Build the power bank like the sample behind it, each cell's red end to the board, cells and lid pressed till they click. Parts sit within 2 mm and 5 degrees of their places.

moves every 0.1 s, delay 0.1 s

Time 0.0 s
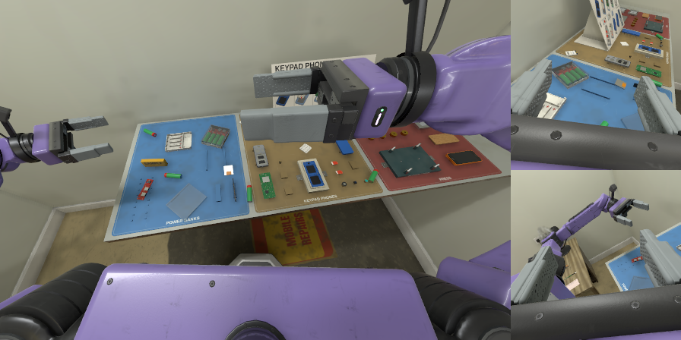C558 R496534291401513508511522597094e624559263 L398587331586518547547508412094e366589223

hold
L500504498499502501500
L499511494498504503497
L498521489497509506500
L497531485495513509488
L496539482494517512500
L495544480494519514488
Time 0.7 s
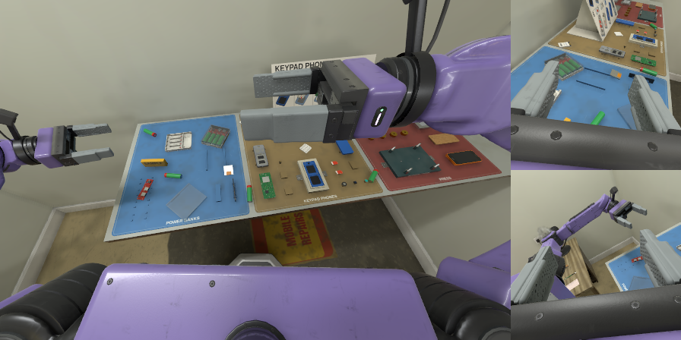C558 R496534291401513508511522597094e624559263 L397594328589525538537507408079e365587226

L495547479495520516500
L495548480495521516488
L495549480496521517500
L495549482497521517495
L494548484498521517500
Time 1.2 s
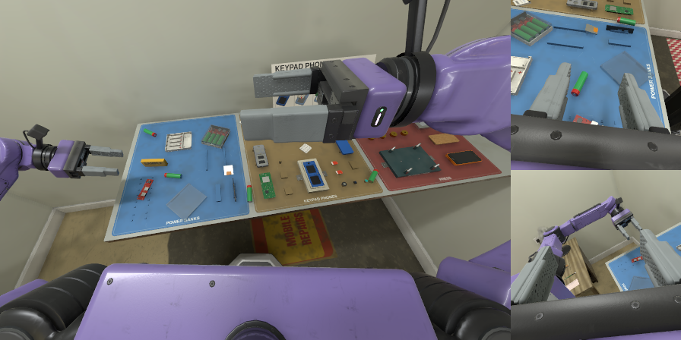C558 R496534291401513508511522597094e624559263 L395612320588546511510506401050e363582232

L494547486499520517500
L495544489499517514500
L497539493500512510500
L498529495500507506500
L499517498
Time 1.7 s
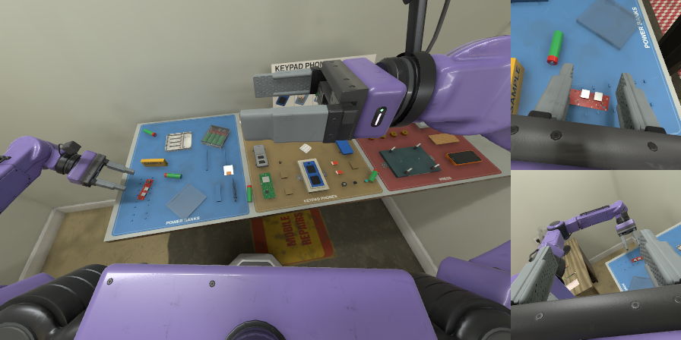C558 R496534291401513509511522597094e624559263 L394629316578561491486505401050e363579239

L499508499
hold
hold
hold
L504507500
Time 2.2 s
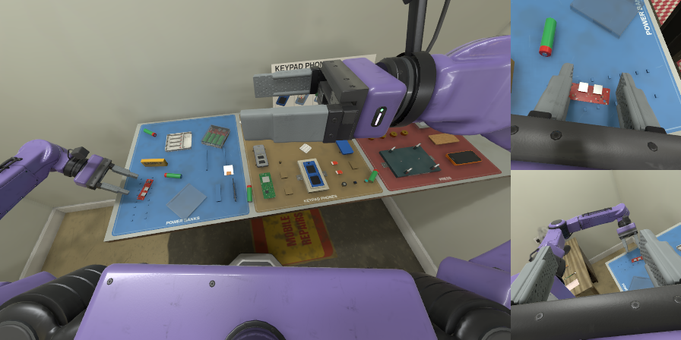C558 R496534291401513508511522597094e624559263 L393633315577563490484505401050e363579240

L507515500
L510525500500501500500
L509531500
L507530500
L503525500
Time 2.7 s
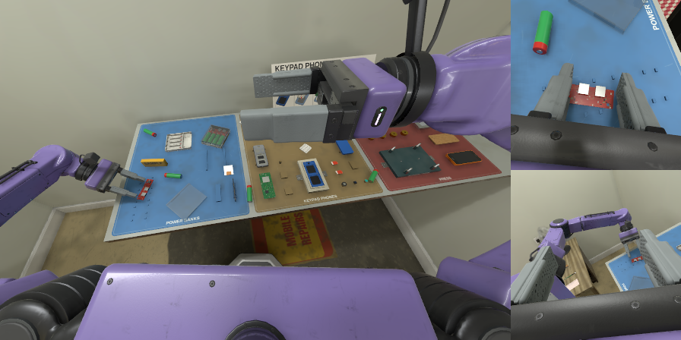C558 R496534291401513508511522597094e624559263 L396641315577563489483505402050e363578243

L501516500
hold
hold
hold
L500500499500500501500
L500500499500500501473
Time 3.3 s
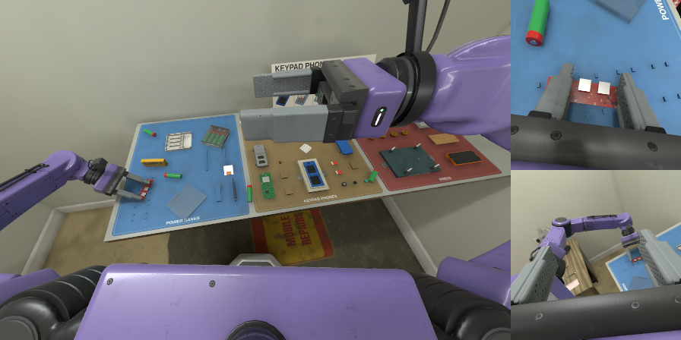C558 R496534291401513508511522597094e624559263 L397645315577563490483505402050e363577245

hold
hold
hold
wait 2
L501491501
L502481504500499500500
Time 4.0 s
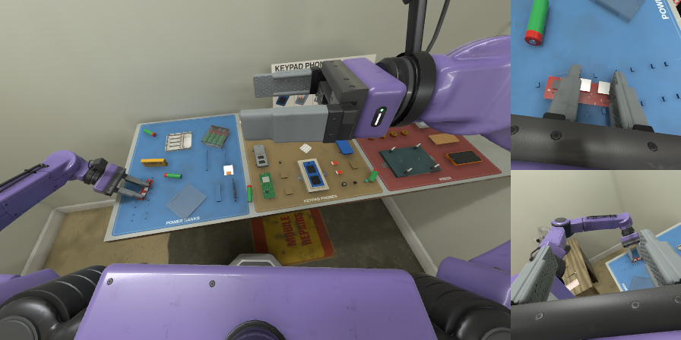C558 R496534291401513508511522597094e624559263 L397645315577563490483504402034e363578244

L508472517500497500500
L514469532499495499500
L522472548499493499500
L526477559499491500500
L529484565499490500500
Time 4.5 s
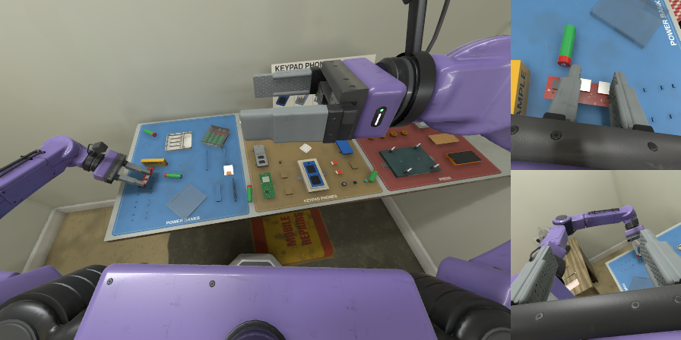C558 R496534291401513508511522597094e624559263 L402635328577563494489503401034e364574251

L530489568499489500500
L531494569499489500500
L532498570499488500500
L532503570499488500500
L531507569499489500500
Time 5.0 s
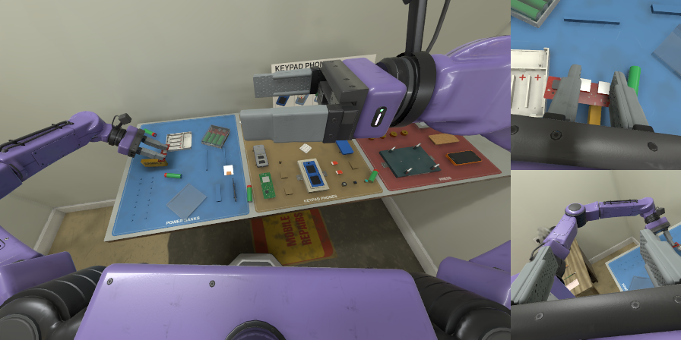C558 R496534291401513509511522597094e624559263 L414632354578563503503501400034e373568274

L529512566499489500500
L527518560500490500500
L520523545500492500500
L513525528
L506520514
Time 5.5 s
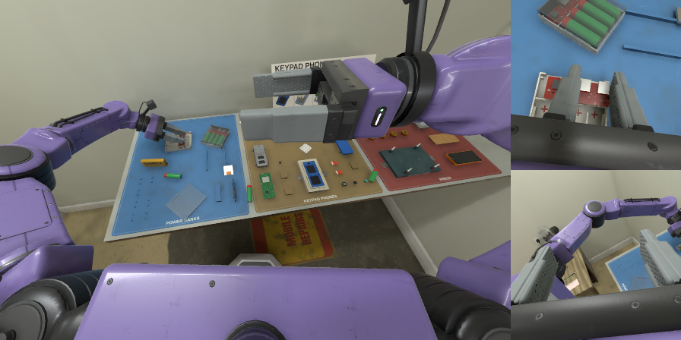C558 R496534291401513509511522597094e623559263 L424638375577563511514500401034e386572291

hold
hold
hold
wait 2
L500502500
L500504500
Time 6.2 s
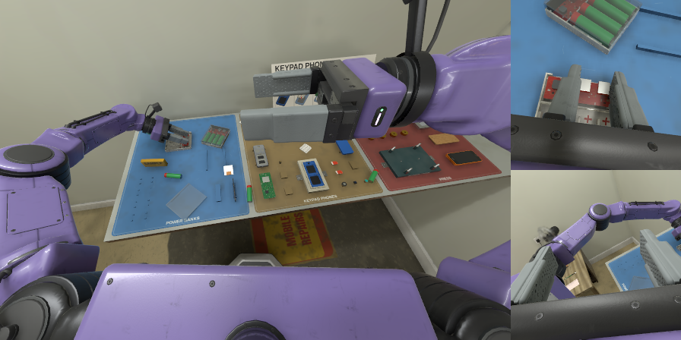C558 R496534291401513508511522597094e624559263 L424641377577563512516500401034e388574293

L500506500
L500507500
L499507499
L499506499
L499505500
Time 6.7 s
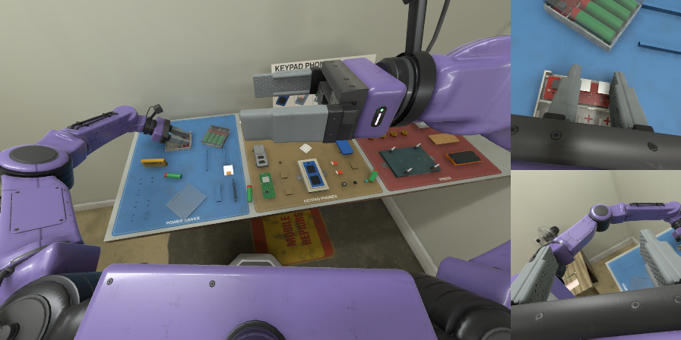C558 R496534291401513508511522597094e624559263 L424644376577563512515500401034e389576293

L499503500
hold
hold
hold
L500500500500500500510
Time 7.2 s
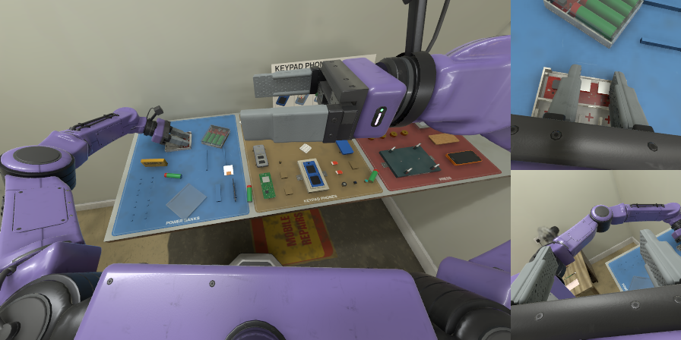C558 R496534291401513508511522597094e624559263 L424645376577563512515500401034e389576293

L500500500500500500509
hold
hold
L500495499e496501497
L501486498
L506479493500495500500
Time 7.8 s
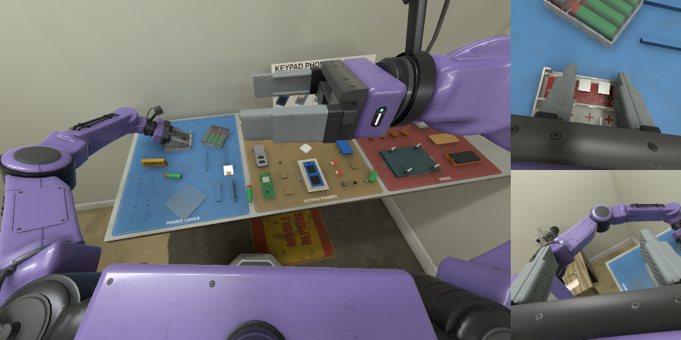C558 R496534291401513508511522597094e624559263 L424644376577563512515500401043e388576293

L516475484500487500500
L527476474500479500497
L536478464500472499500
L543481457501467499500
L550484453501464498500
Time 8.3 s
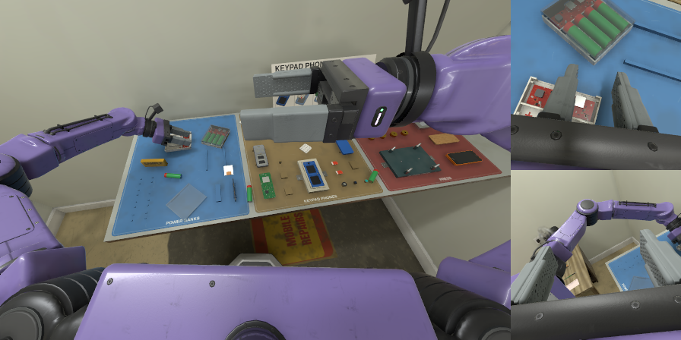C558 R496534291401513508511522597094e624559263 L431636369571564529538500407040e375564276

L555485451502463497496
L556485451502462496500
L552486453503461497497
L546490460502459498500
L544494466502458500497
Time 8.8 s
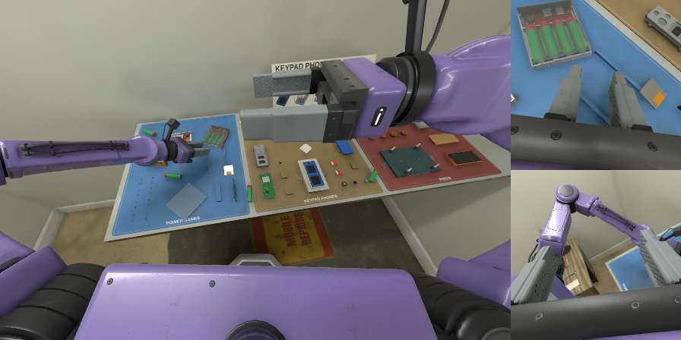C558 R496534291401513508511522597094e624559263 L454630351550561561578499437033e387535275

L547497470501458501500
L550500467501460501500
L549502458501463501500e613485526
L544504447501466501500e601497516
L533506438501469501500e586503509
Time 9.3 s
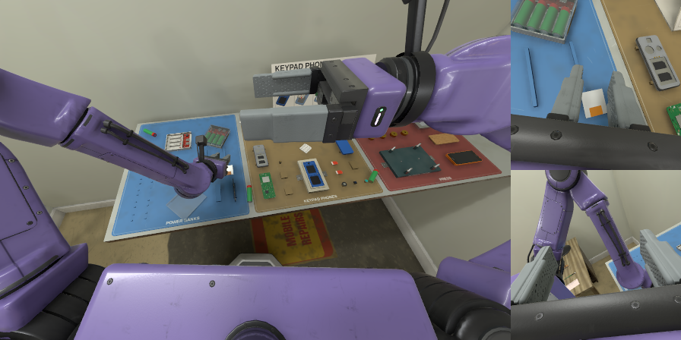C558 R496534291401513508511522597094e623559263 L474629336508559580600499490030e430522288

L520508436500473501500e570510505
L506511447500481501500
L497513463
L494510480
L496506491
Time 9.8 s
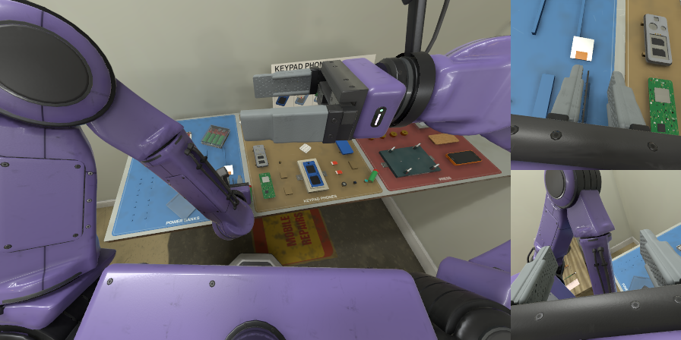C558 R496534291401513508511522597094e623559263 L478632317488559580599500514030e450526290

hold
hold
hold
L500501501
L499505503
L499511506
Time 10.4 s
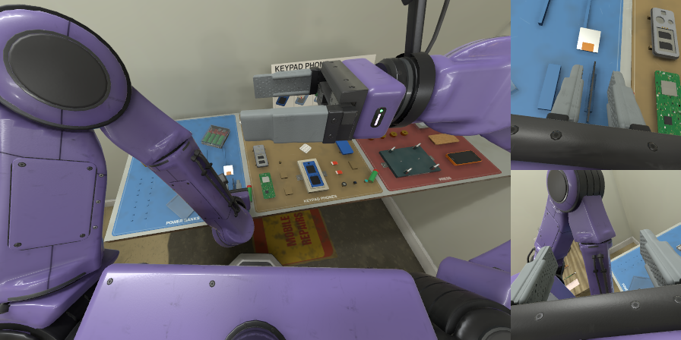C558 R496534291401513508511522597094e624559263 L478633316488559580599500515030e451527290

L499519508
L499524508
L499524506
L500520503
L500513501e504513507
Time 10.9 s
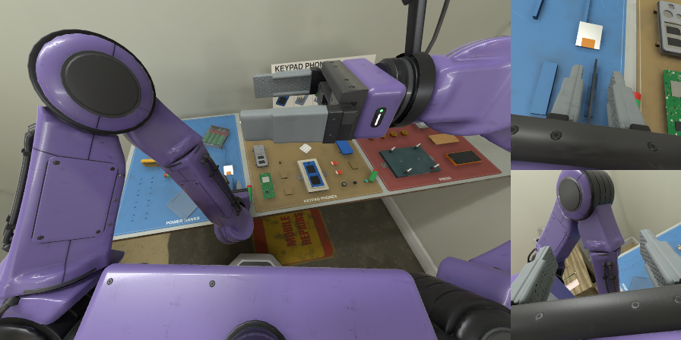C558 R496534291401513508511522597094e624559263 L477641319487559580599500515030e455533294

hold
hold
hold
hold
L500500500500500500470
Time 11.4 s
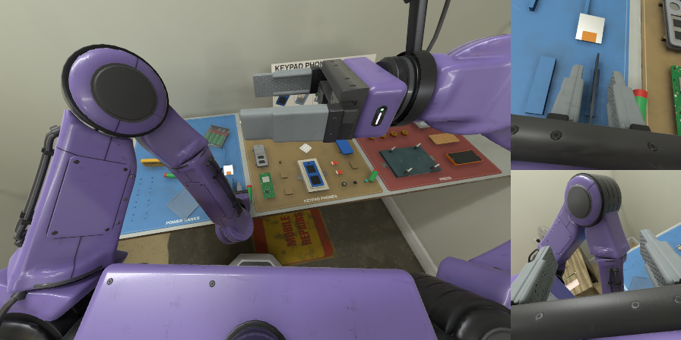C558 R496534291401513508511522597094e624559263 L477643319488559580599500515030e455534295

hold
hold
hold
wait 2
L503492503
L505484509
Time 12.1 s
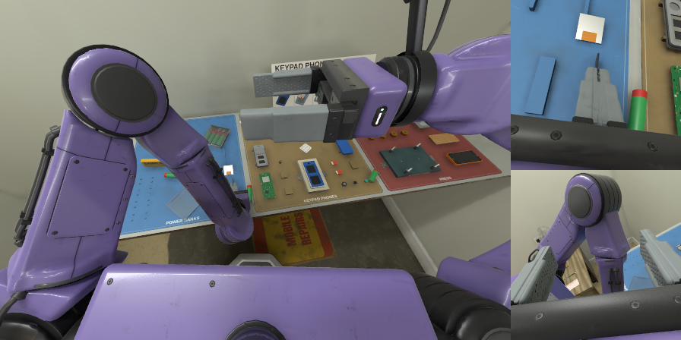C558 R496534291401513508511522597094e624559263 L477643319488559580599500515001e455534295

L498478523497500499500
L489477537494500497500
L471481546491500497500
L456485548490500496500e422484489
L446489547492500496500
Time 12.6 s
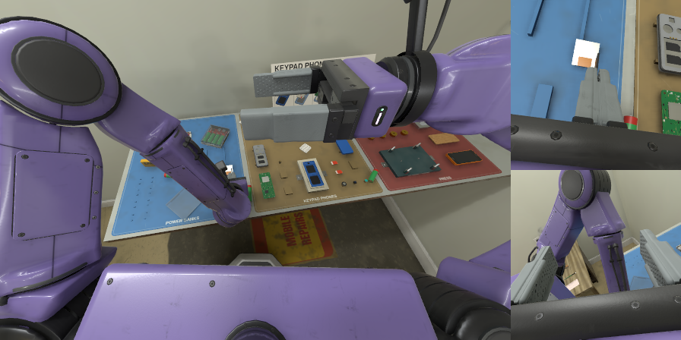C558 R496534291401513509511522597094e623559263 L473636330488564576599500516001e434527293

L441492544494500496500
L442494545
L443495548500500498500
L445496553504500499500e460510490
L446498556508500499500e466515495
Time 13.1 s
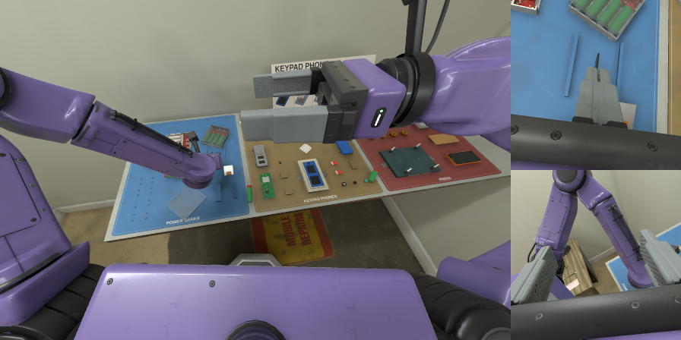C558 R496534291401513508511522597094e624559263 L450633351492569572599496515001e410528288

L446499558511500500500
L447500558514499501500
L449502557517499501500
L453505553518498501500
L463511541515499501500
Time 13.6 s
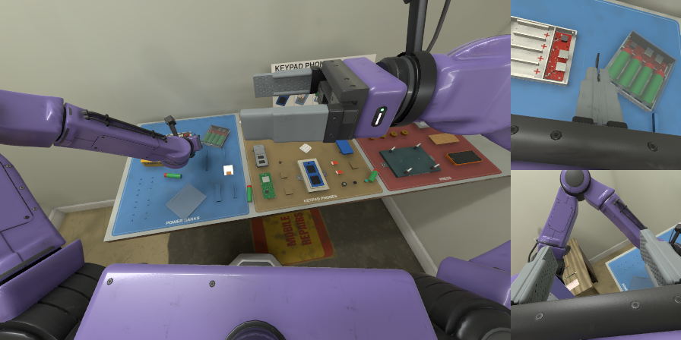C558 R496534291401513509511522597094e624559263 L432633372491557582599494515001e399538289

L476515527510499501500
L488513514506500501500
L496508506
hold
hold
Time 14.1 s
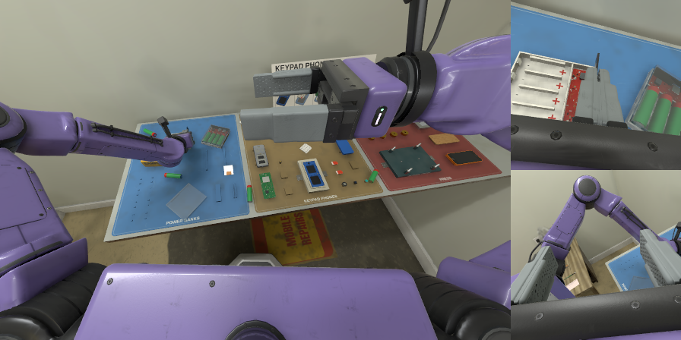C558 R496534291401513509511522597094e624559263 L423637381490547588599493515001e396546292

hold
hold
hold
L500501500e504499502
L500503500500499500500
L501503500
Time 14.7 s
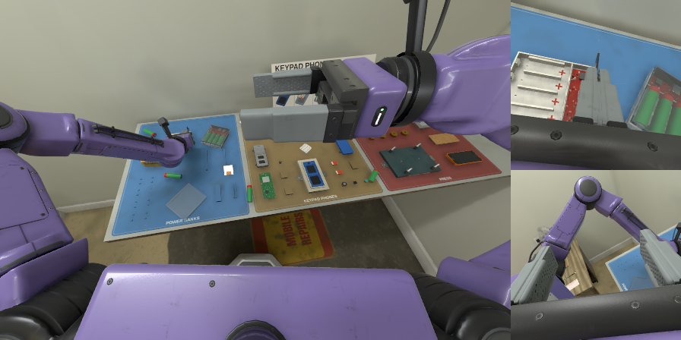C558 R496534291401513508511522597094e624559263 L424638381490547588599493515001e397546292

L501504499499499500500
L502504498497499499500
L501504499494499499500
L501504500491499498500
L501504501491500498500
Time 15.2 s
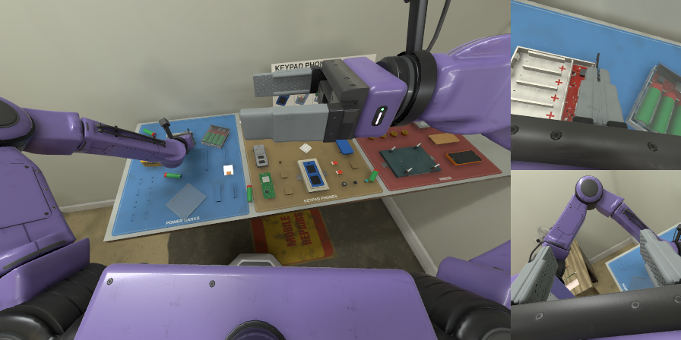C558 R496534291401513508511522597094e624559263 L424639381489550586598493517001e398545293

L501503501492501498500
L501503501
L500502501497501500500
L501502501498501500500
L501502501498501500500
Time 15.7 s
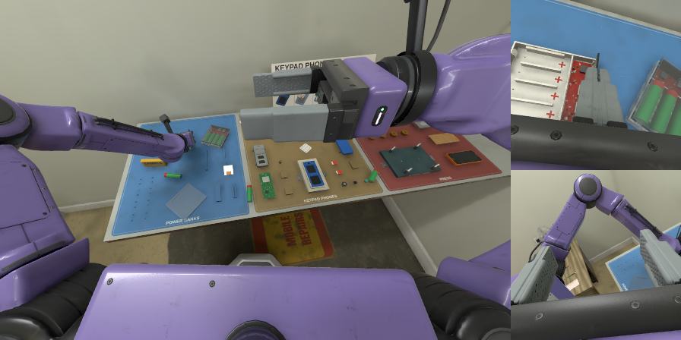C558 R496534291401513508511522597094e624559263 L424640381490557581598493517001e399544293

L501502500
L501503500499500501500
L501503500499500503500
L500503500499500504500
L500503500499500505500
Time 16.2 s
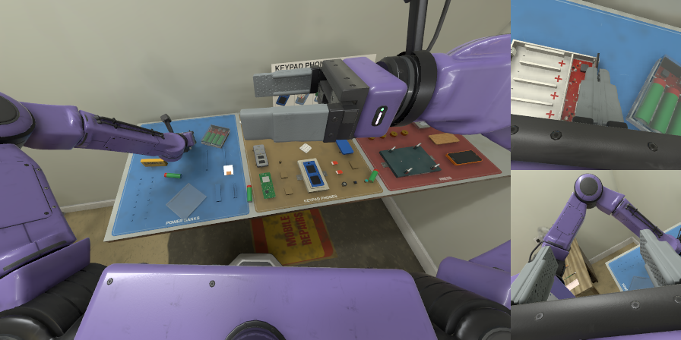C558 R496534291401513508511522597094e624559263 L425641381490559580599495516001e401544294

L500503500499500505500
L500503500
hold
hold
hold
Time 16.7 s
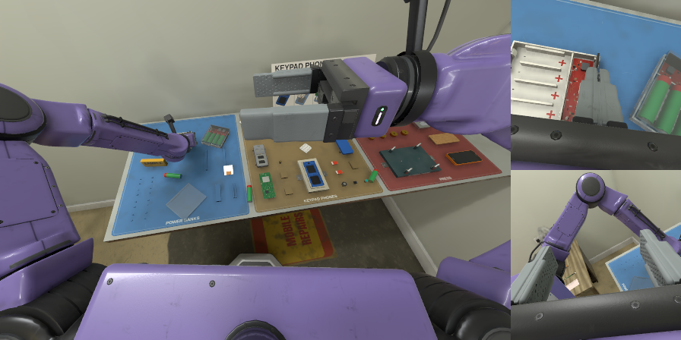C558 R496534291401513508511522597094e624559263 L424642381487559580599500516001e403543295

hold
L500500499500500500513
hold
hold
L500500500
L500495500
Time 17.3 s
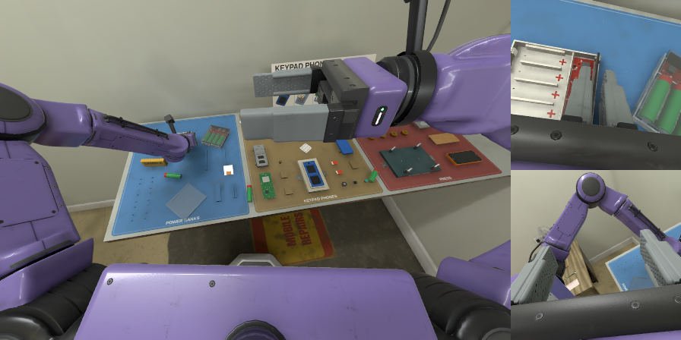C558 R496534291401513508511522597094e624559263 L424643381487559580599500516014e403543295

L501487499
L508479492498496500500
L519475480495488499500
L531477467491479497508
L540481456488472496500
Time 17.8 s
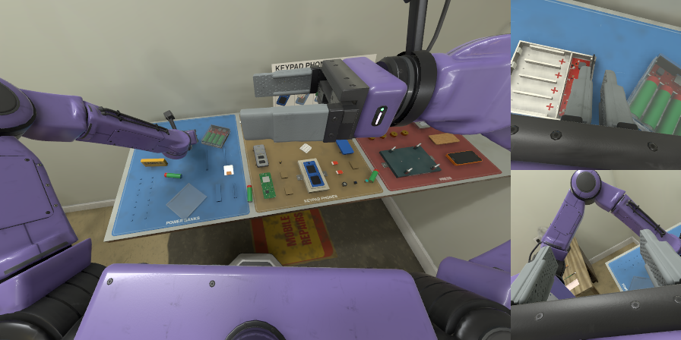C558 R496534291401513508511522597094e624559263 L430635375478563574596499529022e409536293

L545487448486468495517e551471498
L548491444485466493500e546479499
L549494442485466492514
L551496441486465490500
L553497440486465489513
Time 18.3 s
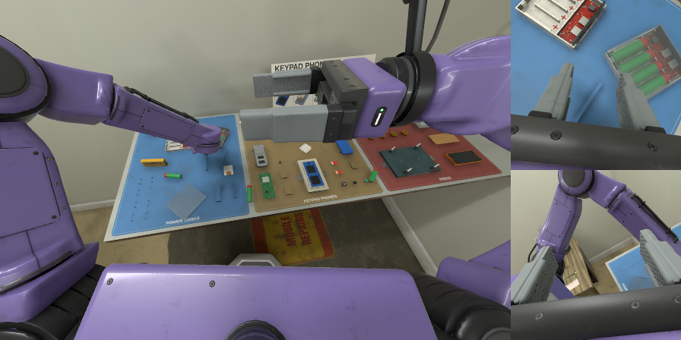C558 R496534291401513508511522597094e624559263 L446631357459576550577499564050e425528293

L555498441488465488500
L556499441489466487514
L556499442490465486500
L557500443492465485508
L557501443493465484500
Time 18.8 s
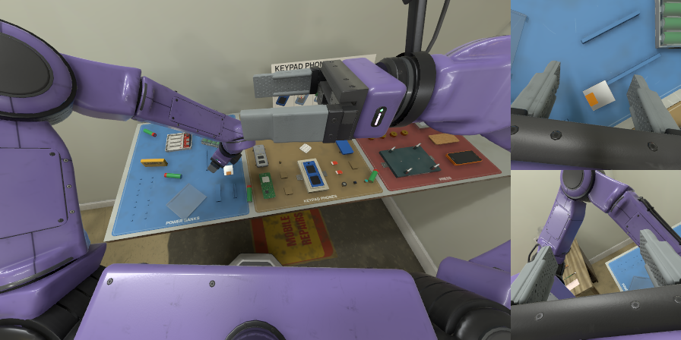C558 R496534291401513508511522597094e623559263 L468631334458589519539499592085e432530295

L556503445495466484500e507511508
L555505448496467484500e506511508
L547509456498472487500e507512509
L535513467499480491500
L522514479499489494500
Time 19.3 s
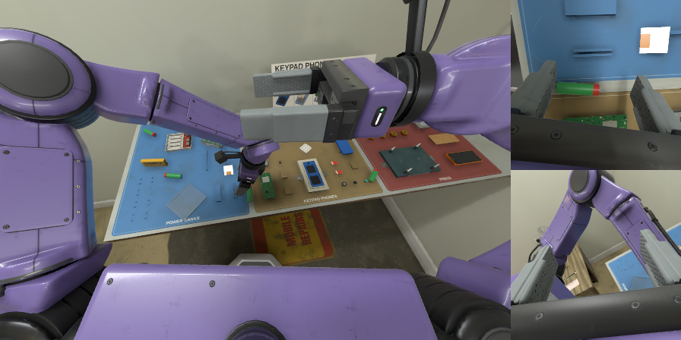C558 R496534291401513508511522597094e623559263 L487633315471596501500499600085e435534298

L512510489
hold
L502502498500499499500
hold
hold
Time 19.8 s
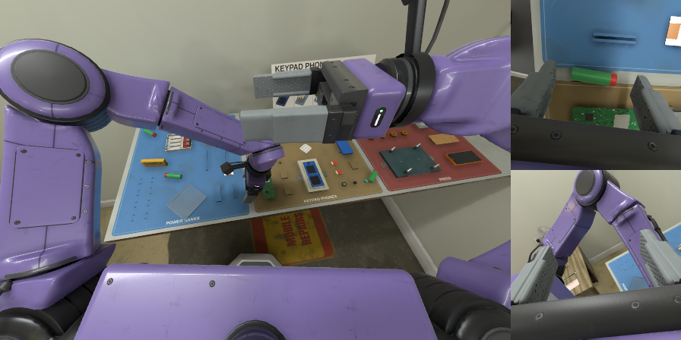C558 R496534291401513508511522597094e624559263 L490636312474597499495500600085e436536299

hold
L498506501
L497512501
L496519501
L496524501
L497523500
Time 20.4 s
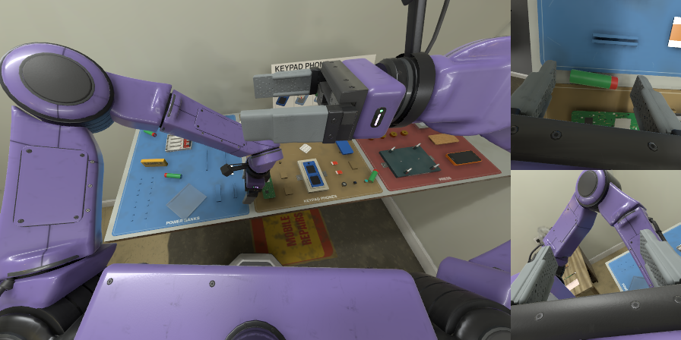C558 R496534291401513508511522597094e624559263 L489640313474597499495500600085e436539301

L498519500
L499512500
hold
hold
hold
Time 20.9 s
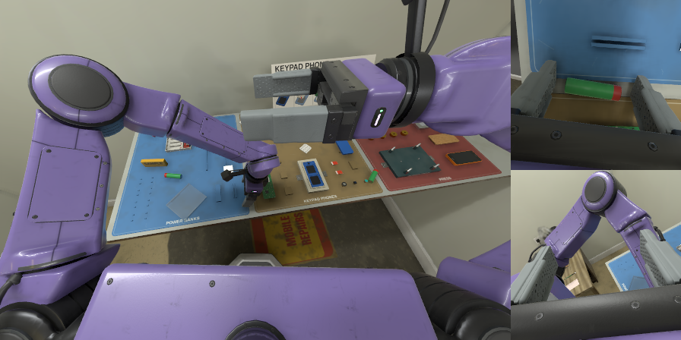C558 R496534291401513508511522597094e624559263 L488646313474597499495500600085e437541302

L500500500500500500468
hold
hold
hold
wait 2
L499491501
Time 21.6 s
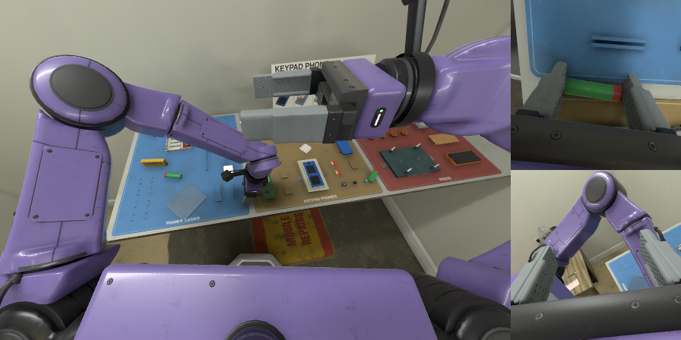C558 R496534291401513508511522597094e624559263 L488646313474597499495500600064e437542302

L494482504500502501500
L481477515500509504500
L465477527500516507500
L452480539501523510500
L444484546501526512500
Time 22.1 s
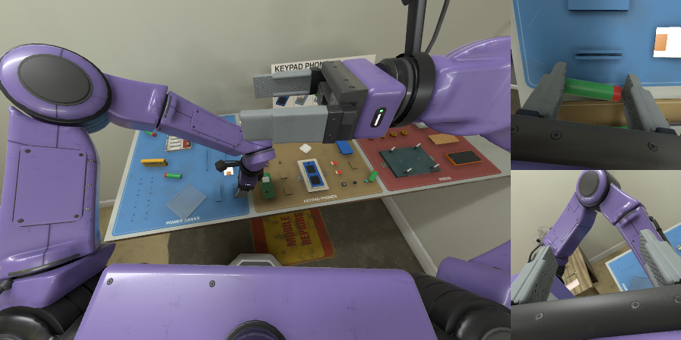C558 R496534291401513508511522597094e623559263 L480639320469595503509500600064e432536299

L440488549503529514500e488482487
L439490551504530514500e489484487
L439491552505530514500
L439492553506530513500
L439494553508530513500
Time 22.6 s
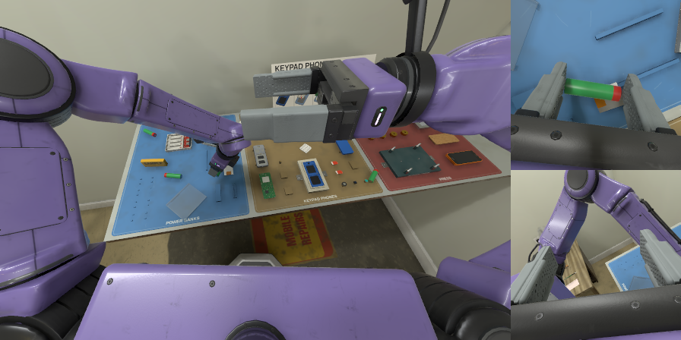C558 R496534291401513508511522597094e623559263 L457634340458588522546500589064e427530295

L439495553509531512500
L440496553510531511500
L441497553510531511500
L443498553511531510500e473501493
L443498553512530509500e470505493
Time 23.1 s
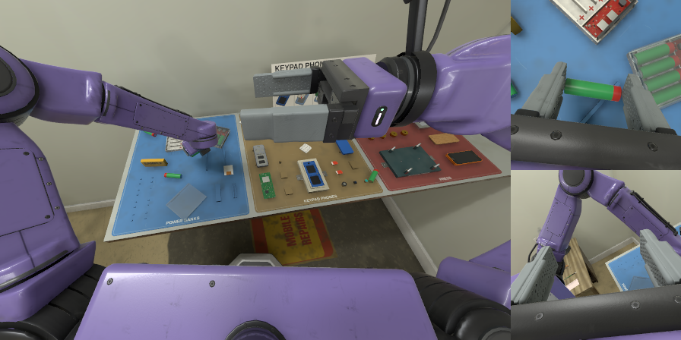C558 R496534291401513508511522597094e624559263 L434633361460577550578500563064e417529292

L444500553512530507500
L445501551512530506500
L447504549512530505500
L450507545512528505500
L460513533509521503500
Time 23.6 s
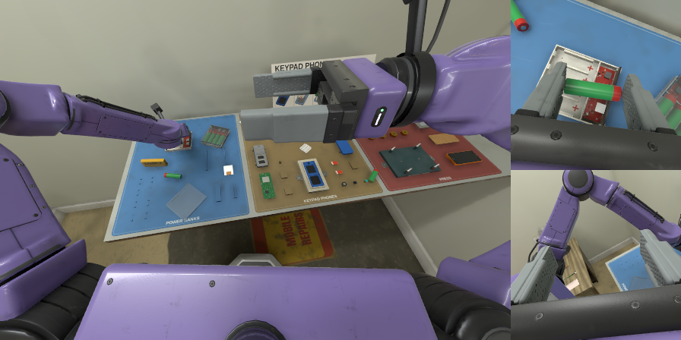C558 R496534291401513508511522597094e624559263 L413633381480565574596499527064e400537289

L472517521506513502500
L485515510
hold
hold
hold
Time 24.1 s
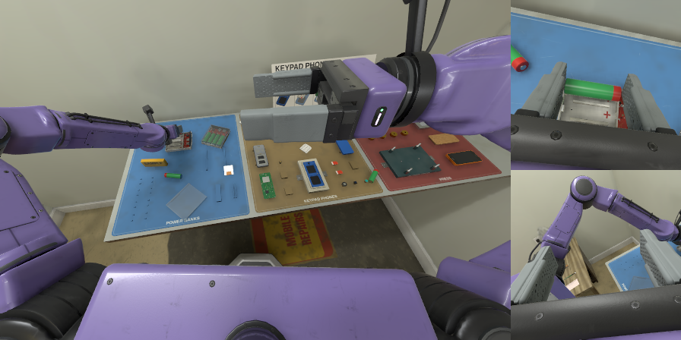C558 R496534291401513508511522597094e624559263 L406638387487560579599500516064e392545288

hold
hold
L501505500
L502509500
L503512500
L502512500
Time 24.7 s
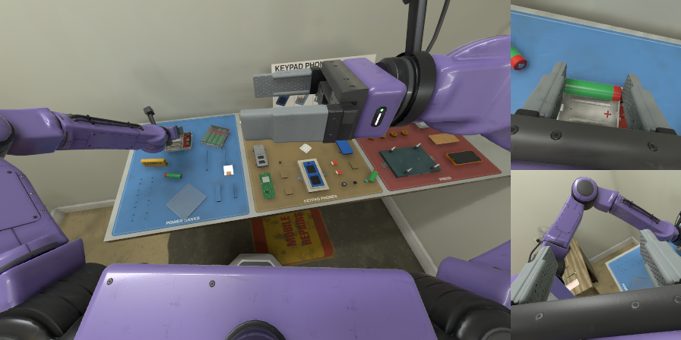C558 R496534291401513508511522597094e624559263 L407640387487560579599500516064e392547289

L501511500
L500511499
L500511499
hold
hold
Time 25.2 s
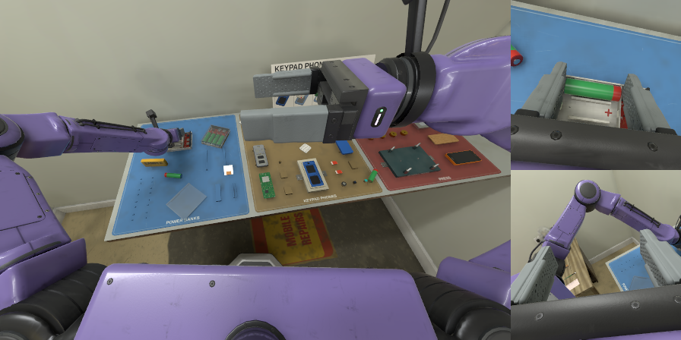C558 R496534291401513508511522597094e623559263 L407643387487559579599500516064e392550291

hold
hold
L500503500
L500500500
hold
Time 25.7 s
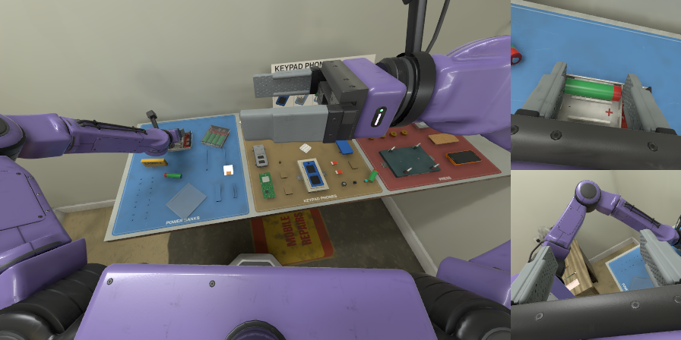C558 R496534291401513508511522597094e623559263 L407643387487560579599500516064e392549290

L500500500499500500510
L500500500500500500509
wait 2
L500498499
L499490499
L495481500500502500503e500485492
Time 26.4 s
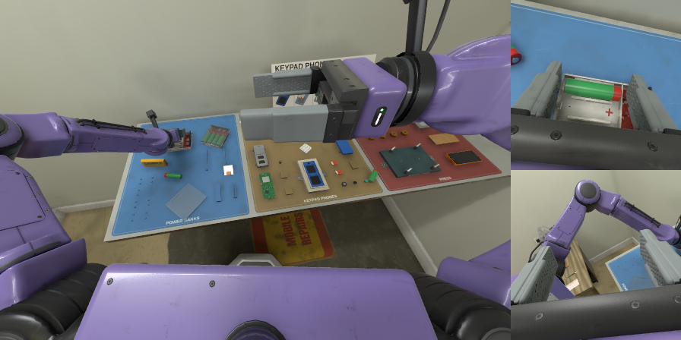C558 R496534291401513508511522597094e624559263 L407643387487560579599500516074e392549290

L481474503500511500500
L465472506500521500505
L450476507501531500500
L442482506501537500503
L437489504501539500500
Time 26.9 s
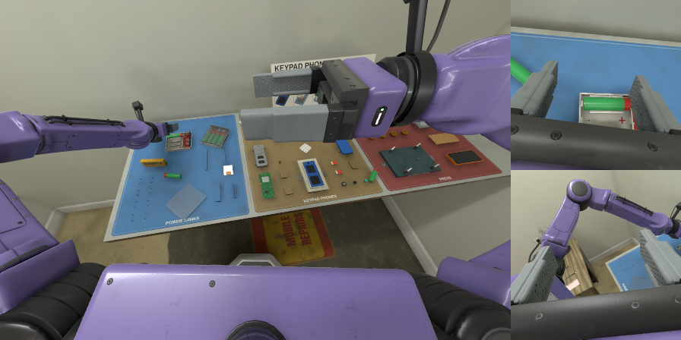C558 R496534291401513508511522597094e623559263 L397633389505560580600500494085e380550279

L436494502501537500500
L446501499501529500500
L460507498501519500500
L478508497
L490505499501505500500
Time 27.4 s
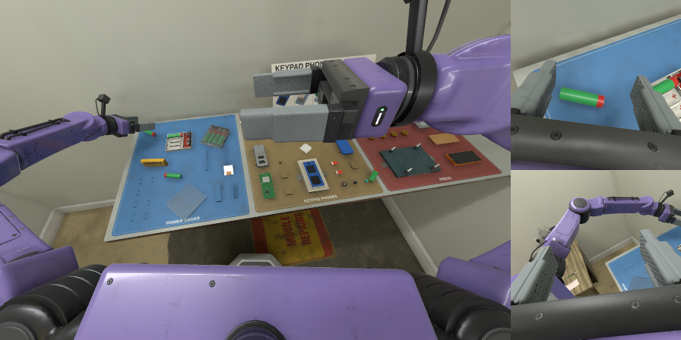C558 R496534291401513509511522597094e624559263 L377632390537559572589500455085e375566277

hold
hold
hold
hold
L502506502
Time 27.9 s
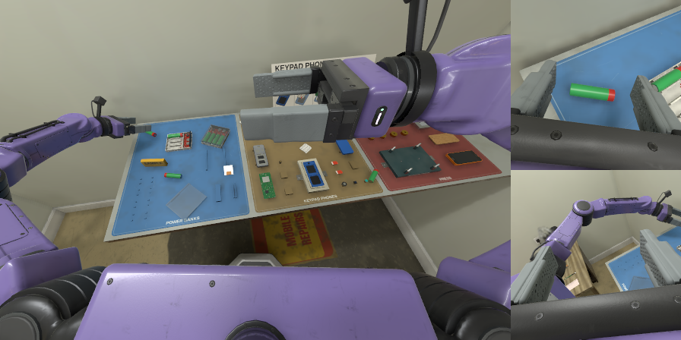C558 R496534291401513508511522597094e624559263 L375633390539559571588500452085e375567278

L504512504
L505519505
L505524505
L504524504
L502520502
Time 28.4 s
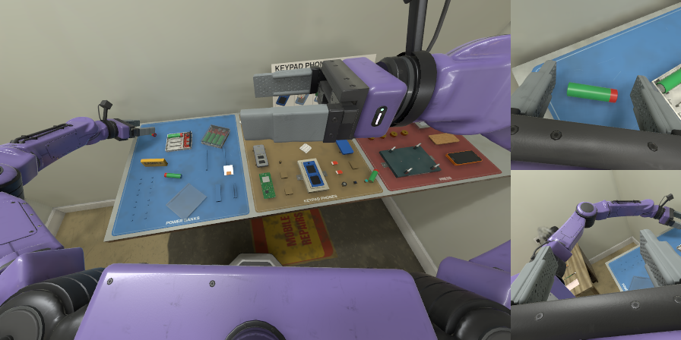C558 R496534291401513508511522597094e624559263 L377640392539559571588500452085e377571281

L501513501
hold
hold
hold
hold
L500500500500500500468
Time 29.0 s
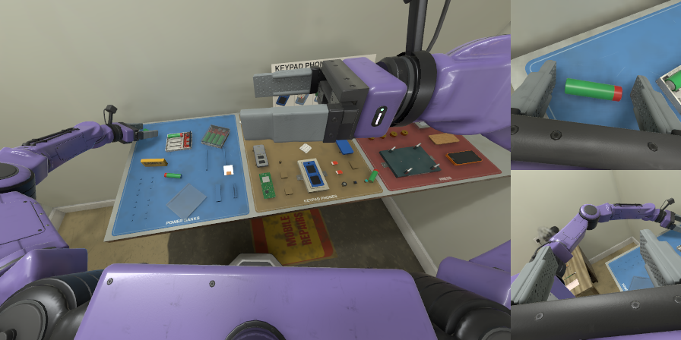C558 R496534291401513508511522597094e624559263 L377643392539559571588500452085e378573282

hold
hold
hold
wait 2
L502490499
L507482498500497500500
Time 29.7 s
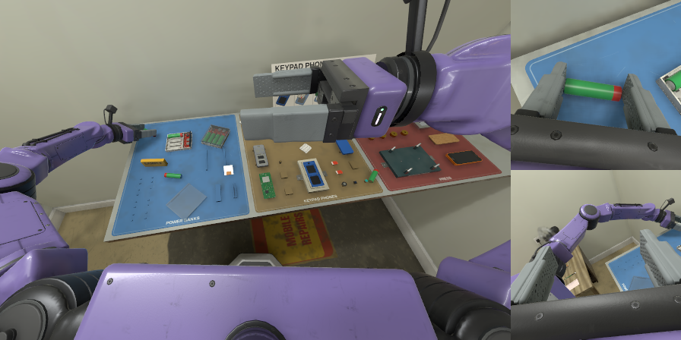C558 R496534291401513508511522597094e624559263 L377643392539559571588500452064e378573282

L520476494500489500500
L534477490501480500500
L549481485501471499500
L557486481502465499500
L560492478502461500500
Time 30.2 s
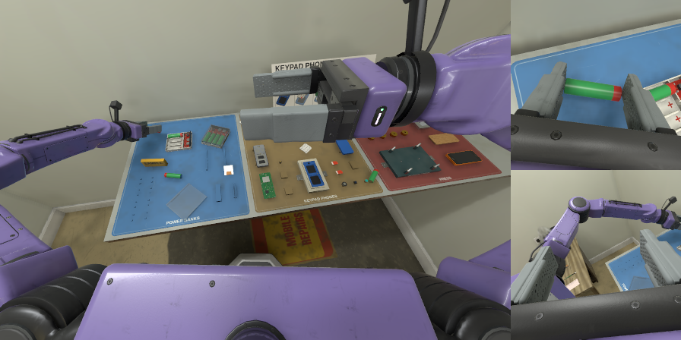C558 R496534291401513508511522597094e624559263 L390635389519558579597500477064e375559275

L557497475502461500500e529460522
L545506477501469501500
L532514482500479501500
L518514490500489500500
hold
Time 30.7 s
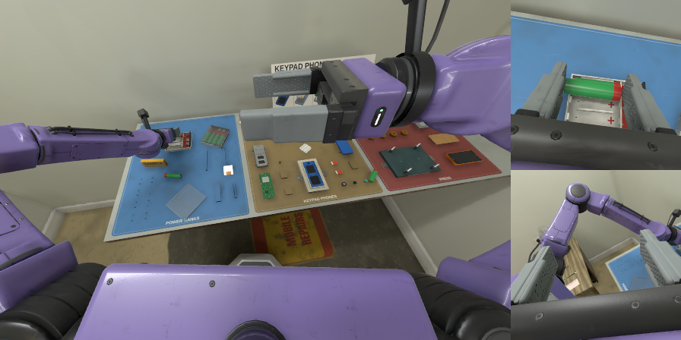C558 R496534291401513508511522597094e623559263 L407637382487556582599500515064e384549283

hold
hold
hold
L501500500
hold
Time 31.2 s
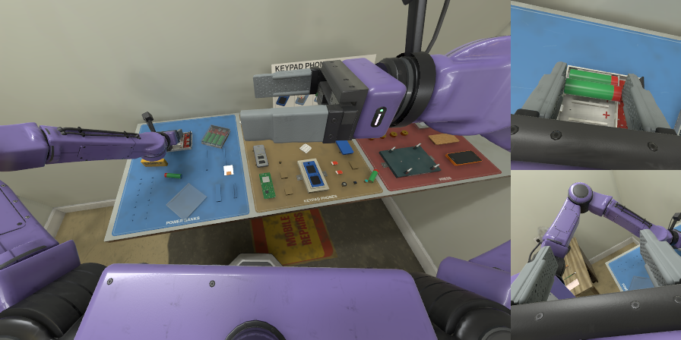C558 R496534291401513508511522597094e624559263 L408638381487556582599500516064e385550283

L500504500
L501509500
L501511500
L501512500
L500512500
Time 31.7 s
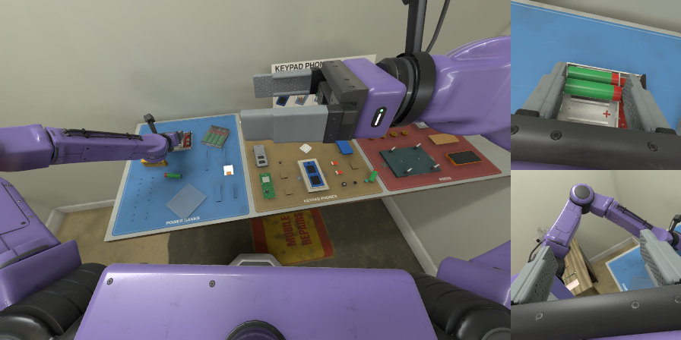C558 R496534291401513508511522597094e624559263 L408641381487556582599500516064e385552285

L500511500
L500510499
hold
hold
hold
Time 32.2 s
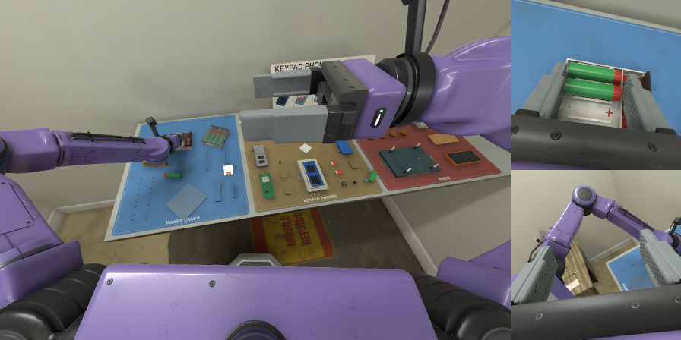C558 R496534291401513508511522597094e624559263 L408643382486555582599500516064e385554286

hold
R507503505500501499500 L500502500499501500500
R515508511 L500500500
R529515519501503497500
R542521523501504495500 L500500500499500500510
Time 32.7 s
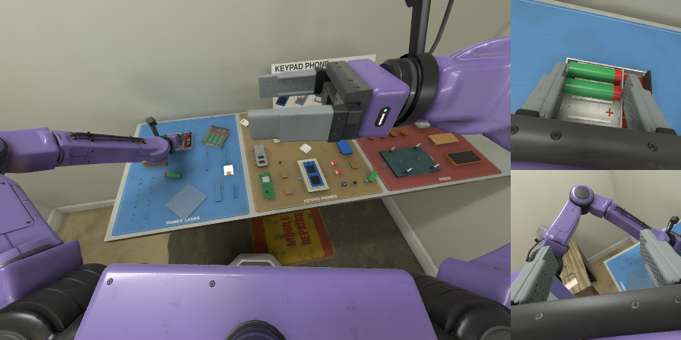C558 R500536293402514510513522597094e625562260 L408643382487556582599500516064e385553285

R553527524502505494500 L500500500500500500509
R559531523501506493500 L500498500500500500500
R562534520502506492500 L500493500
R564536518501506491500 L500485498
R564538516501506491500 L503475493499503500500
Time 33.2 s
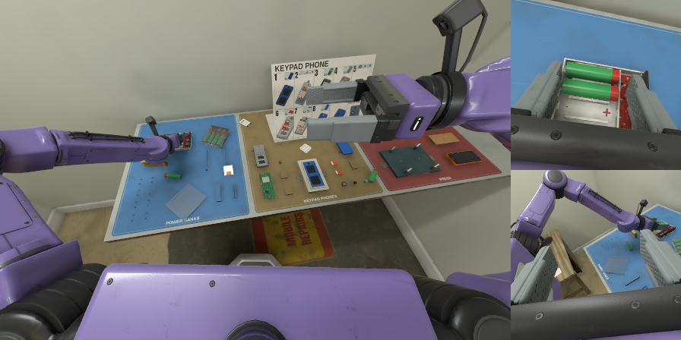C558 R522548302404523518522518596094e631569240 L408641381487556582599500516073e384552284

R565539515501507491497 L507467486499507500500
R564540515501507491500 L511463480498511500500e489473469
R564541516501507491500 L512463476498513500500e490472466
R563542518500507491500 L511468478498512500500e493475469
R563542520500507491500 L509476482498510500500
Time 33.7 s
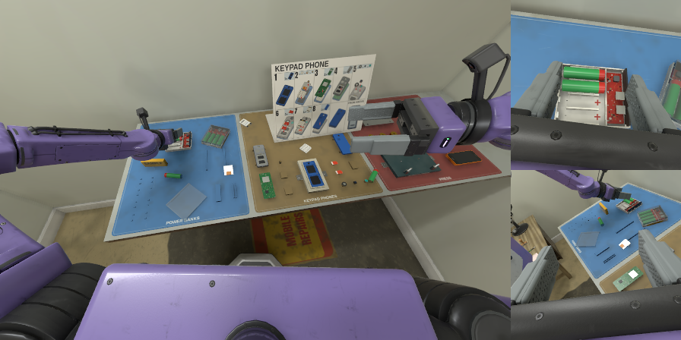C558 R547563309409533527533514594091e630573222 L412628375497558582600500503073e381543274

R562543521500507491500e495499478 L506486488
R561544521499507491497
R560545521499508491500
R560546520499508491500
R559546520499508491500
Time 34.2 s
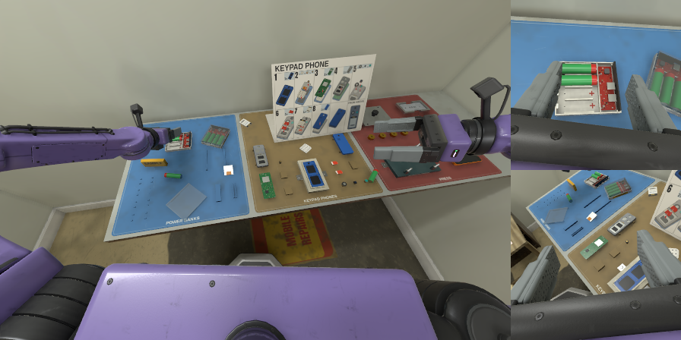C558 R571580316417543535543510590088e629573215 L413624371502559581600500498073e380540270

R559547519499508491500
R558549519499508491500e500496502
R557551519499508491497
R555553518499508491500
R553554518499508491500 L500500500
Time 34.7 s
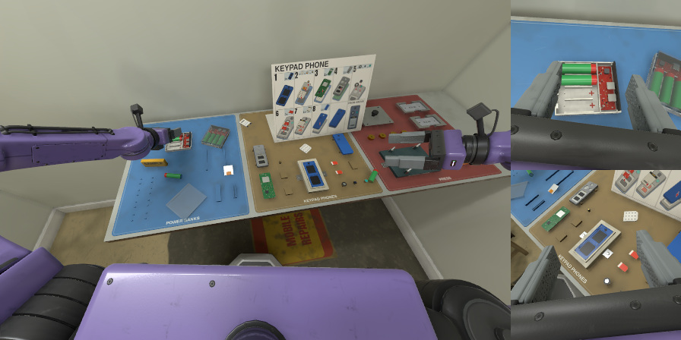C558 R594599324426552543553505585085e629572216 L413625371502559581600500498073e380540270

R550557516498508492500
R546559515498508492500
R540562513498508492500
R532561510498508492500
R522554507
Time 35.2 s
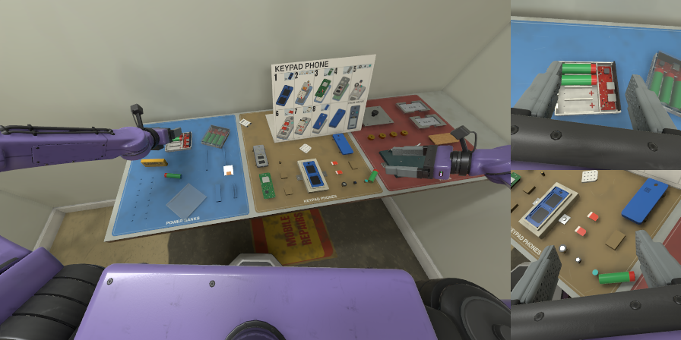C558 R611622329436560549562502579085e630574222 L413625371502559581600500498073e380540270

R512542504499504496500 L500500500
R506527501
R502514500
hold
hold
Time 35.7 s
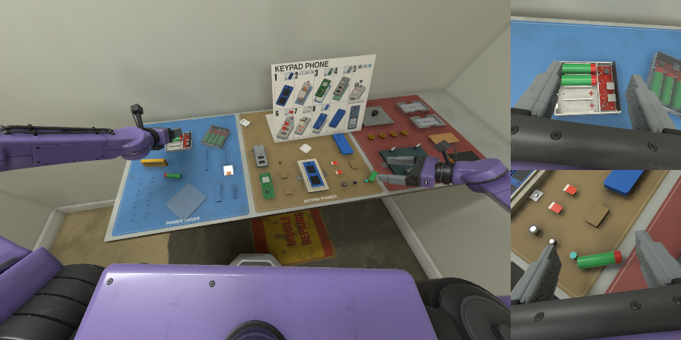C558 R614633330440563550564500577085e631575224 L413625371502559581600500498073e380540270

hold
hold
R496505502
R494511504
R491519505
R492524505500500499500
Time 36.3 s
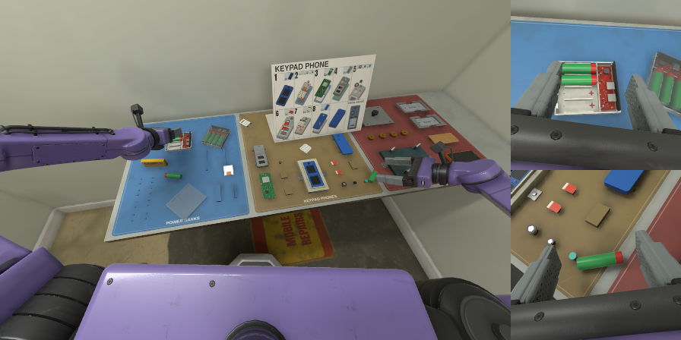C558 R613636331440563550564500577085e631575225 L413625371502559581600500498073e380540270

R494524504
R497520502
R499513501
R499507500
hold
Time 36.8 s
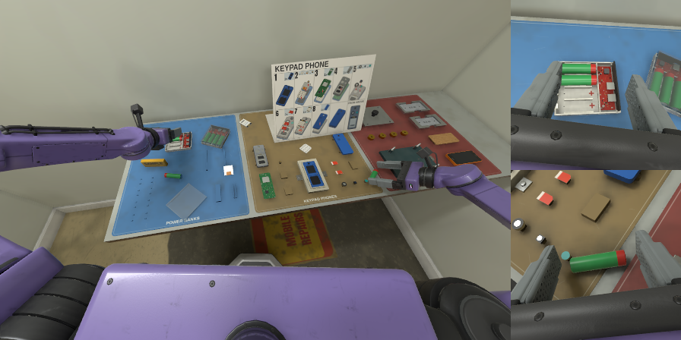C558 R611643332441563550564500577085e631576228 L413625371502559581600500498073e380540270

hold
hold
R500500500500500500468
hold
hold
hold
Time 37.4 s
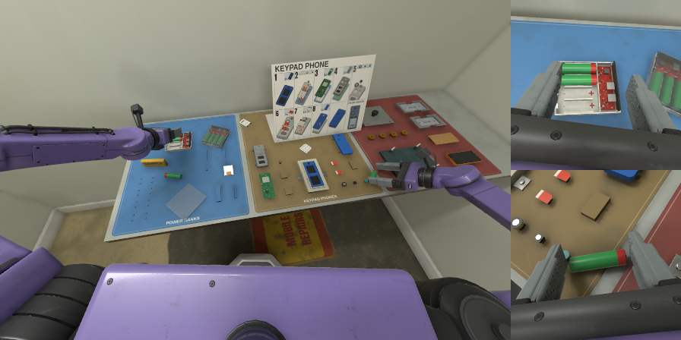C558 R611644332441563550564500577064e631576228 L413625371502559581600500498073e380540270

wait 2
R499491500
R495483501500501500500
R481476505500504500500e499494491 Le500501500
R464476509500507500500
R449479513500511500500
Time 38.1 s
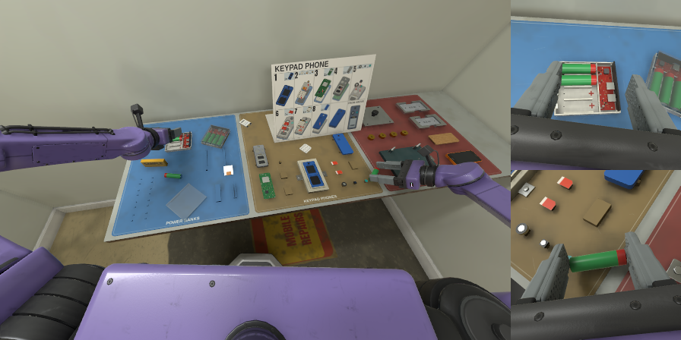C558 R608639333442563551566500575064e631574226 L413625371502559581600500498073e380540270

R440482516500513501500
R435486518501514501500
R433488518501515501500
R432491517501515501500
R432491517501515501500
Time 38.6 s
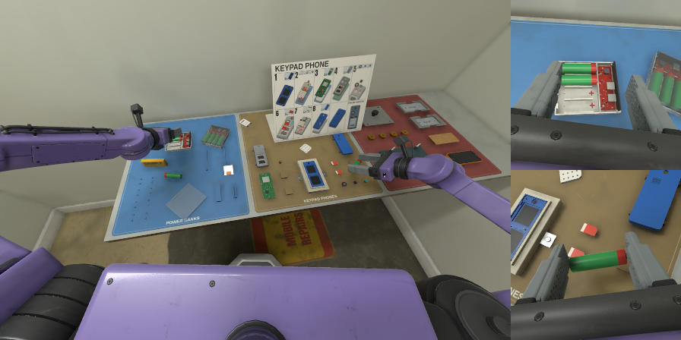C558 R585633340452564560578499562064e631574229 L413624371502559581600500498073e380540270

R432493517501515501500
R432494518501515501500
R432494518502515501500
R433495519502516501500e487520562
R433495519503517501500e480523568
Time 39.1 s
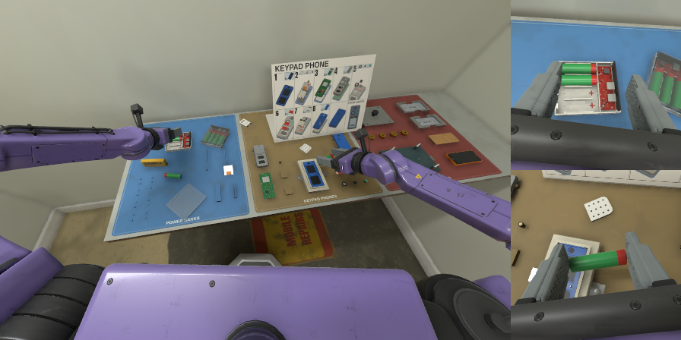C558 R559632346464564568588500547064e630578248 L413624371502559581600500498073e380540270

R433497519503517502500
R435499518502516501500
R439502516502515501500
R449506513501512501500
R462508509501509500500
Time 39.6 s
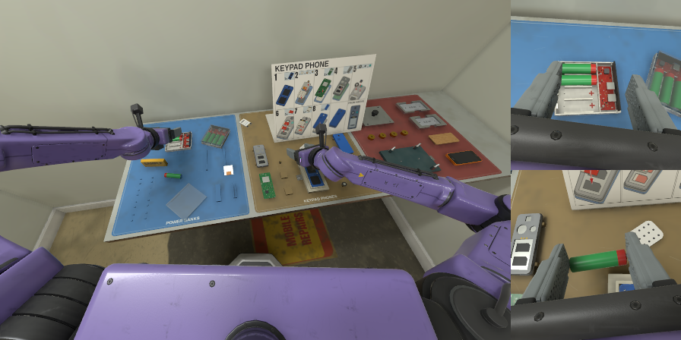C558 R533632353479562575596500527064e617587275 L413624371502559581600500498073e380540270

R477507505
R488504502500503500500
hold
hold
R500500500
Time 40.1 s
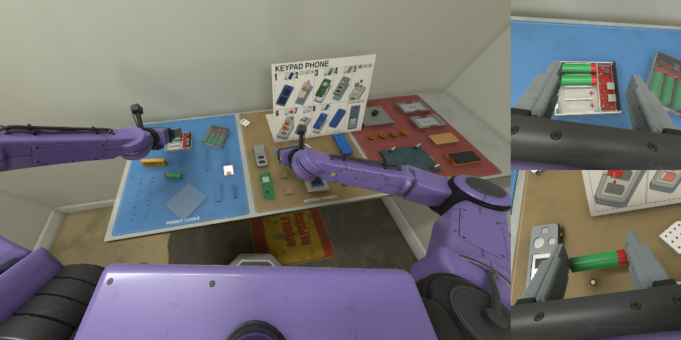C558 R525634355484562577598500521064e611589282 L413624371502559581600500498073e380540270

hold
hold
B500500506
B500500517
B500500532
R498500500 L498500499 B500500545
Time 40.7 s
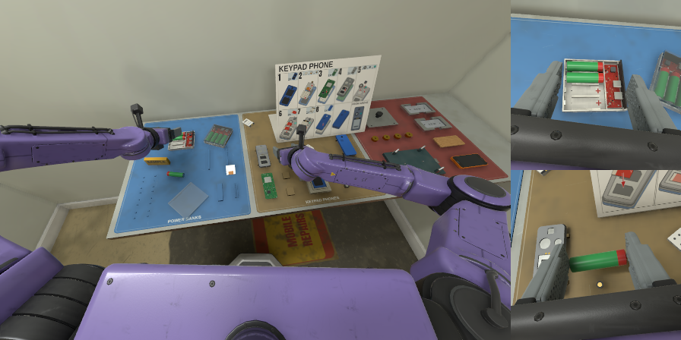C558 R525634355484562577598500521064e611589281 L413624371502559581600500498073e379540270

B500500556
L498500499 B500500564
R499499500 B500500570
L499499499 B500500574
R499499500 B500500576
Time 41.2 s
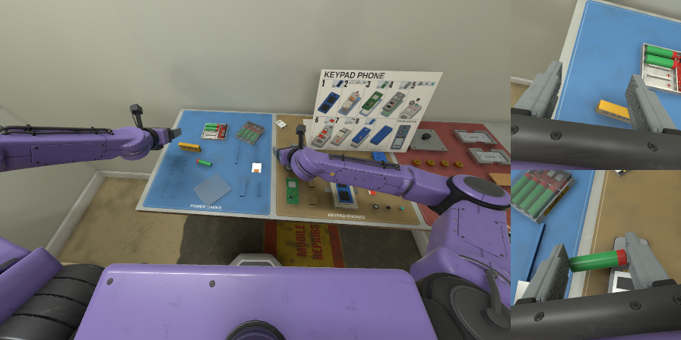C558 R525634356484562577598500521064e611589282 L413624371502559581600500498073e380540269

L499500499 B500500576
B500500572
B500500565
B500500556
R501500499 L502499500 B500500546
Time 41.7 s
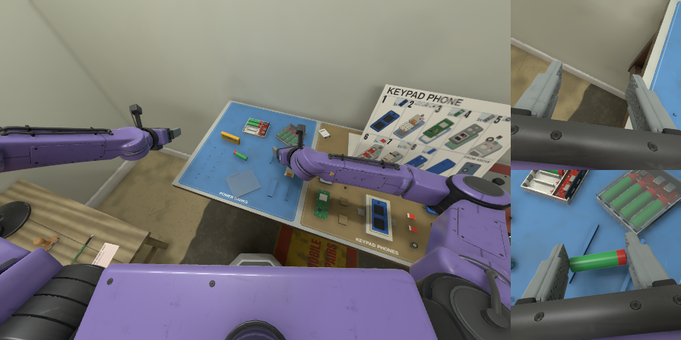C558 R525634356484562577598500521064e611589282 L413625371502559581600500498073e380540269

B500500535
R502500499 L502499501 B500500521
B500500508
R503500500 L502500501
R502500500
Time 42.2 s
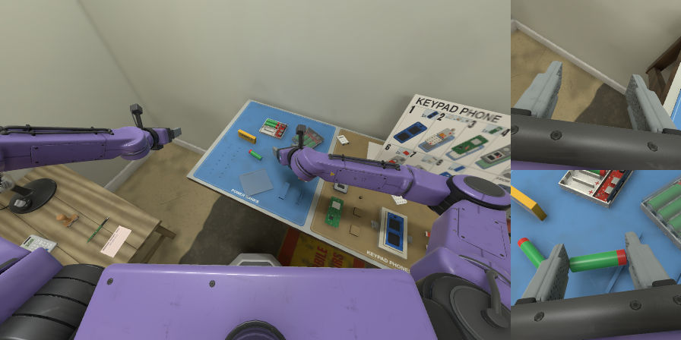C558 R525634355484562577598500521064e611589282 L413624371502559581600500498073e380540269

L501500500
hold
hold
R499501507497503499500
R497501515493507499500
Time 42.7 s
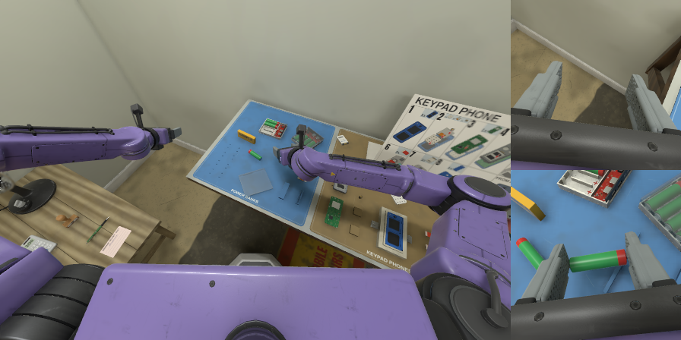C558 R526634356484562577598500520064e611589282 L413624371502559581600500498073e380540270

R494502528488513498500
R490501539485519499500
R486500550486524499500
R484499557490528500500
R483497562498530500500
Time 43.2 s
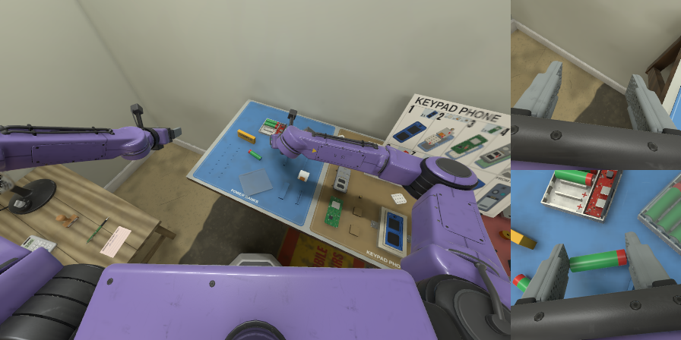C558 R522635371503575566600500495064e594586296 L413624371502559581600500498073e380540270

R484496564507531499500
R486497561514529496500
R488500554518525494500
R491506540516518495500
R494512525511510496500
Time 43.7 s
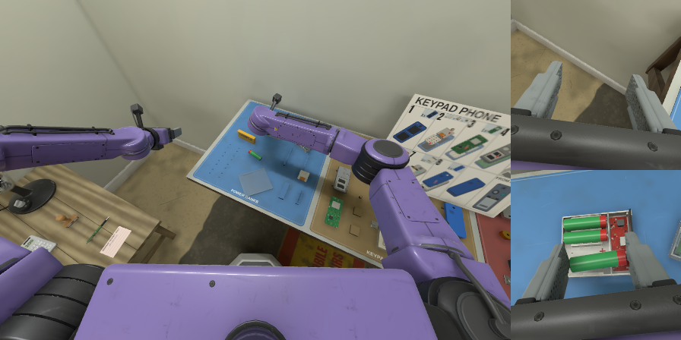C558 R517635394532565569591499459064e565586305 L413625371502559581600500498073e380540270

R497511512
hold
hold
hold
hold
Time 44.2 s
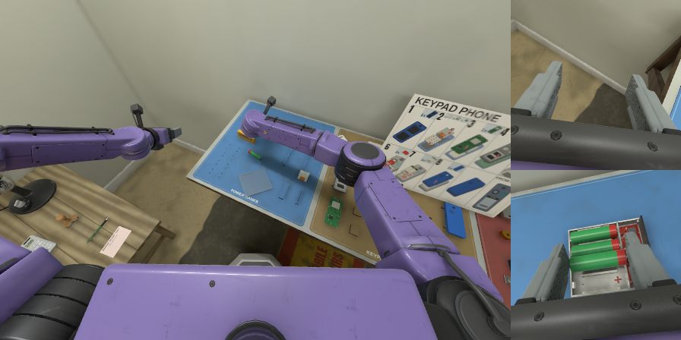C558 R516638397535561571590500456064e560588305 L413624371502559581600500498073e380540270

R499505501
R498510502
R498512501
R499512501
R500511500
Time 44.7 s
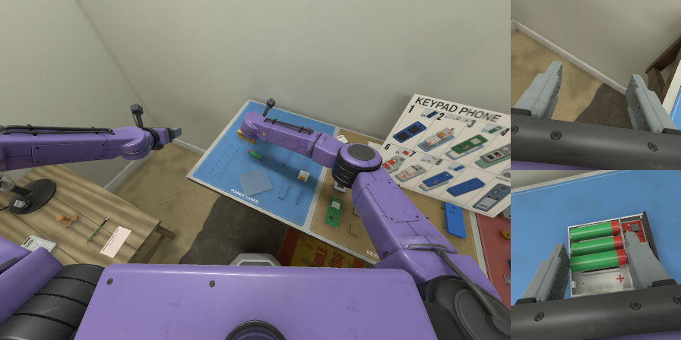C558 R515641398535560571590500456064e558590305 L413625371502559581600500498073e380540270

R500511500
hold
hold
R500509500
hold
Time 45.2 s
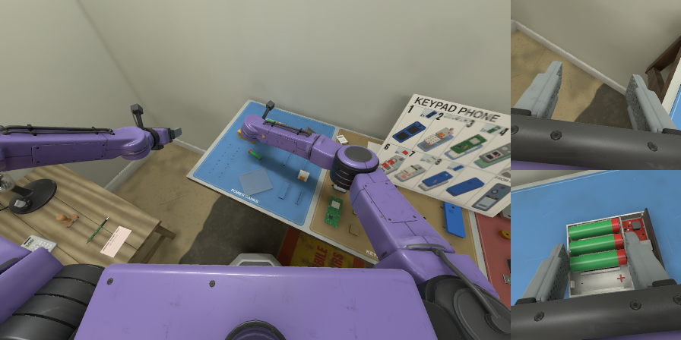C558 R516642398536559572590500456064e558591305 L413624371502559581600500498073e380540270

hold
hold
R500502500
R500499500
hold
R500499500499501500510
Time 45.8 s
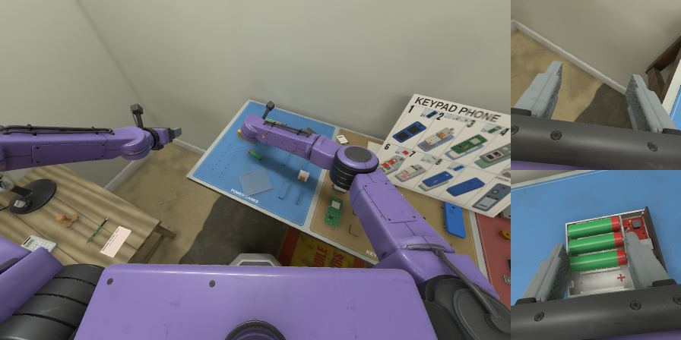C558 R515643398535560572590500456064e558591305 L413624371502559581600500498073e380540270

R500499500500501500509
hold
R500499499500500500500
R501498499
R500490498500499500500
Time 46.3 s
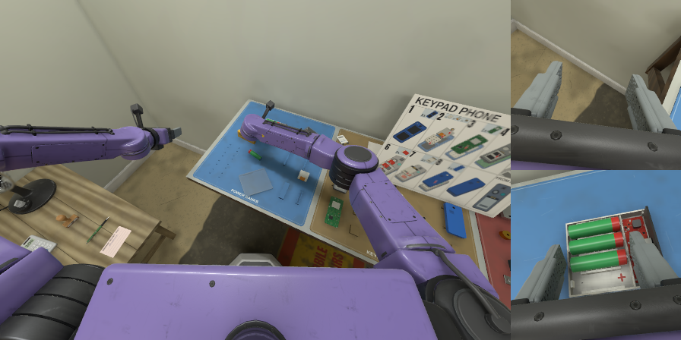C558 R515642398536560571589500455073e558591305 L413624371502559581600500498073e380540270

R498482497499497500500e510495501
R494480494497487501500e526493501
R491483490495477502500e540495499
R488488486493468502500e549500495
R487490484492463502503e550501492
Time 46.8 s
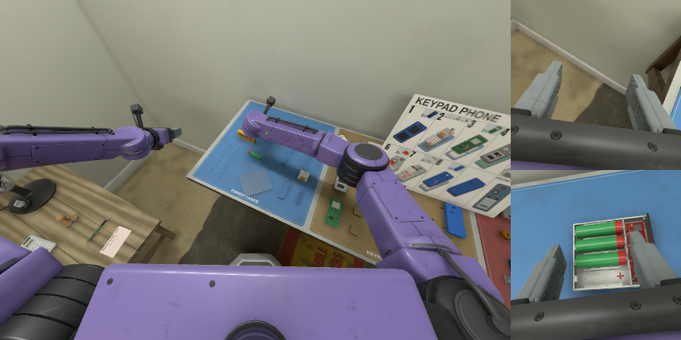C558 R514637396524563573595499469073e568589304 L413624371502559581600500498073e380540270

R486493483492461501500
R485494482491460500500
R485495481491459499500
R485496481491459499500
R486496480491459498500
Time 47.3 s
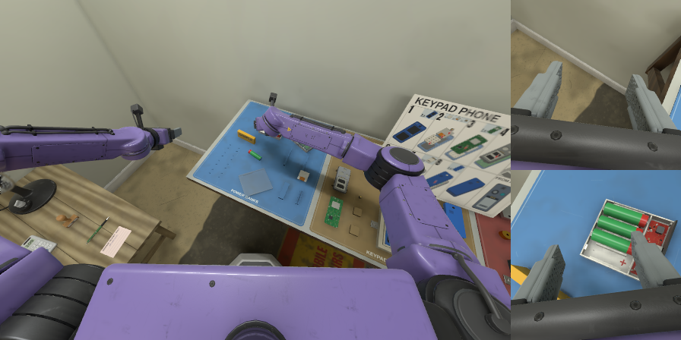C558 R508635389487572568598499521076e583589301 L413625371502559581600500498073e380540270

R487496479492459497503
R487496479492459496500
R488497478493459495500e503496500
R488497478493459495500
R490497478494459494500
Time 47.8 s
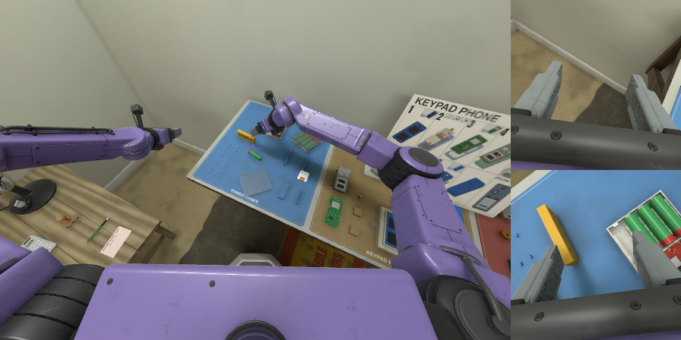C558 R503633381460581544573499569079e586586300 L413624371502559581600500498073e380540270

R490497477495459493500
R491497477496459493504
R492498477496459492500
R493498478497459491500
R494498478498459491500
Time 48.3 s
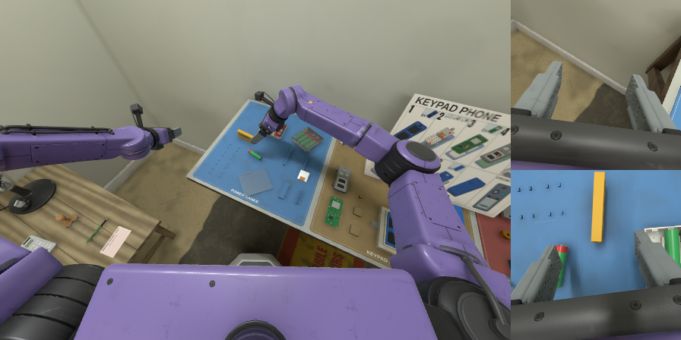C558 R499632372453587513526500596083e580582303 L413624371502559581600500498073e380540270

R494498479500459491500
R495498479501459491500
R495499479502459491503
R496499480503460491500
R496500481503460492500
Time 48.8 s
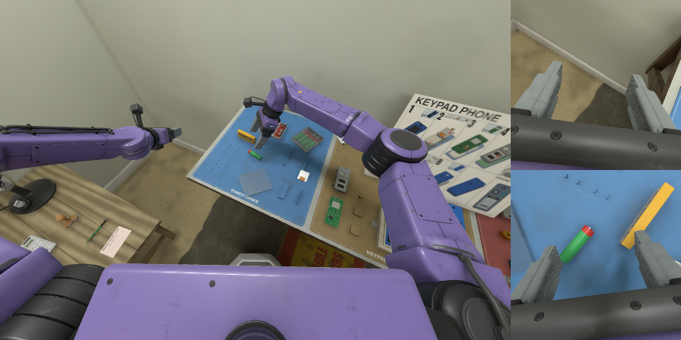C558 R497632364464593490472500596086e570576306 L413624371502559581600500498073e380540270

R496500482504461492500
R496502482504463493500
R496506484504470494500
R496510486503479496500
R497509491502488498500
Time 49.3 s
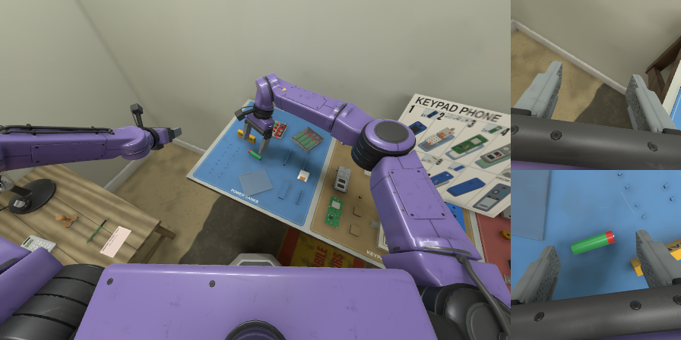C558 R495633357480596481430500571086e563572306 L413624371502559581600500498073e380540270

hold
R500502498
hold
hold
hold
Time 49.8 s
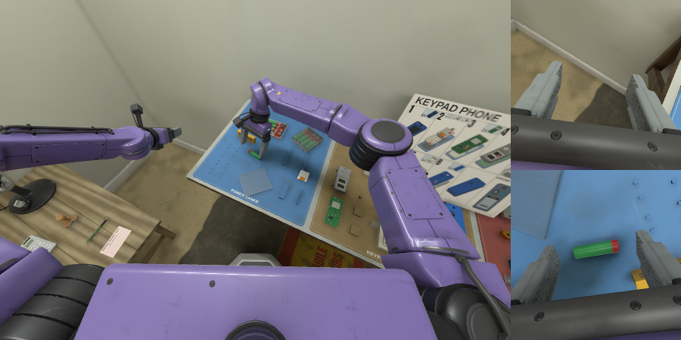C558 R495635355483597481425500566086e563573306 L413624371502559581600500498073e380540270

R500506499
R500512498
R500520497
R500524497
R500523498
R500519498
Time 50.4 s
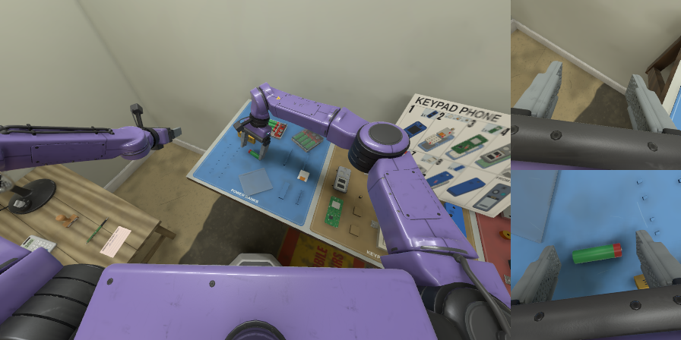C558 R495641355483597481425500566086e563576306 L413624371502559581600500498073e380540270

R500512499
hold
hold
hold
R500500500500500500467
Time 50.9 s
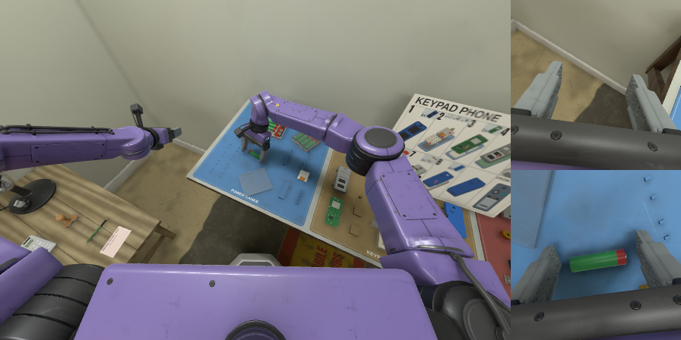C558 R495645354483597481425500566086e563578306 L413624371502559581600500498073e380540270

hold
hold
hold
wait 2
R500490500500501500500
R500481501499504501500
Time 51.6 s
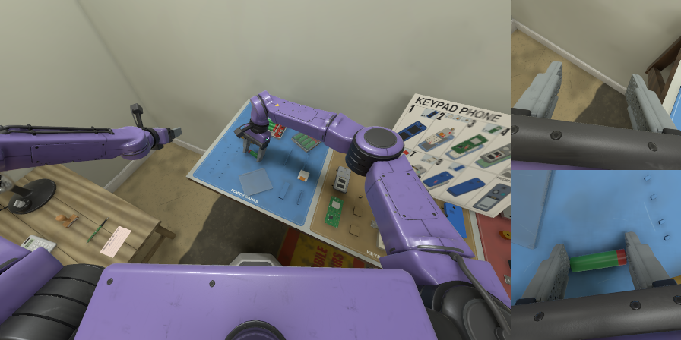C558 R495645354483597481425500566064e563578306 L413624371502559581600500498073e380540270

R500475504498513502500
R501476506496523504500
R501479509495532506500
R501482512495537507500
R502485515496539508500
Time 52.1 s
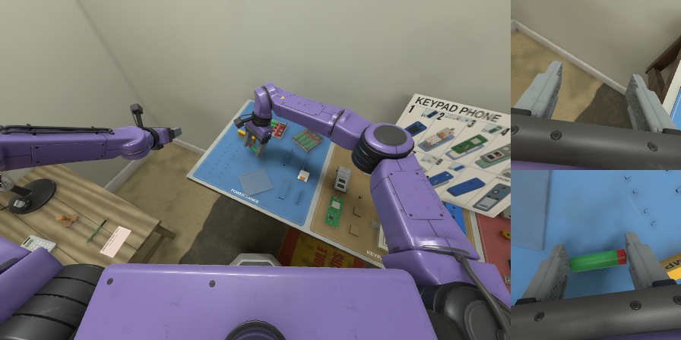C558 R495636356474595482444500583064e568576306 L413624371502559581600500498073e380540270

R503487517497540509500e529511494
R504489518498540509500e530514492
R505490519498541510500
R505491520499541510500
R506492521500541510500
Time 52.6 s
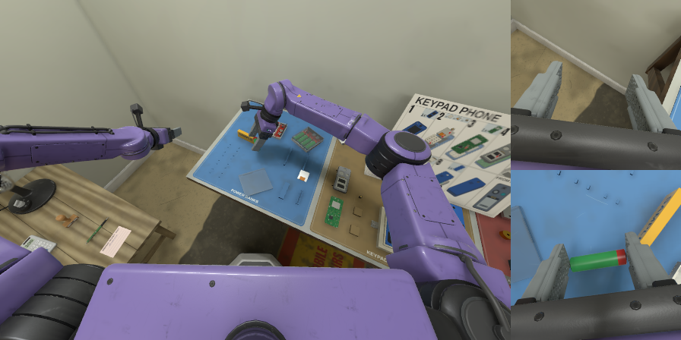C558 R496632363457590498495500600064e579581303 L413624371502559581600500498073e380540270

R506493522502540510500
R507493522503540509500
R508495523503540509500
R509495523504541509500
R509496523505541508500
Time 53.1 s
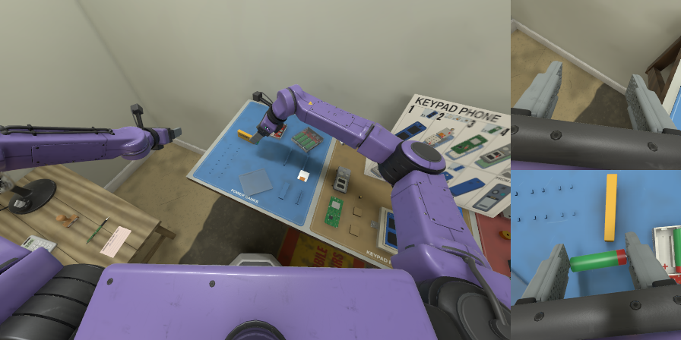C558 R499630372453584526547499588064e587584300 L413625371502559581600500498073e380540270

R510497523506540508500
R511498523507540507500e502506498
R512499523508540506500
R512500522509541505500
R512500522509541504500
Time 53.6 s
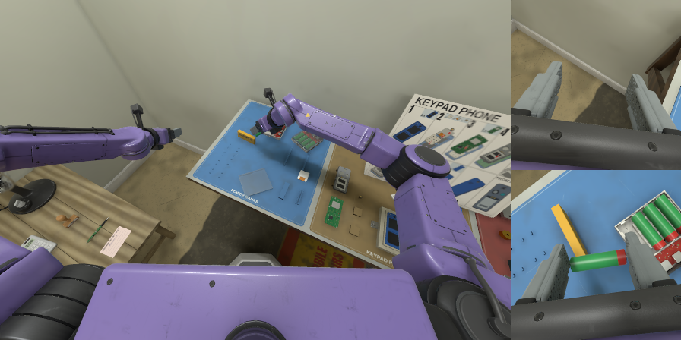C558 R503629381468577555586500551064e587585300 L413624371502559581600500498073e380540270

R513502521509541503500
R514503520510541502500
R515505518510541501500
R515506517510541500500
R514508514510540499500
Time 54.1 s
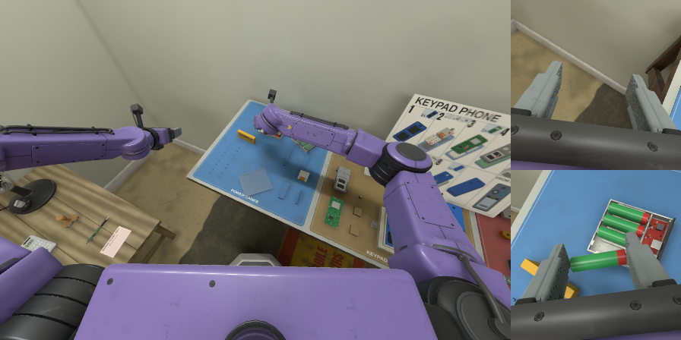C558 R509630389501568573600500498064e576585304 L413624371502559581600500498073e380540270

R512512511509538498500
R509516507507530498500
R507519504505521498500
R504516501
hold
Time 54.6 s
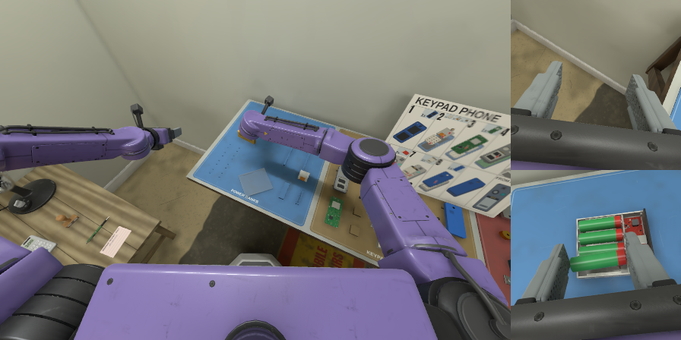C558 R513636393534561572591500458064e561586305 L413625371502559581600500498073e380540270

hold
hold
hold
R500505499
R501510499
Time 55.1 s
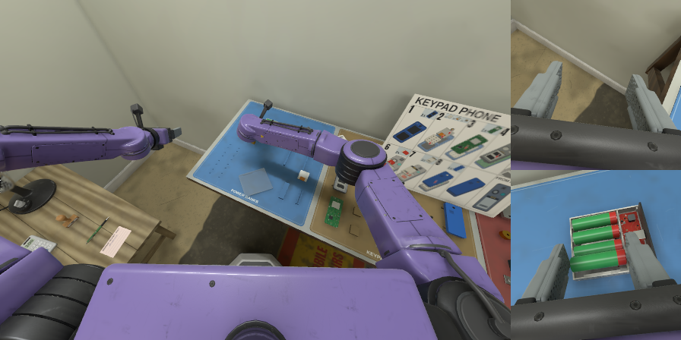C558 R513638393536560572589500455064e560587305 L413624371502559581600500498073e380540270

R501512499
R501512500
R500511500
R500511500
R500511500
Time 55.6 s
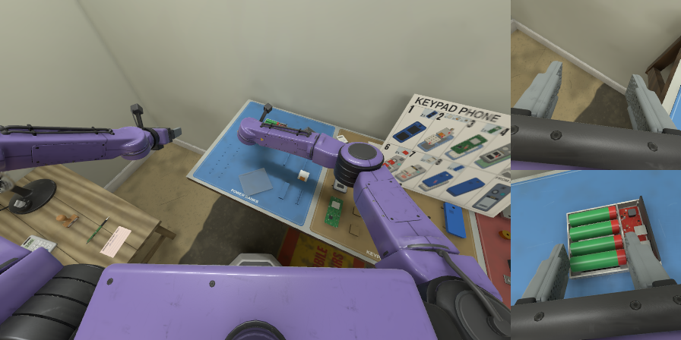C558 R513641393536559572589500455064e559589306 L413624371502559581600500498073e380540270

hold
hold
hold
R500503500e501504499
R500500500
R500499500
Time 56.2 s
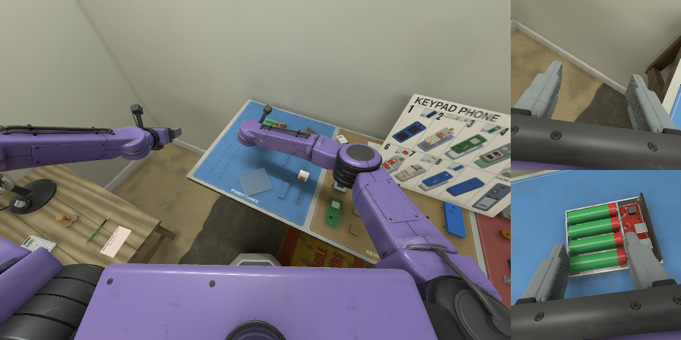C558 R513642393536559572589500455064e559590305 L413624371502559581600500498073e380540270

R500499500499500500510
R500499500500500500509
hold
hold
R501499500
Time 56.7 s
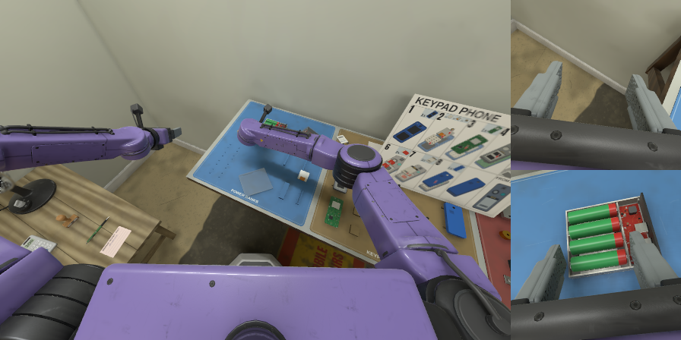C558 R513642393536560572589500455073e559590305 L413624371502559581600500498073e380540270

R501493500
R501487500499500500503
R502481504496500502500
R504480509492500504500
R505482512489500506500
R505486513488500506500
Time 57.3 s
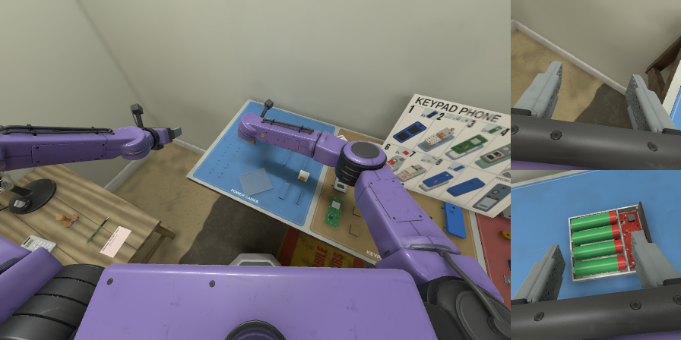C558 R514637394534564569589500455076e560587306 L413624371502559581600500498073e380540270

R504492511490499505500
R504497509493499503503
R503500506496500502500
hold
hold
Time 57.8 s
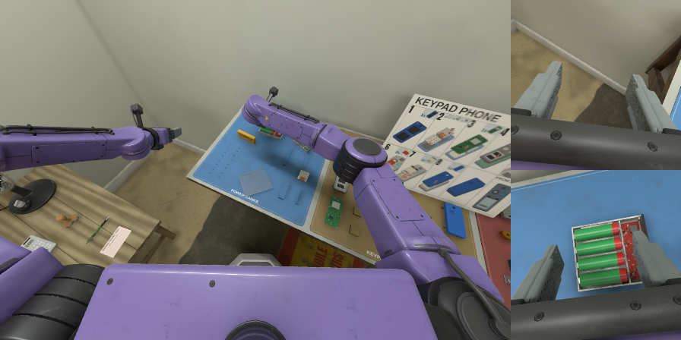C558 R515634398530573561590500456079e558585306 L413624371502559581600500498073e380540270

hold
hold
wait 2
R501505503
R502512505
R503520506
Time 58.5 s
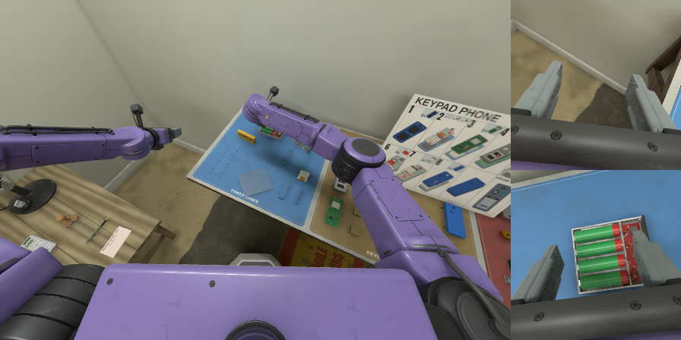C558 R516636399530573561589500455079e557586306 L413624371502559581600500498073e380540270

R503524506
R503523504
R502520502
hold
R500507500
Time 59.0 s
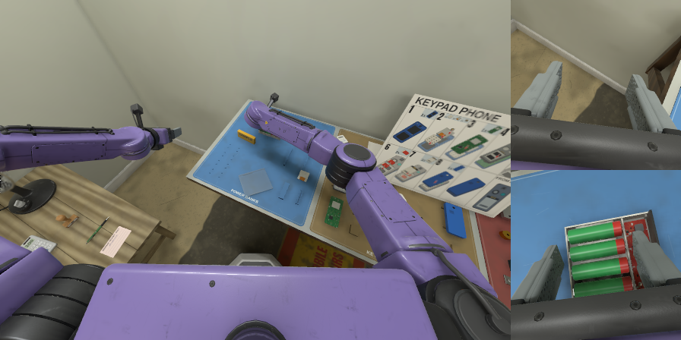C558 R517644400530573561589500455079e555590305 L413624371502559581600500498073e380540270

hold
hold
hold
R500500500500500500482
hold
hold
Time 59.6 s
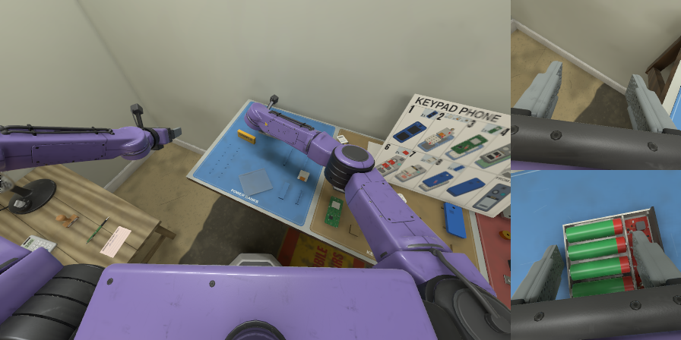C558 R516645401530573561589500455072e554590305 L413624371502559581600500498073e380540270

hold
hold
hold
R500493499500499500500
R500488499500497500500
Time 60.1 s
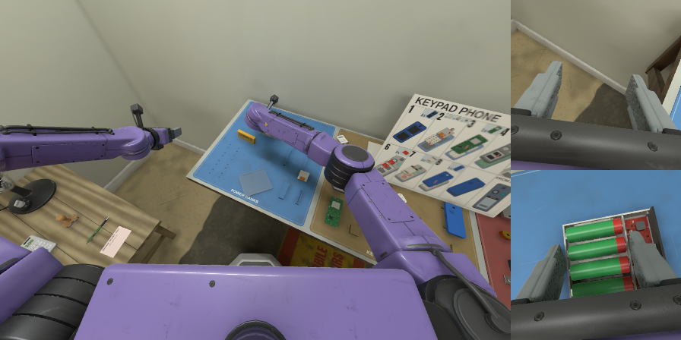C558 R516645401530573561589500455072e554590305 L413624371502559581600500498073e380540270

R500486499500491500500
R499489497500485500500
R498493497500480500500
R498495497501478500500
R498497497500480500500
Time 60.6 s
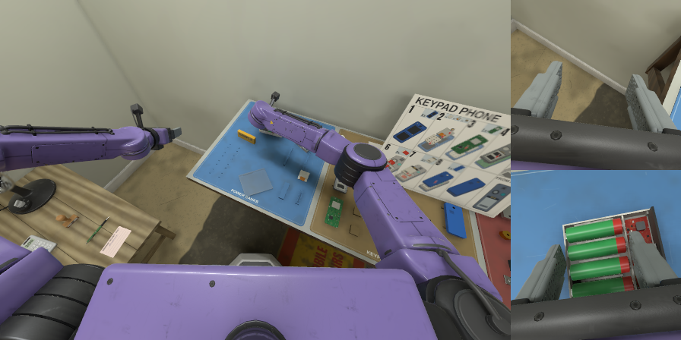C558 R516641400520573565596500470072e565589305 L413624371502559581600500498073e380540270

R498499497500483500500
R498504498500489500500
R499510499
R499511500
R500510500
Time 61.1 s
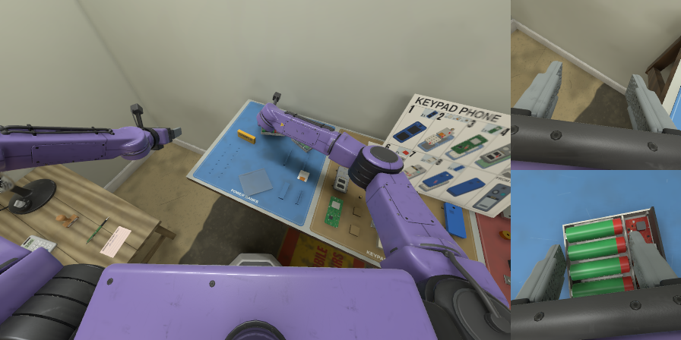C558 R515642399508573567599500488072e570591304 L413624371502559581600500498073e380540270

R500506500
hold
hold
hold
R500500499500500500510 L507500494500499500500
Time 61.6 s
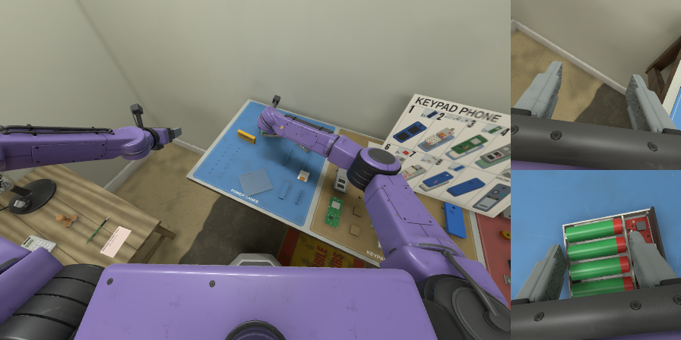C558 R515645399508573568599500488072e570592303 L413624371502559581600500498073e380540270

R500499499500500500506 L516501486500498500500
R500491499e503499499 L529501476500496500500
R501482496501499500500e508496500 L541501467499494500492
R502474482502496500500 L551501462499492500500
R503472465503493500492 L558502461499491500488
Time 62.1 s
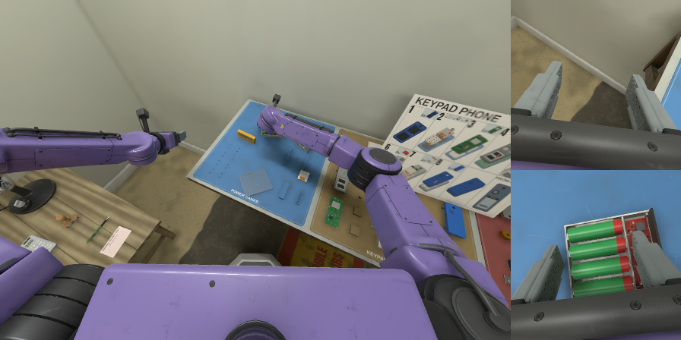C558 R515641399508573568599500489078e573591303 L422625364498559581600500502065e383537272

R503475448503490500500 L564502465499490500500e544483537
R504479437504488500489 L567502469499490500492e555484542
R504484431504487500500 L569503470499491500500e562486543
R504488428504487500488 L568503468499491500493e565490539
R504491426504487500500 L566504462499492500500e566494534
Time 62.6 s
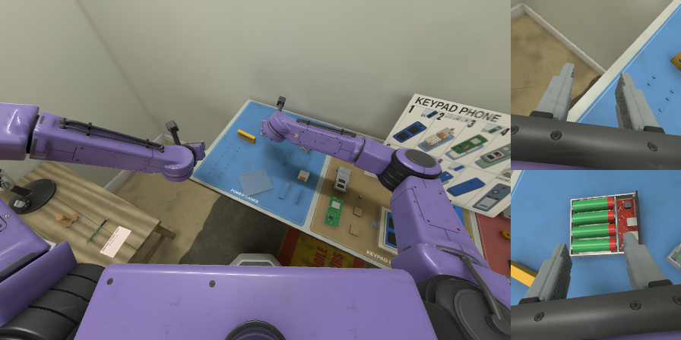C558 R516632378498569572600500503048e593587297 L447625351487560579599500515041e403531286

R503493425504486500489 L562504457499492500495e566497528
R503495425504486501500 L557505450499492500500e565499523
R503497425504486501500 L552507446499492499500e564502518
R503500427504487501500 L544510443499493499500
R502504432504487501500 L534514443499493500500
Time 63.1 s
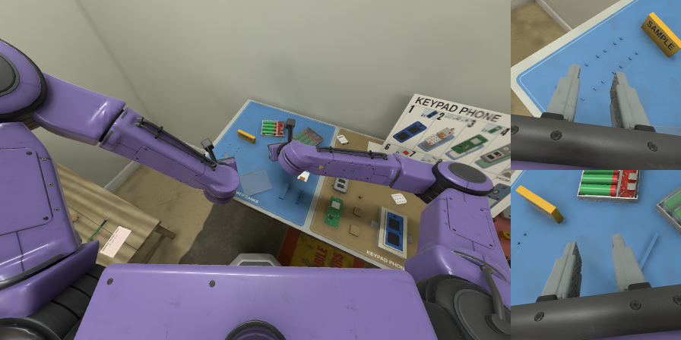C558 R517630349484564575598500521036e608587285 L470627333479561577596500527036e429531296

R501510446503490501500 L519518453499495500500
R501514462 L507519466
R501513478 L500515481
hold
R499504496500499500500
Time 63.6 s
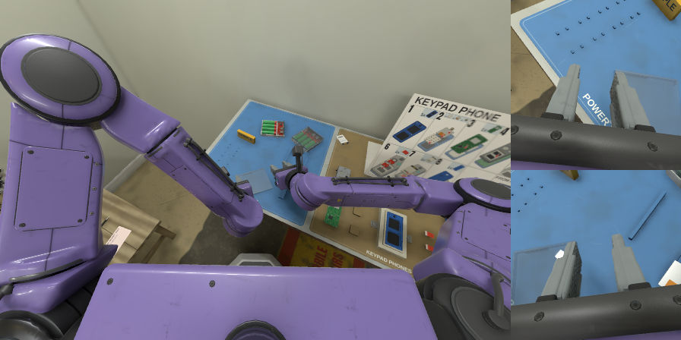C558 R518633332475561575595500531036e614588279 L476633318475561575595500532036e441535299

hold
R500500499
hold
R500501500 L500501501
R499506502 L500506503
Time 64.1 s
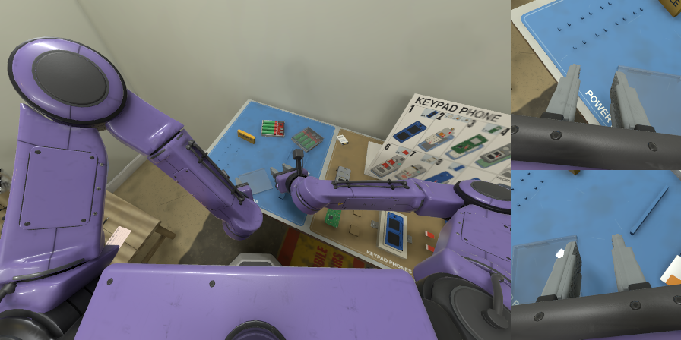C558 R518634331475561575595500532036e614588278 L476634317475561575595500532036e441535299

R499512504 L501512506
R499519505 L501519507
R499524505 L501524508
R499524503 L500524505
R499520501e497512498 L501520503
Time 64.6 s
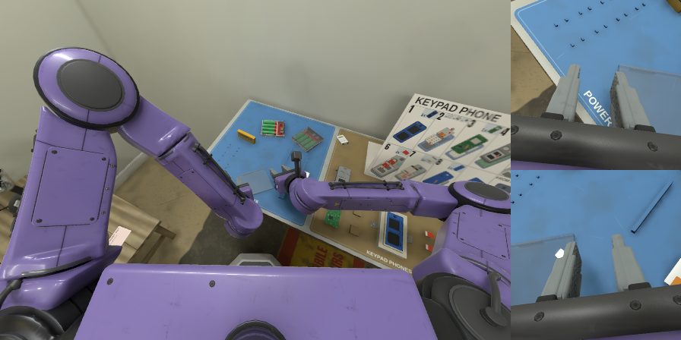C558 R518640333475562575595500532036e613591279 L476640320475561575595500532036e444540301

R497512500 L502512502
R496506499 L504506501
R494502498 L506502502
R494500498 L506501502
R495500498
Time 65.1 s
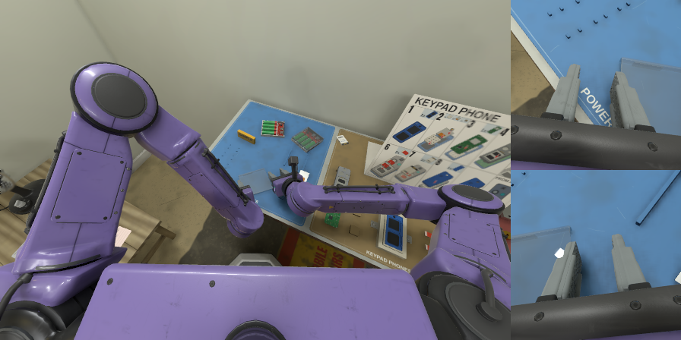C558 R516644333475561575595500532036e612594279 L477644321475561575595500532036e446543302

hold
hold
hold
R497491500 L504491503
R499482504 L505482508
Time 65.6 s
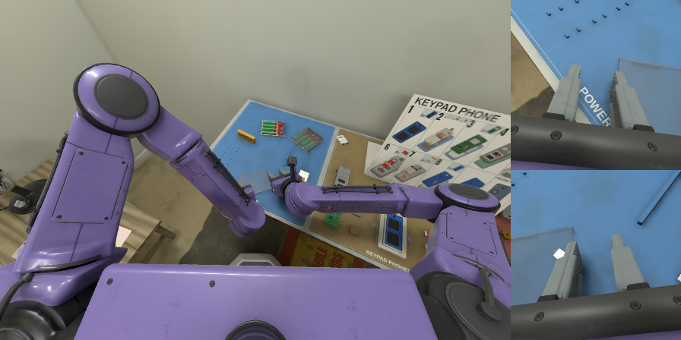C558 R516644333476562575595499531035e611594280 L477644321474561575595501532035e446543302

R503475516499502501500 L509475522500503499500
R508474528499505501500 L512475538499506499500e475483493
R512478539499507501500 L516478552499509498500e473488495
R514483545499508501500 L517482560499511498500
R515487547499509501500 L519486563499511498500
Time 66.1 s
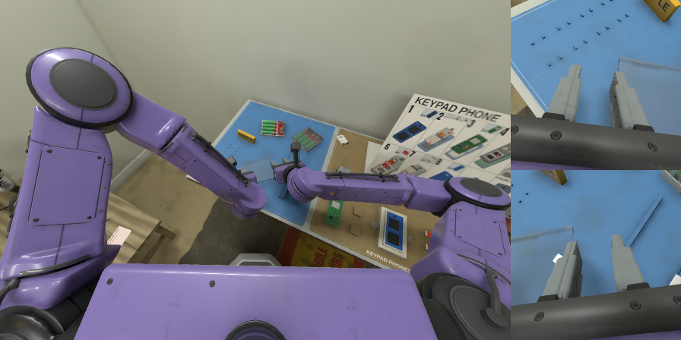C558 R521635344481562576597499524035e611589282 L481636334479563575596501526035e438538301

R515489548499509501500 L519489564500511498500
R515491548499509501500 L519491564500511498500
R515492549499509501500 L519492565500512499500
R514494549499509501500e488499512 L520493565499512499500
R514495549498509501500e485502513 L520494565499512499500
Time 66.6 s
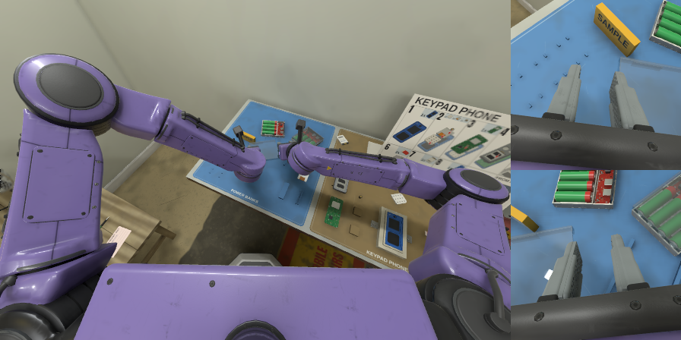C558 R528632363492563577599499511035e608587286 L487633359489564576599502513035e432542303

R514496549499509501500e484500514 L521496565499511498500
R514497549499509501500e483501514 L521497564500511498500
R514499549499509501500 L521498564500511498500
R514500550499509501500 L521499563500512498500
R513502550499509501500 L521502563499512498500
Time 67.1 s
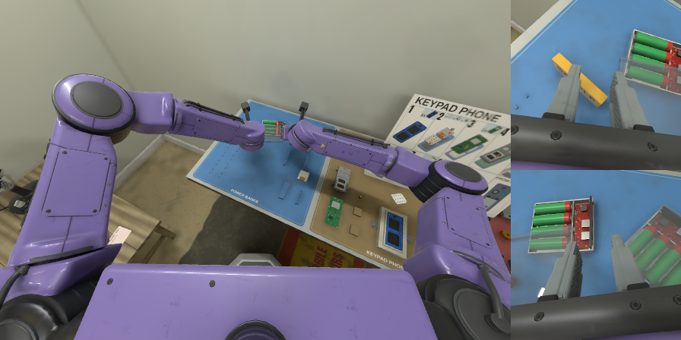C558 R535632382502565576600499498035e601587291 L494632384499565576600501500035e434552306

R512505548499509501500 L521505560499511499500
R509511538 L518511548500509499500
R506515527500504501500 L514514533
R502513515 L510512518
hold
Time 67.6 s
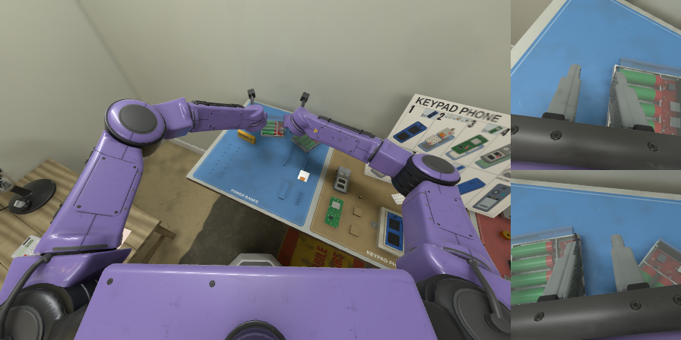C558 R540637397509566575599499489035e593589296 L500637402506566575600501490035e440564309

L505502502
hold
hold
hold
R496501499 L504501498
R496502498 L503502497500501498500
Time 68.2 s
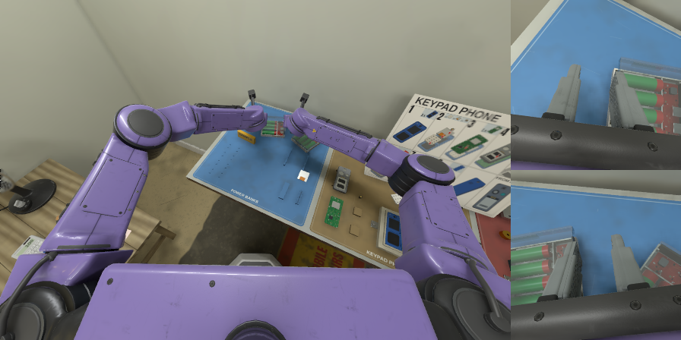C558 R540637397509566575599499488035e593589296 L500637403507566575599501490035e441565309

R495503498500499500500 L503504497
R495504498 L503505497
R496503498 L503504497
R496503497 L504502496
R496502497503499501500 L504501496503501499500
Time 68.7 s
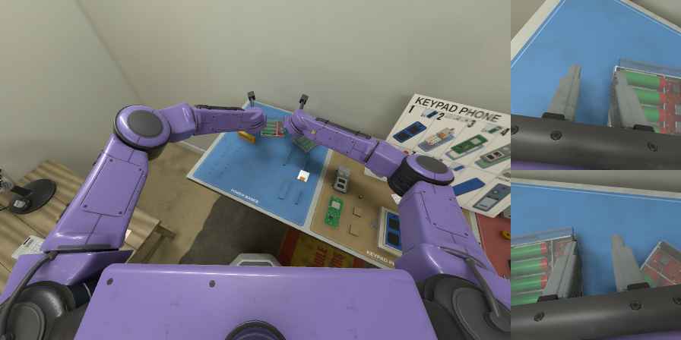C558 R540638397510566575599499488035e593590296 L500639402507566575600500490035e440566309

R496502497506499501500 L504501496506501499500
R496502498 L503502497e502498500
R496502499 L503502498
R496502500502499501500 L503502499
R496502500 L503502499
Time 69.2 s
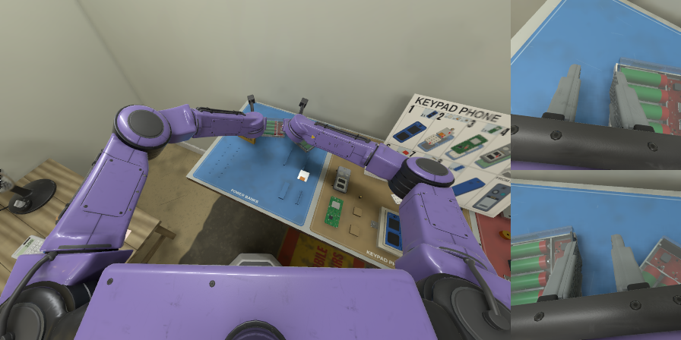C558 R540640396510562578599499488035e594591295 L499640401507562578599501490035e440566309

hold
hold
R496500500 L504500499
hold
hold
R496500499 L504499498501501499500
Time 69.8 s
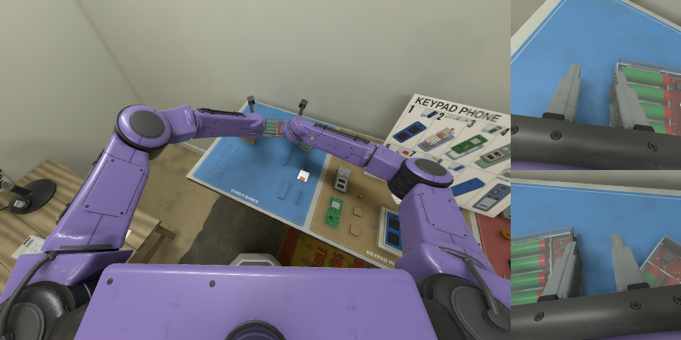C558 R540640396510561578599499489035e593592295 L499641401507562578600501490035e441566309

R496500498501499501500 L504500497
R496501498
R496502498 L504501498
hold
hold
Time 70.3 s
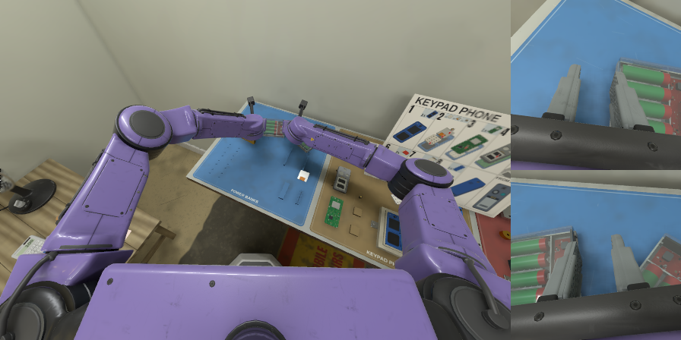C558 R540641396510561579599499489035e594592295 L499641401507561579600501490035e440566309

hold
R499499499 L501500499
R501498499 L498499500
R502496499500500500500 L498497501500500500500
R502493500 L498494501
R500493500 L500492501
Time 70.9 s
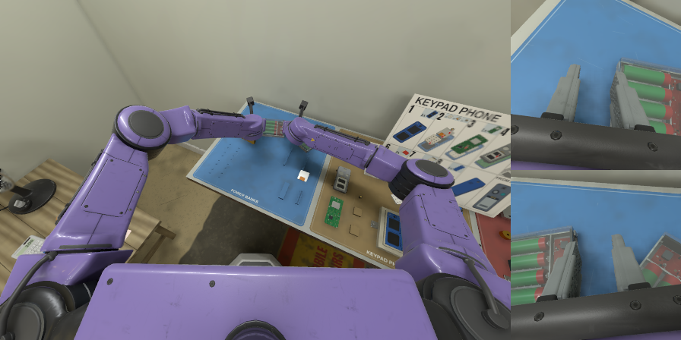C558 R540640395509561579599499489036e594591295 L499641401508561579599501490036e440566309

R498494500 L503493500
R497496500
R498498500500500500523 L502498499500499500523
hold
hold
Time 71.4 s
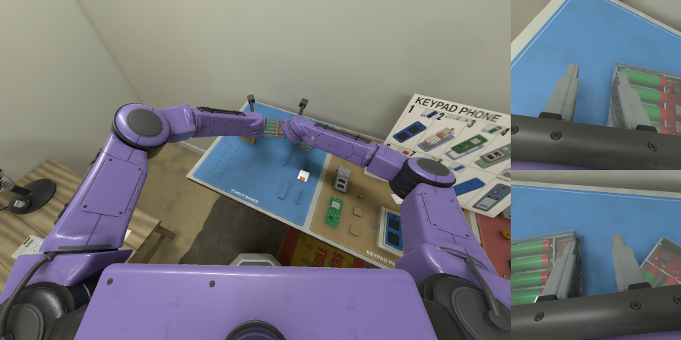C558 R539639396509561579599499489056e594591295 L499639401507561579600501491059e440565309

hold
R500500500 L500500500
R500503500 L500503500
R500507500 L500507500
R500510500 L500510500
R500510500 L500510500
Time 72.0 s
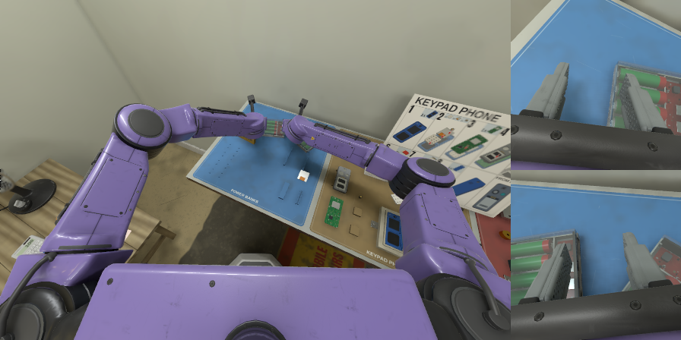C558 R539640396510561579599499489059e594591295 L500640401507561579600501491059e441566309

R500508500 L500508500
hold
hold
hold
hold
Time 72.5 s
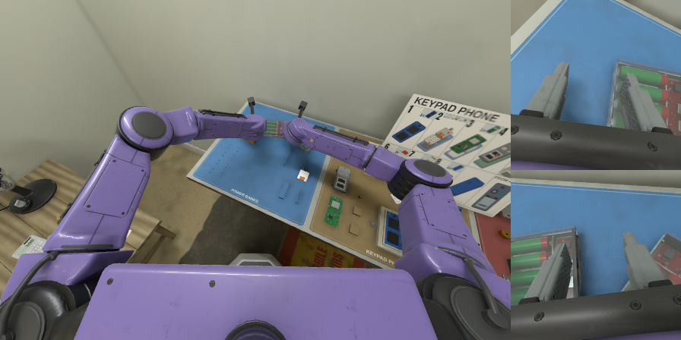C558 R539641396509560580599500489059e594592296 L500641402507560580600500491059e441567310

hold
R501499500 L499499500
R502490499 L497490499
R506477495e510490497 L492477495
R510463490500500500506e517487493 L487463490500500501507
R517456481501500500500e526483487 L479457481501500500500
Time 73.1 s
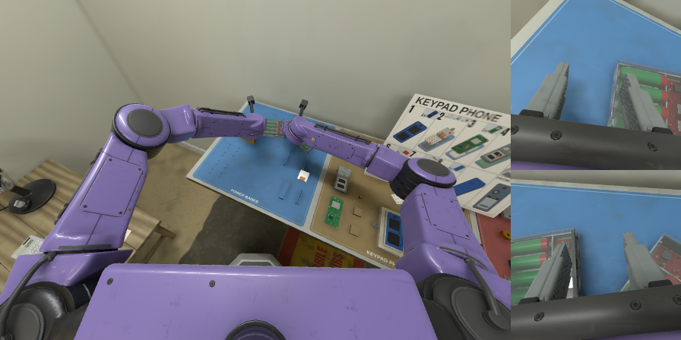C558 R540637394509561579599499489059e596590293 L498637400507561579600501491059e438561308

R522456474501500500507 L474456475501500500506
R526461471 L469461473
R526465472500500500503 L469465473500500500504
R523472475 L472472477
R518477480500500500500 L478477481500500499500
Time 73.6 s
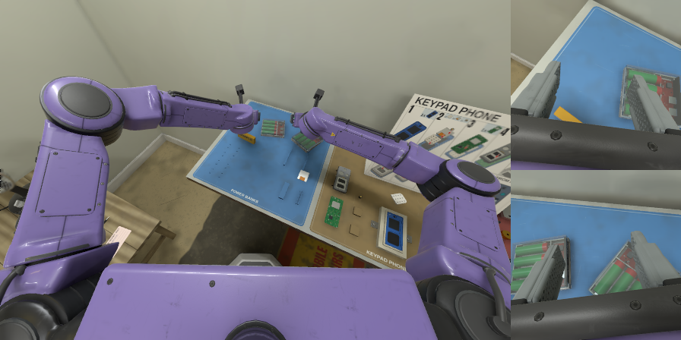C558 R550620384509560580599500489075e608583286 L487620390507560580600501491076e424547304

R512486487 L486486488
R506493494
hold
hold
hold
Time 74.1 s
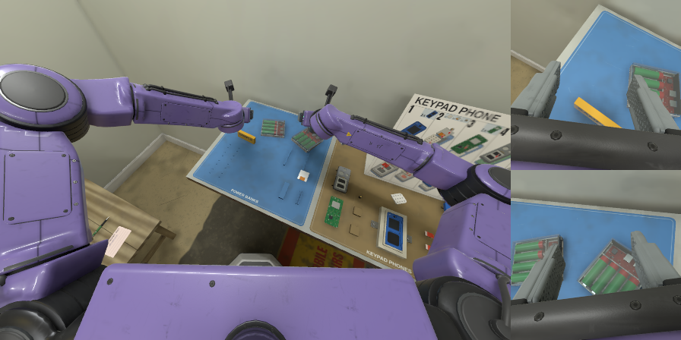C558 R552617381509560580599500489075e612581283 L484617388508560580600500491076e419544301

hold
hold
hold
L500500500
hold
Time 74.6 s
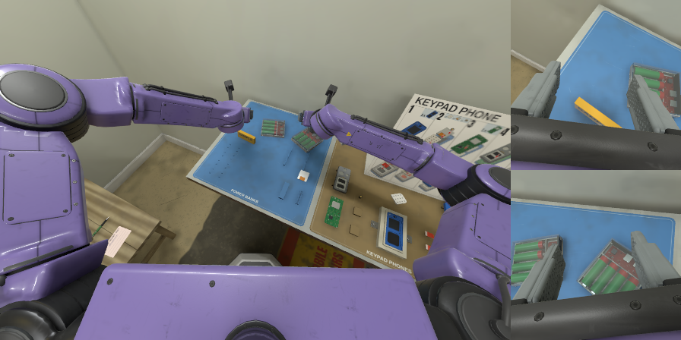C558 R553617381509560580599500489075e612581283 L483617388507560580600500491076e419544301

hold
hold
hold
hold
hold
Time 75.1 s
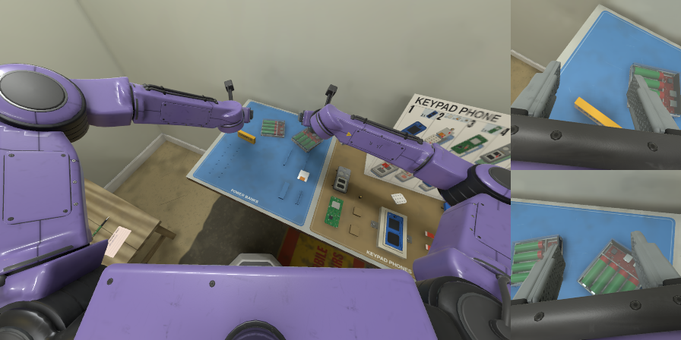C558 R553617381509560580599500489075e612581283 L483617388507560580600500491076e419544301

done
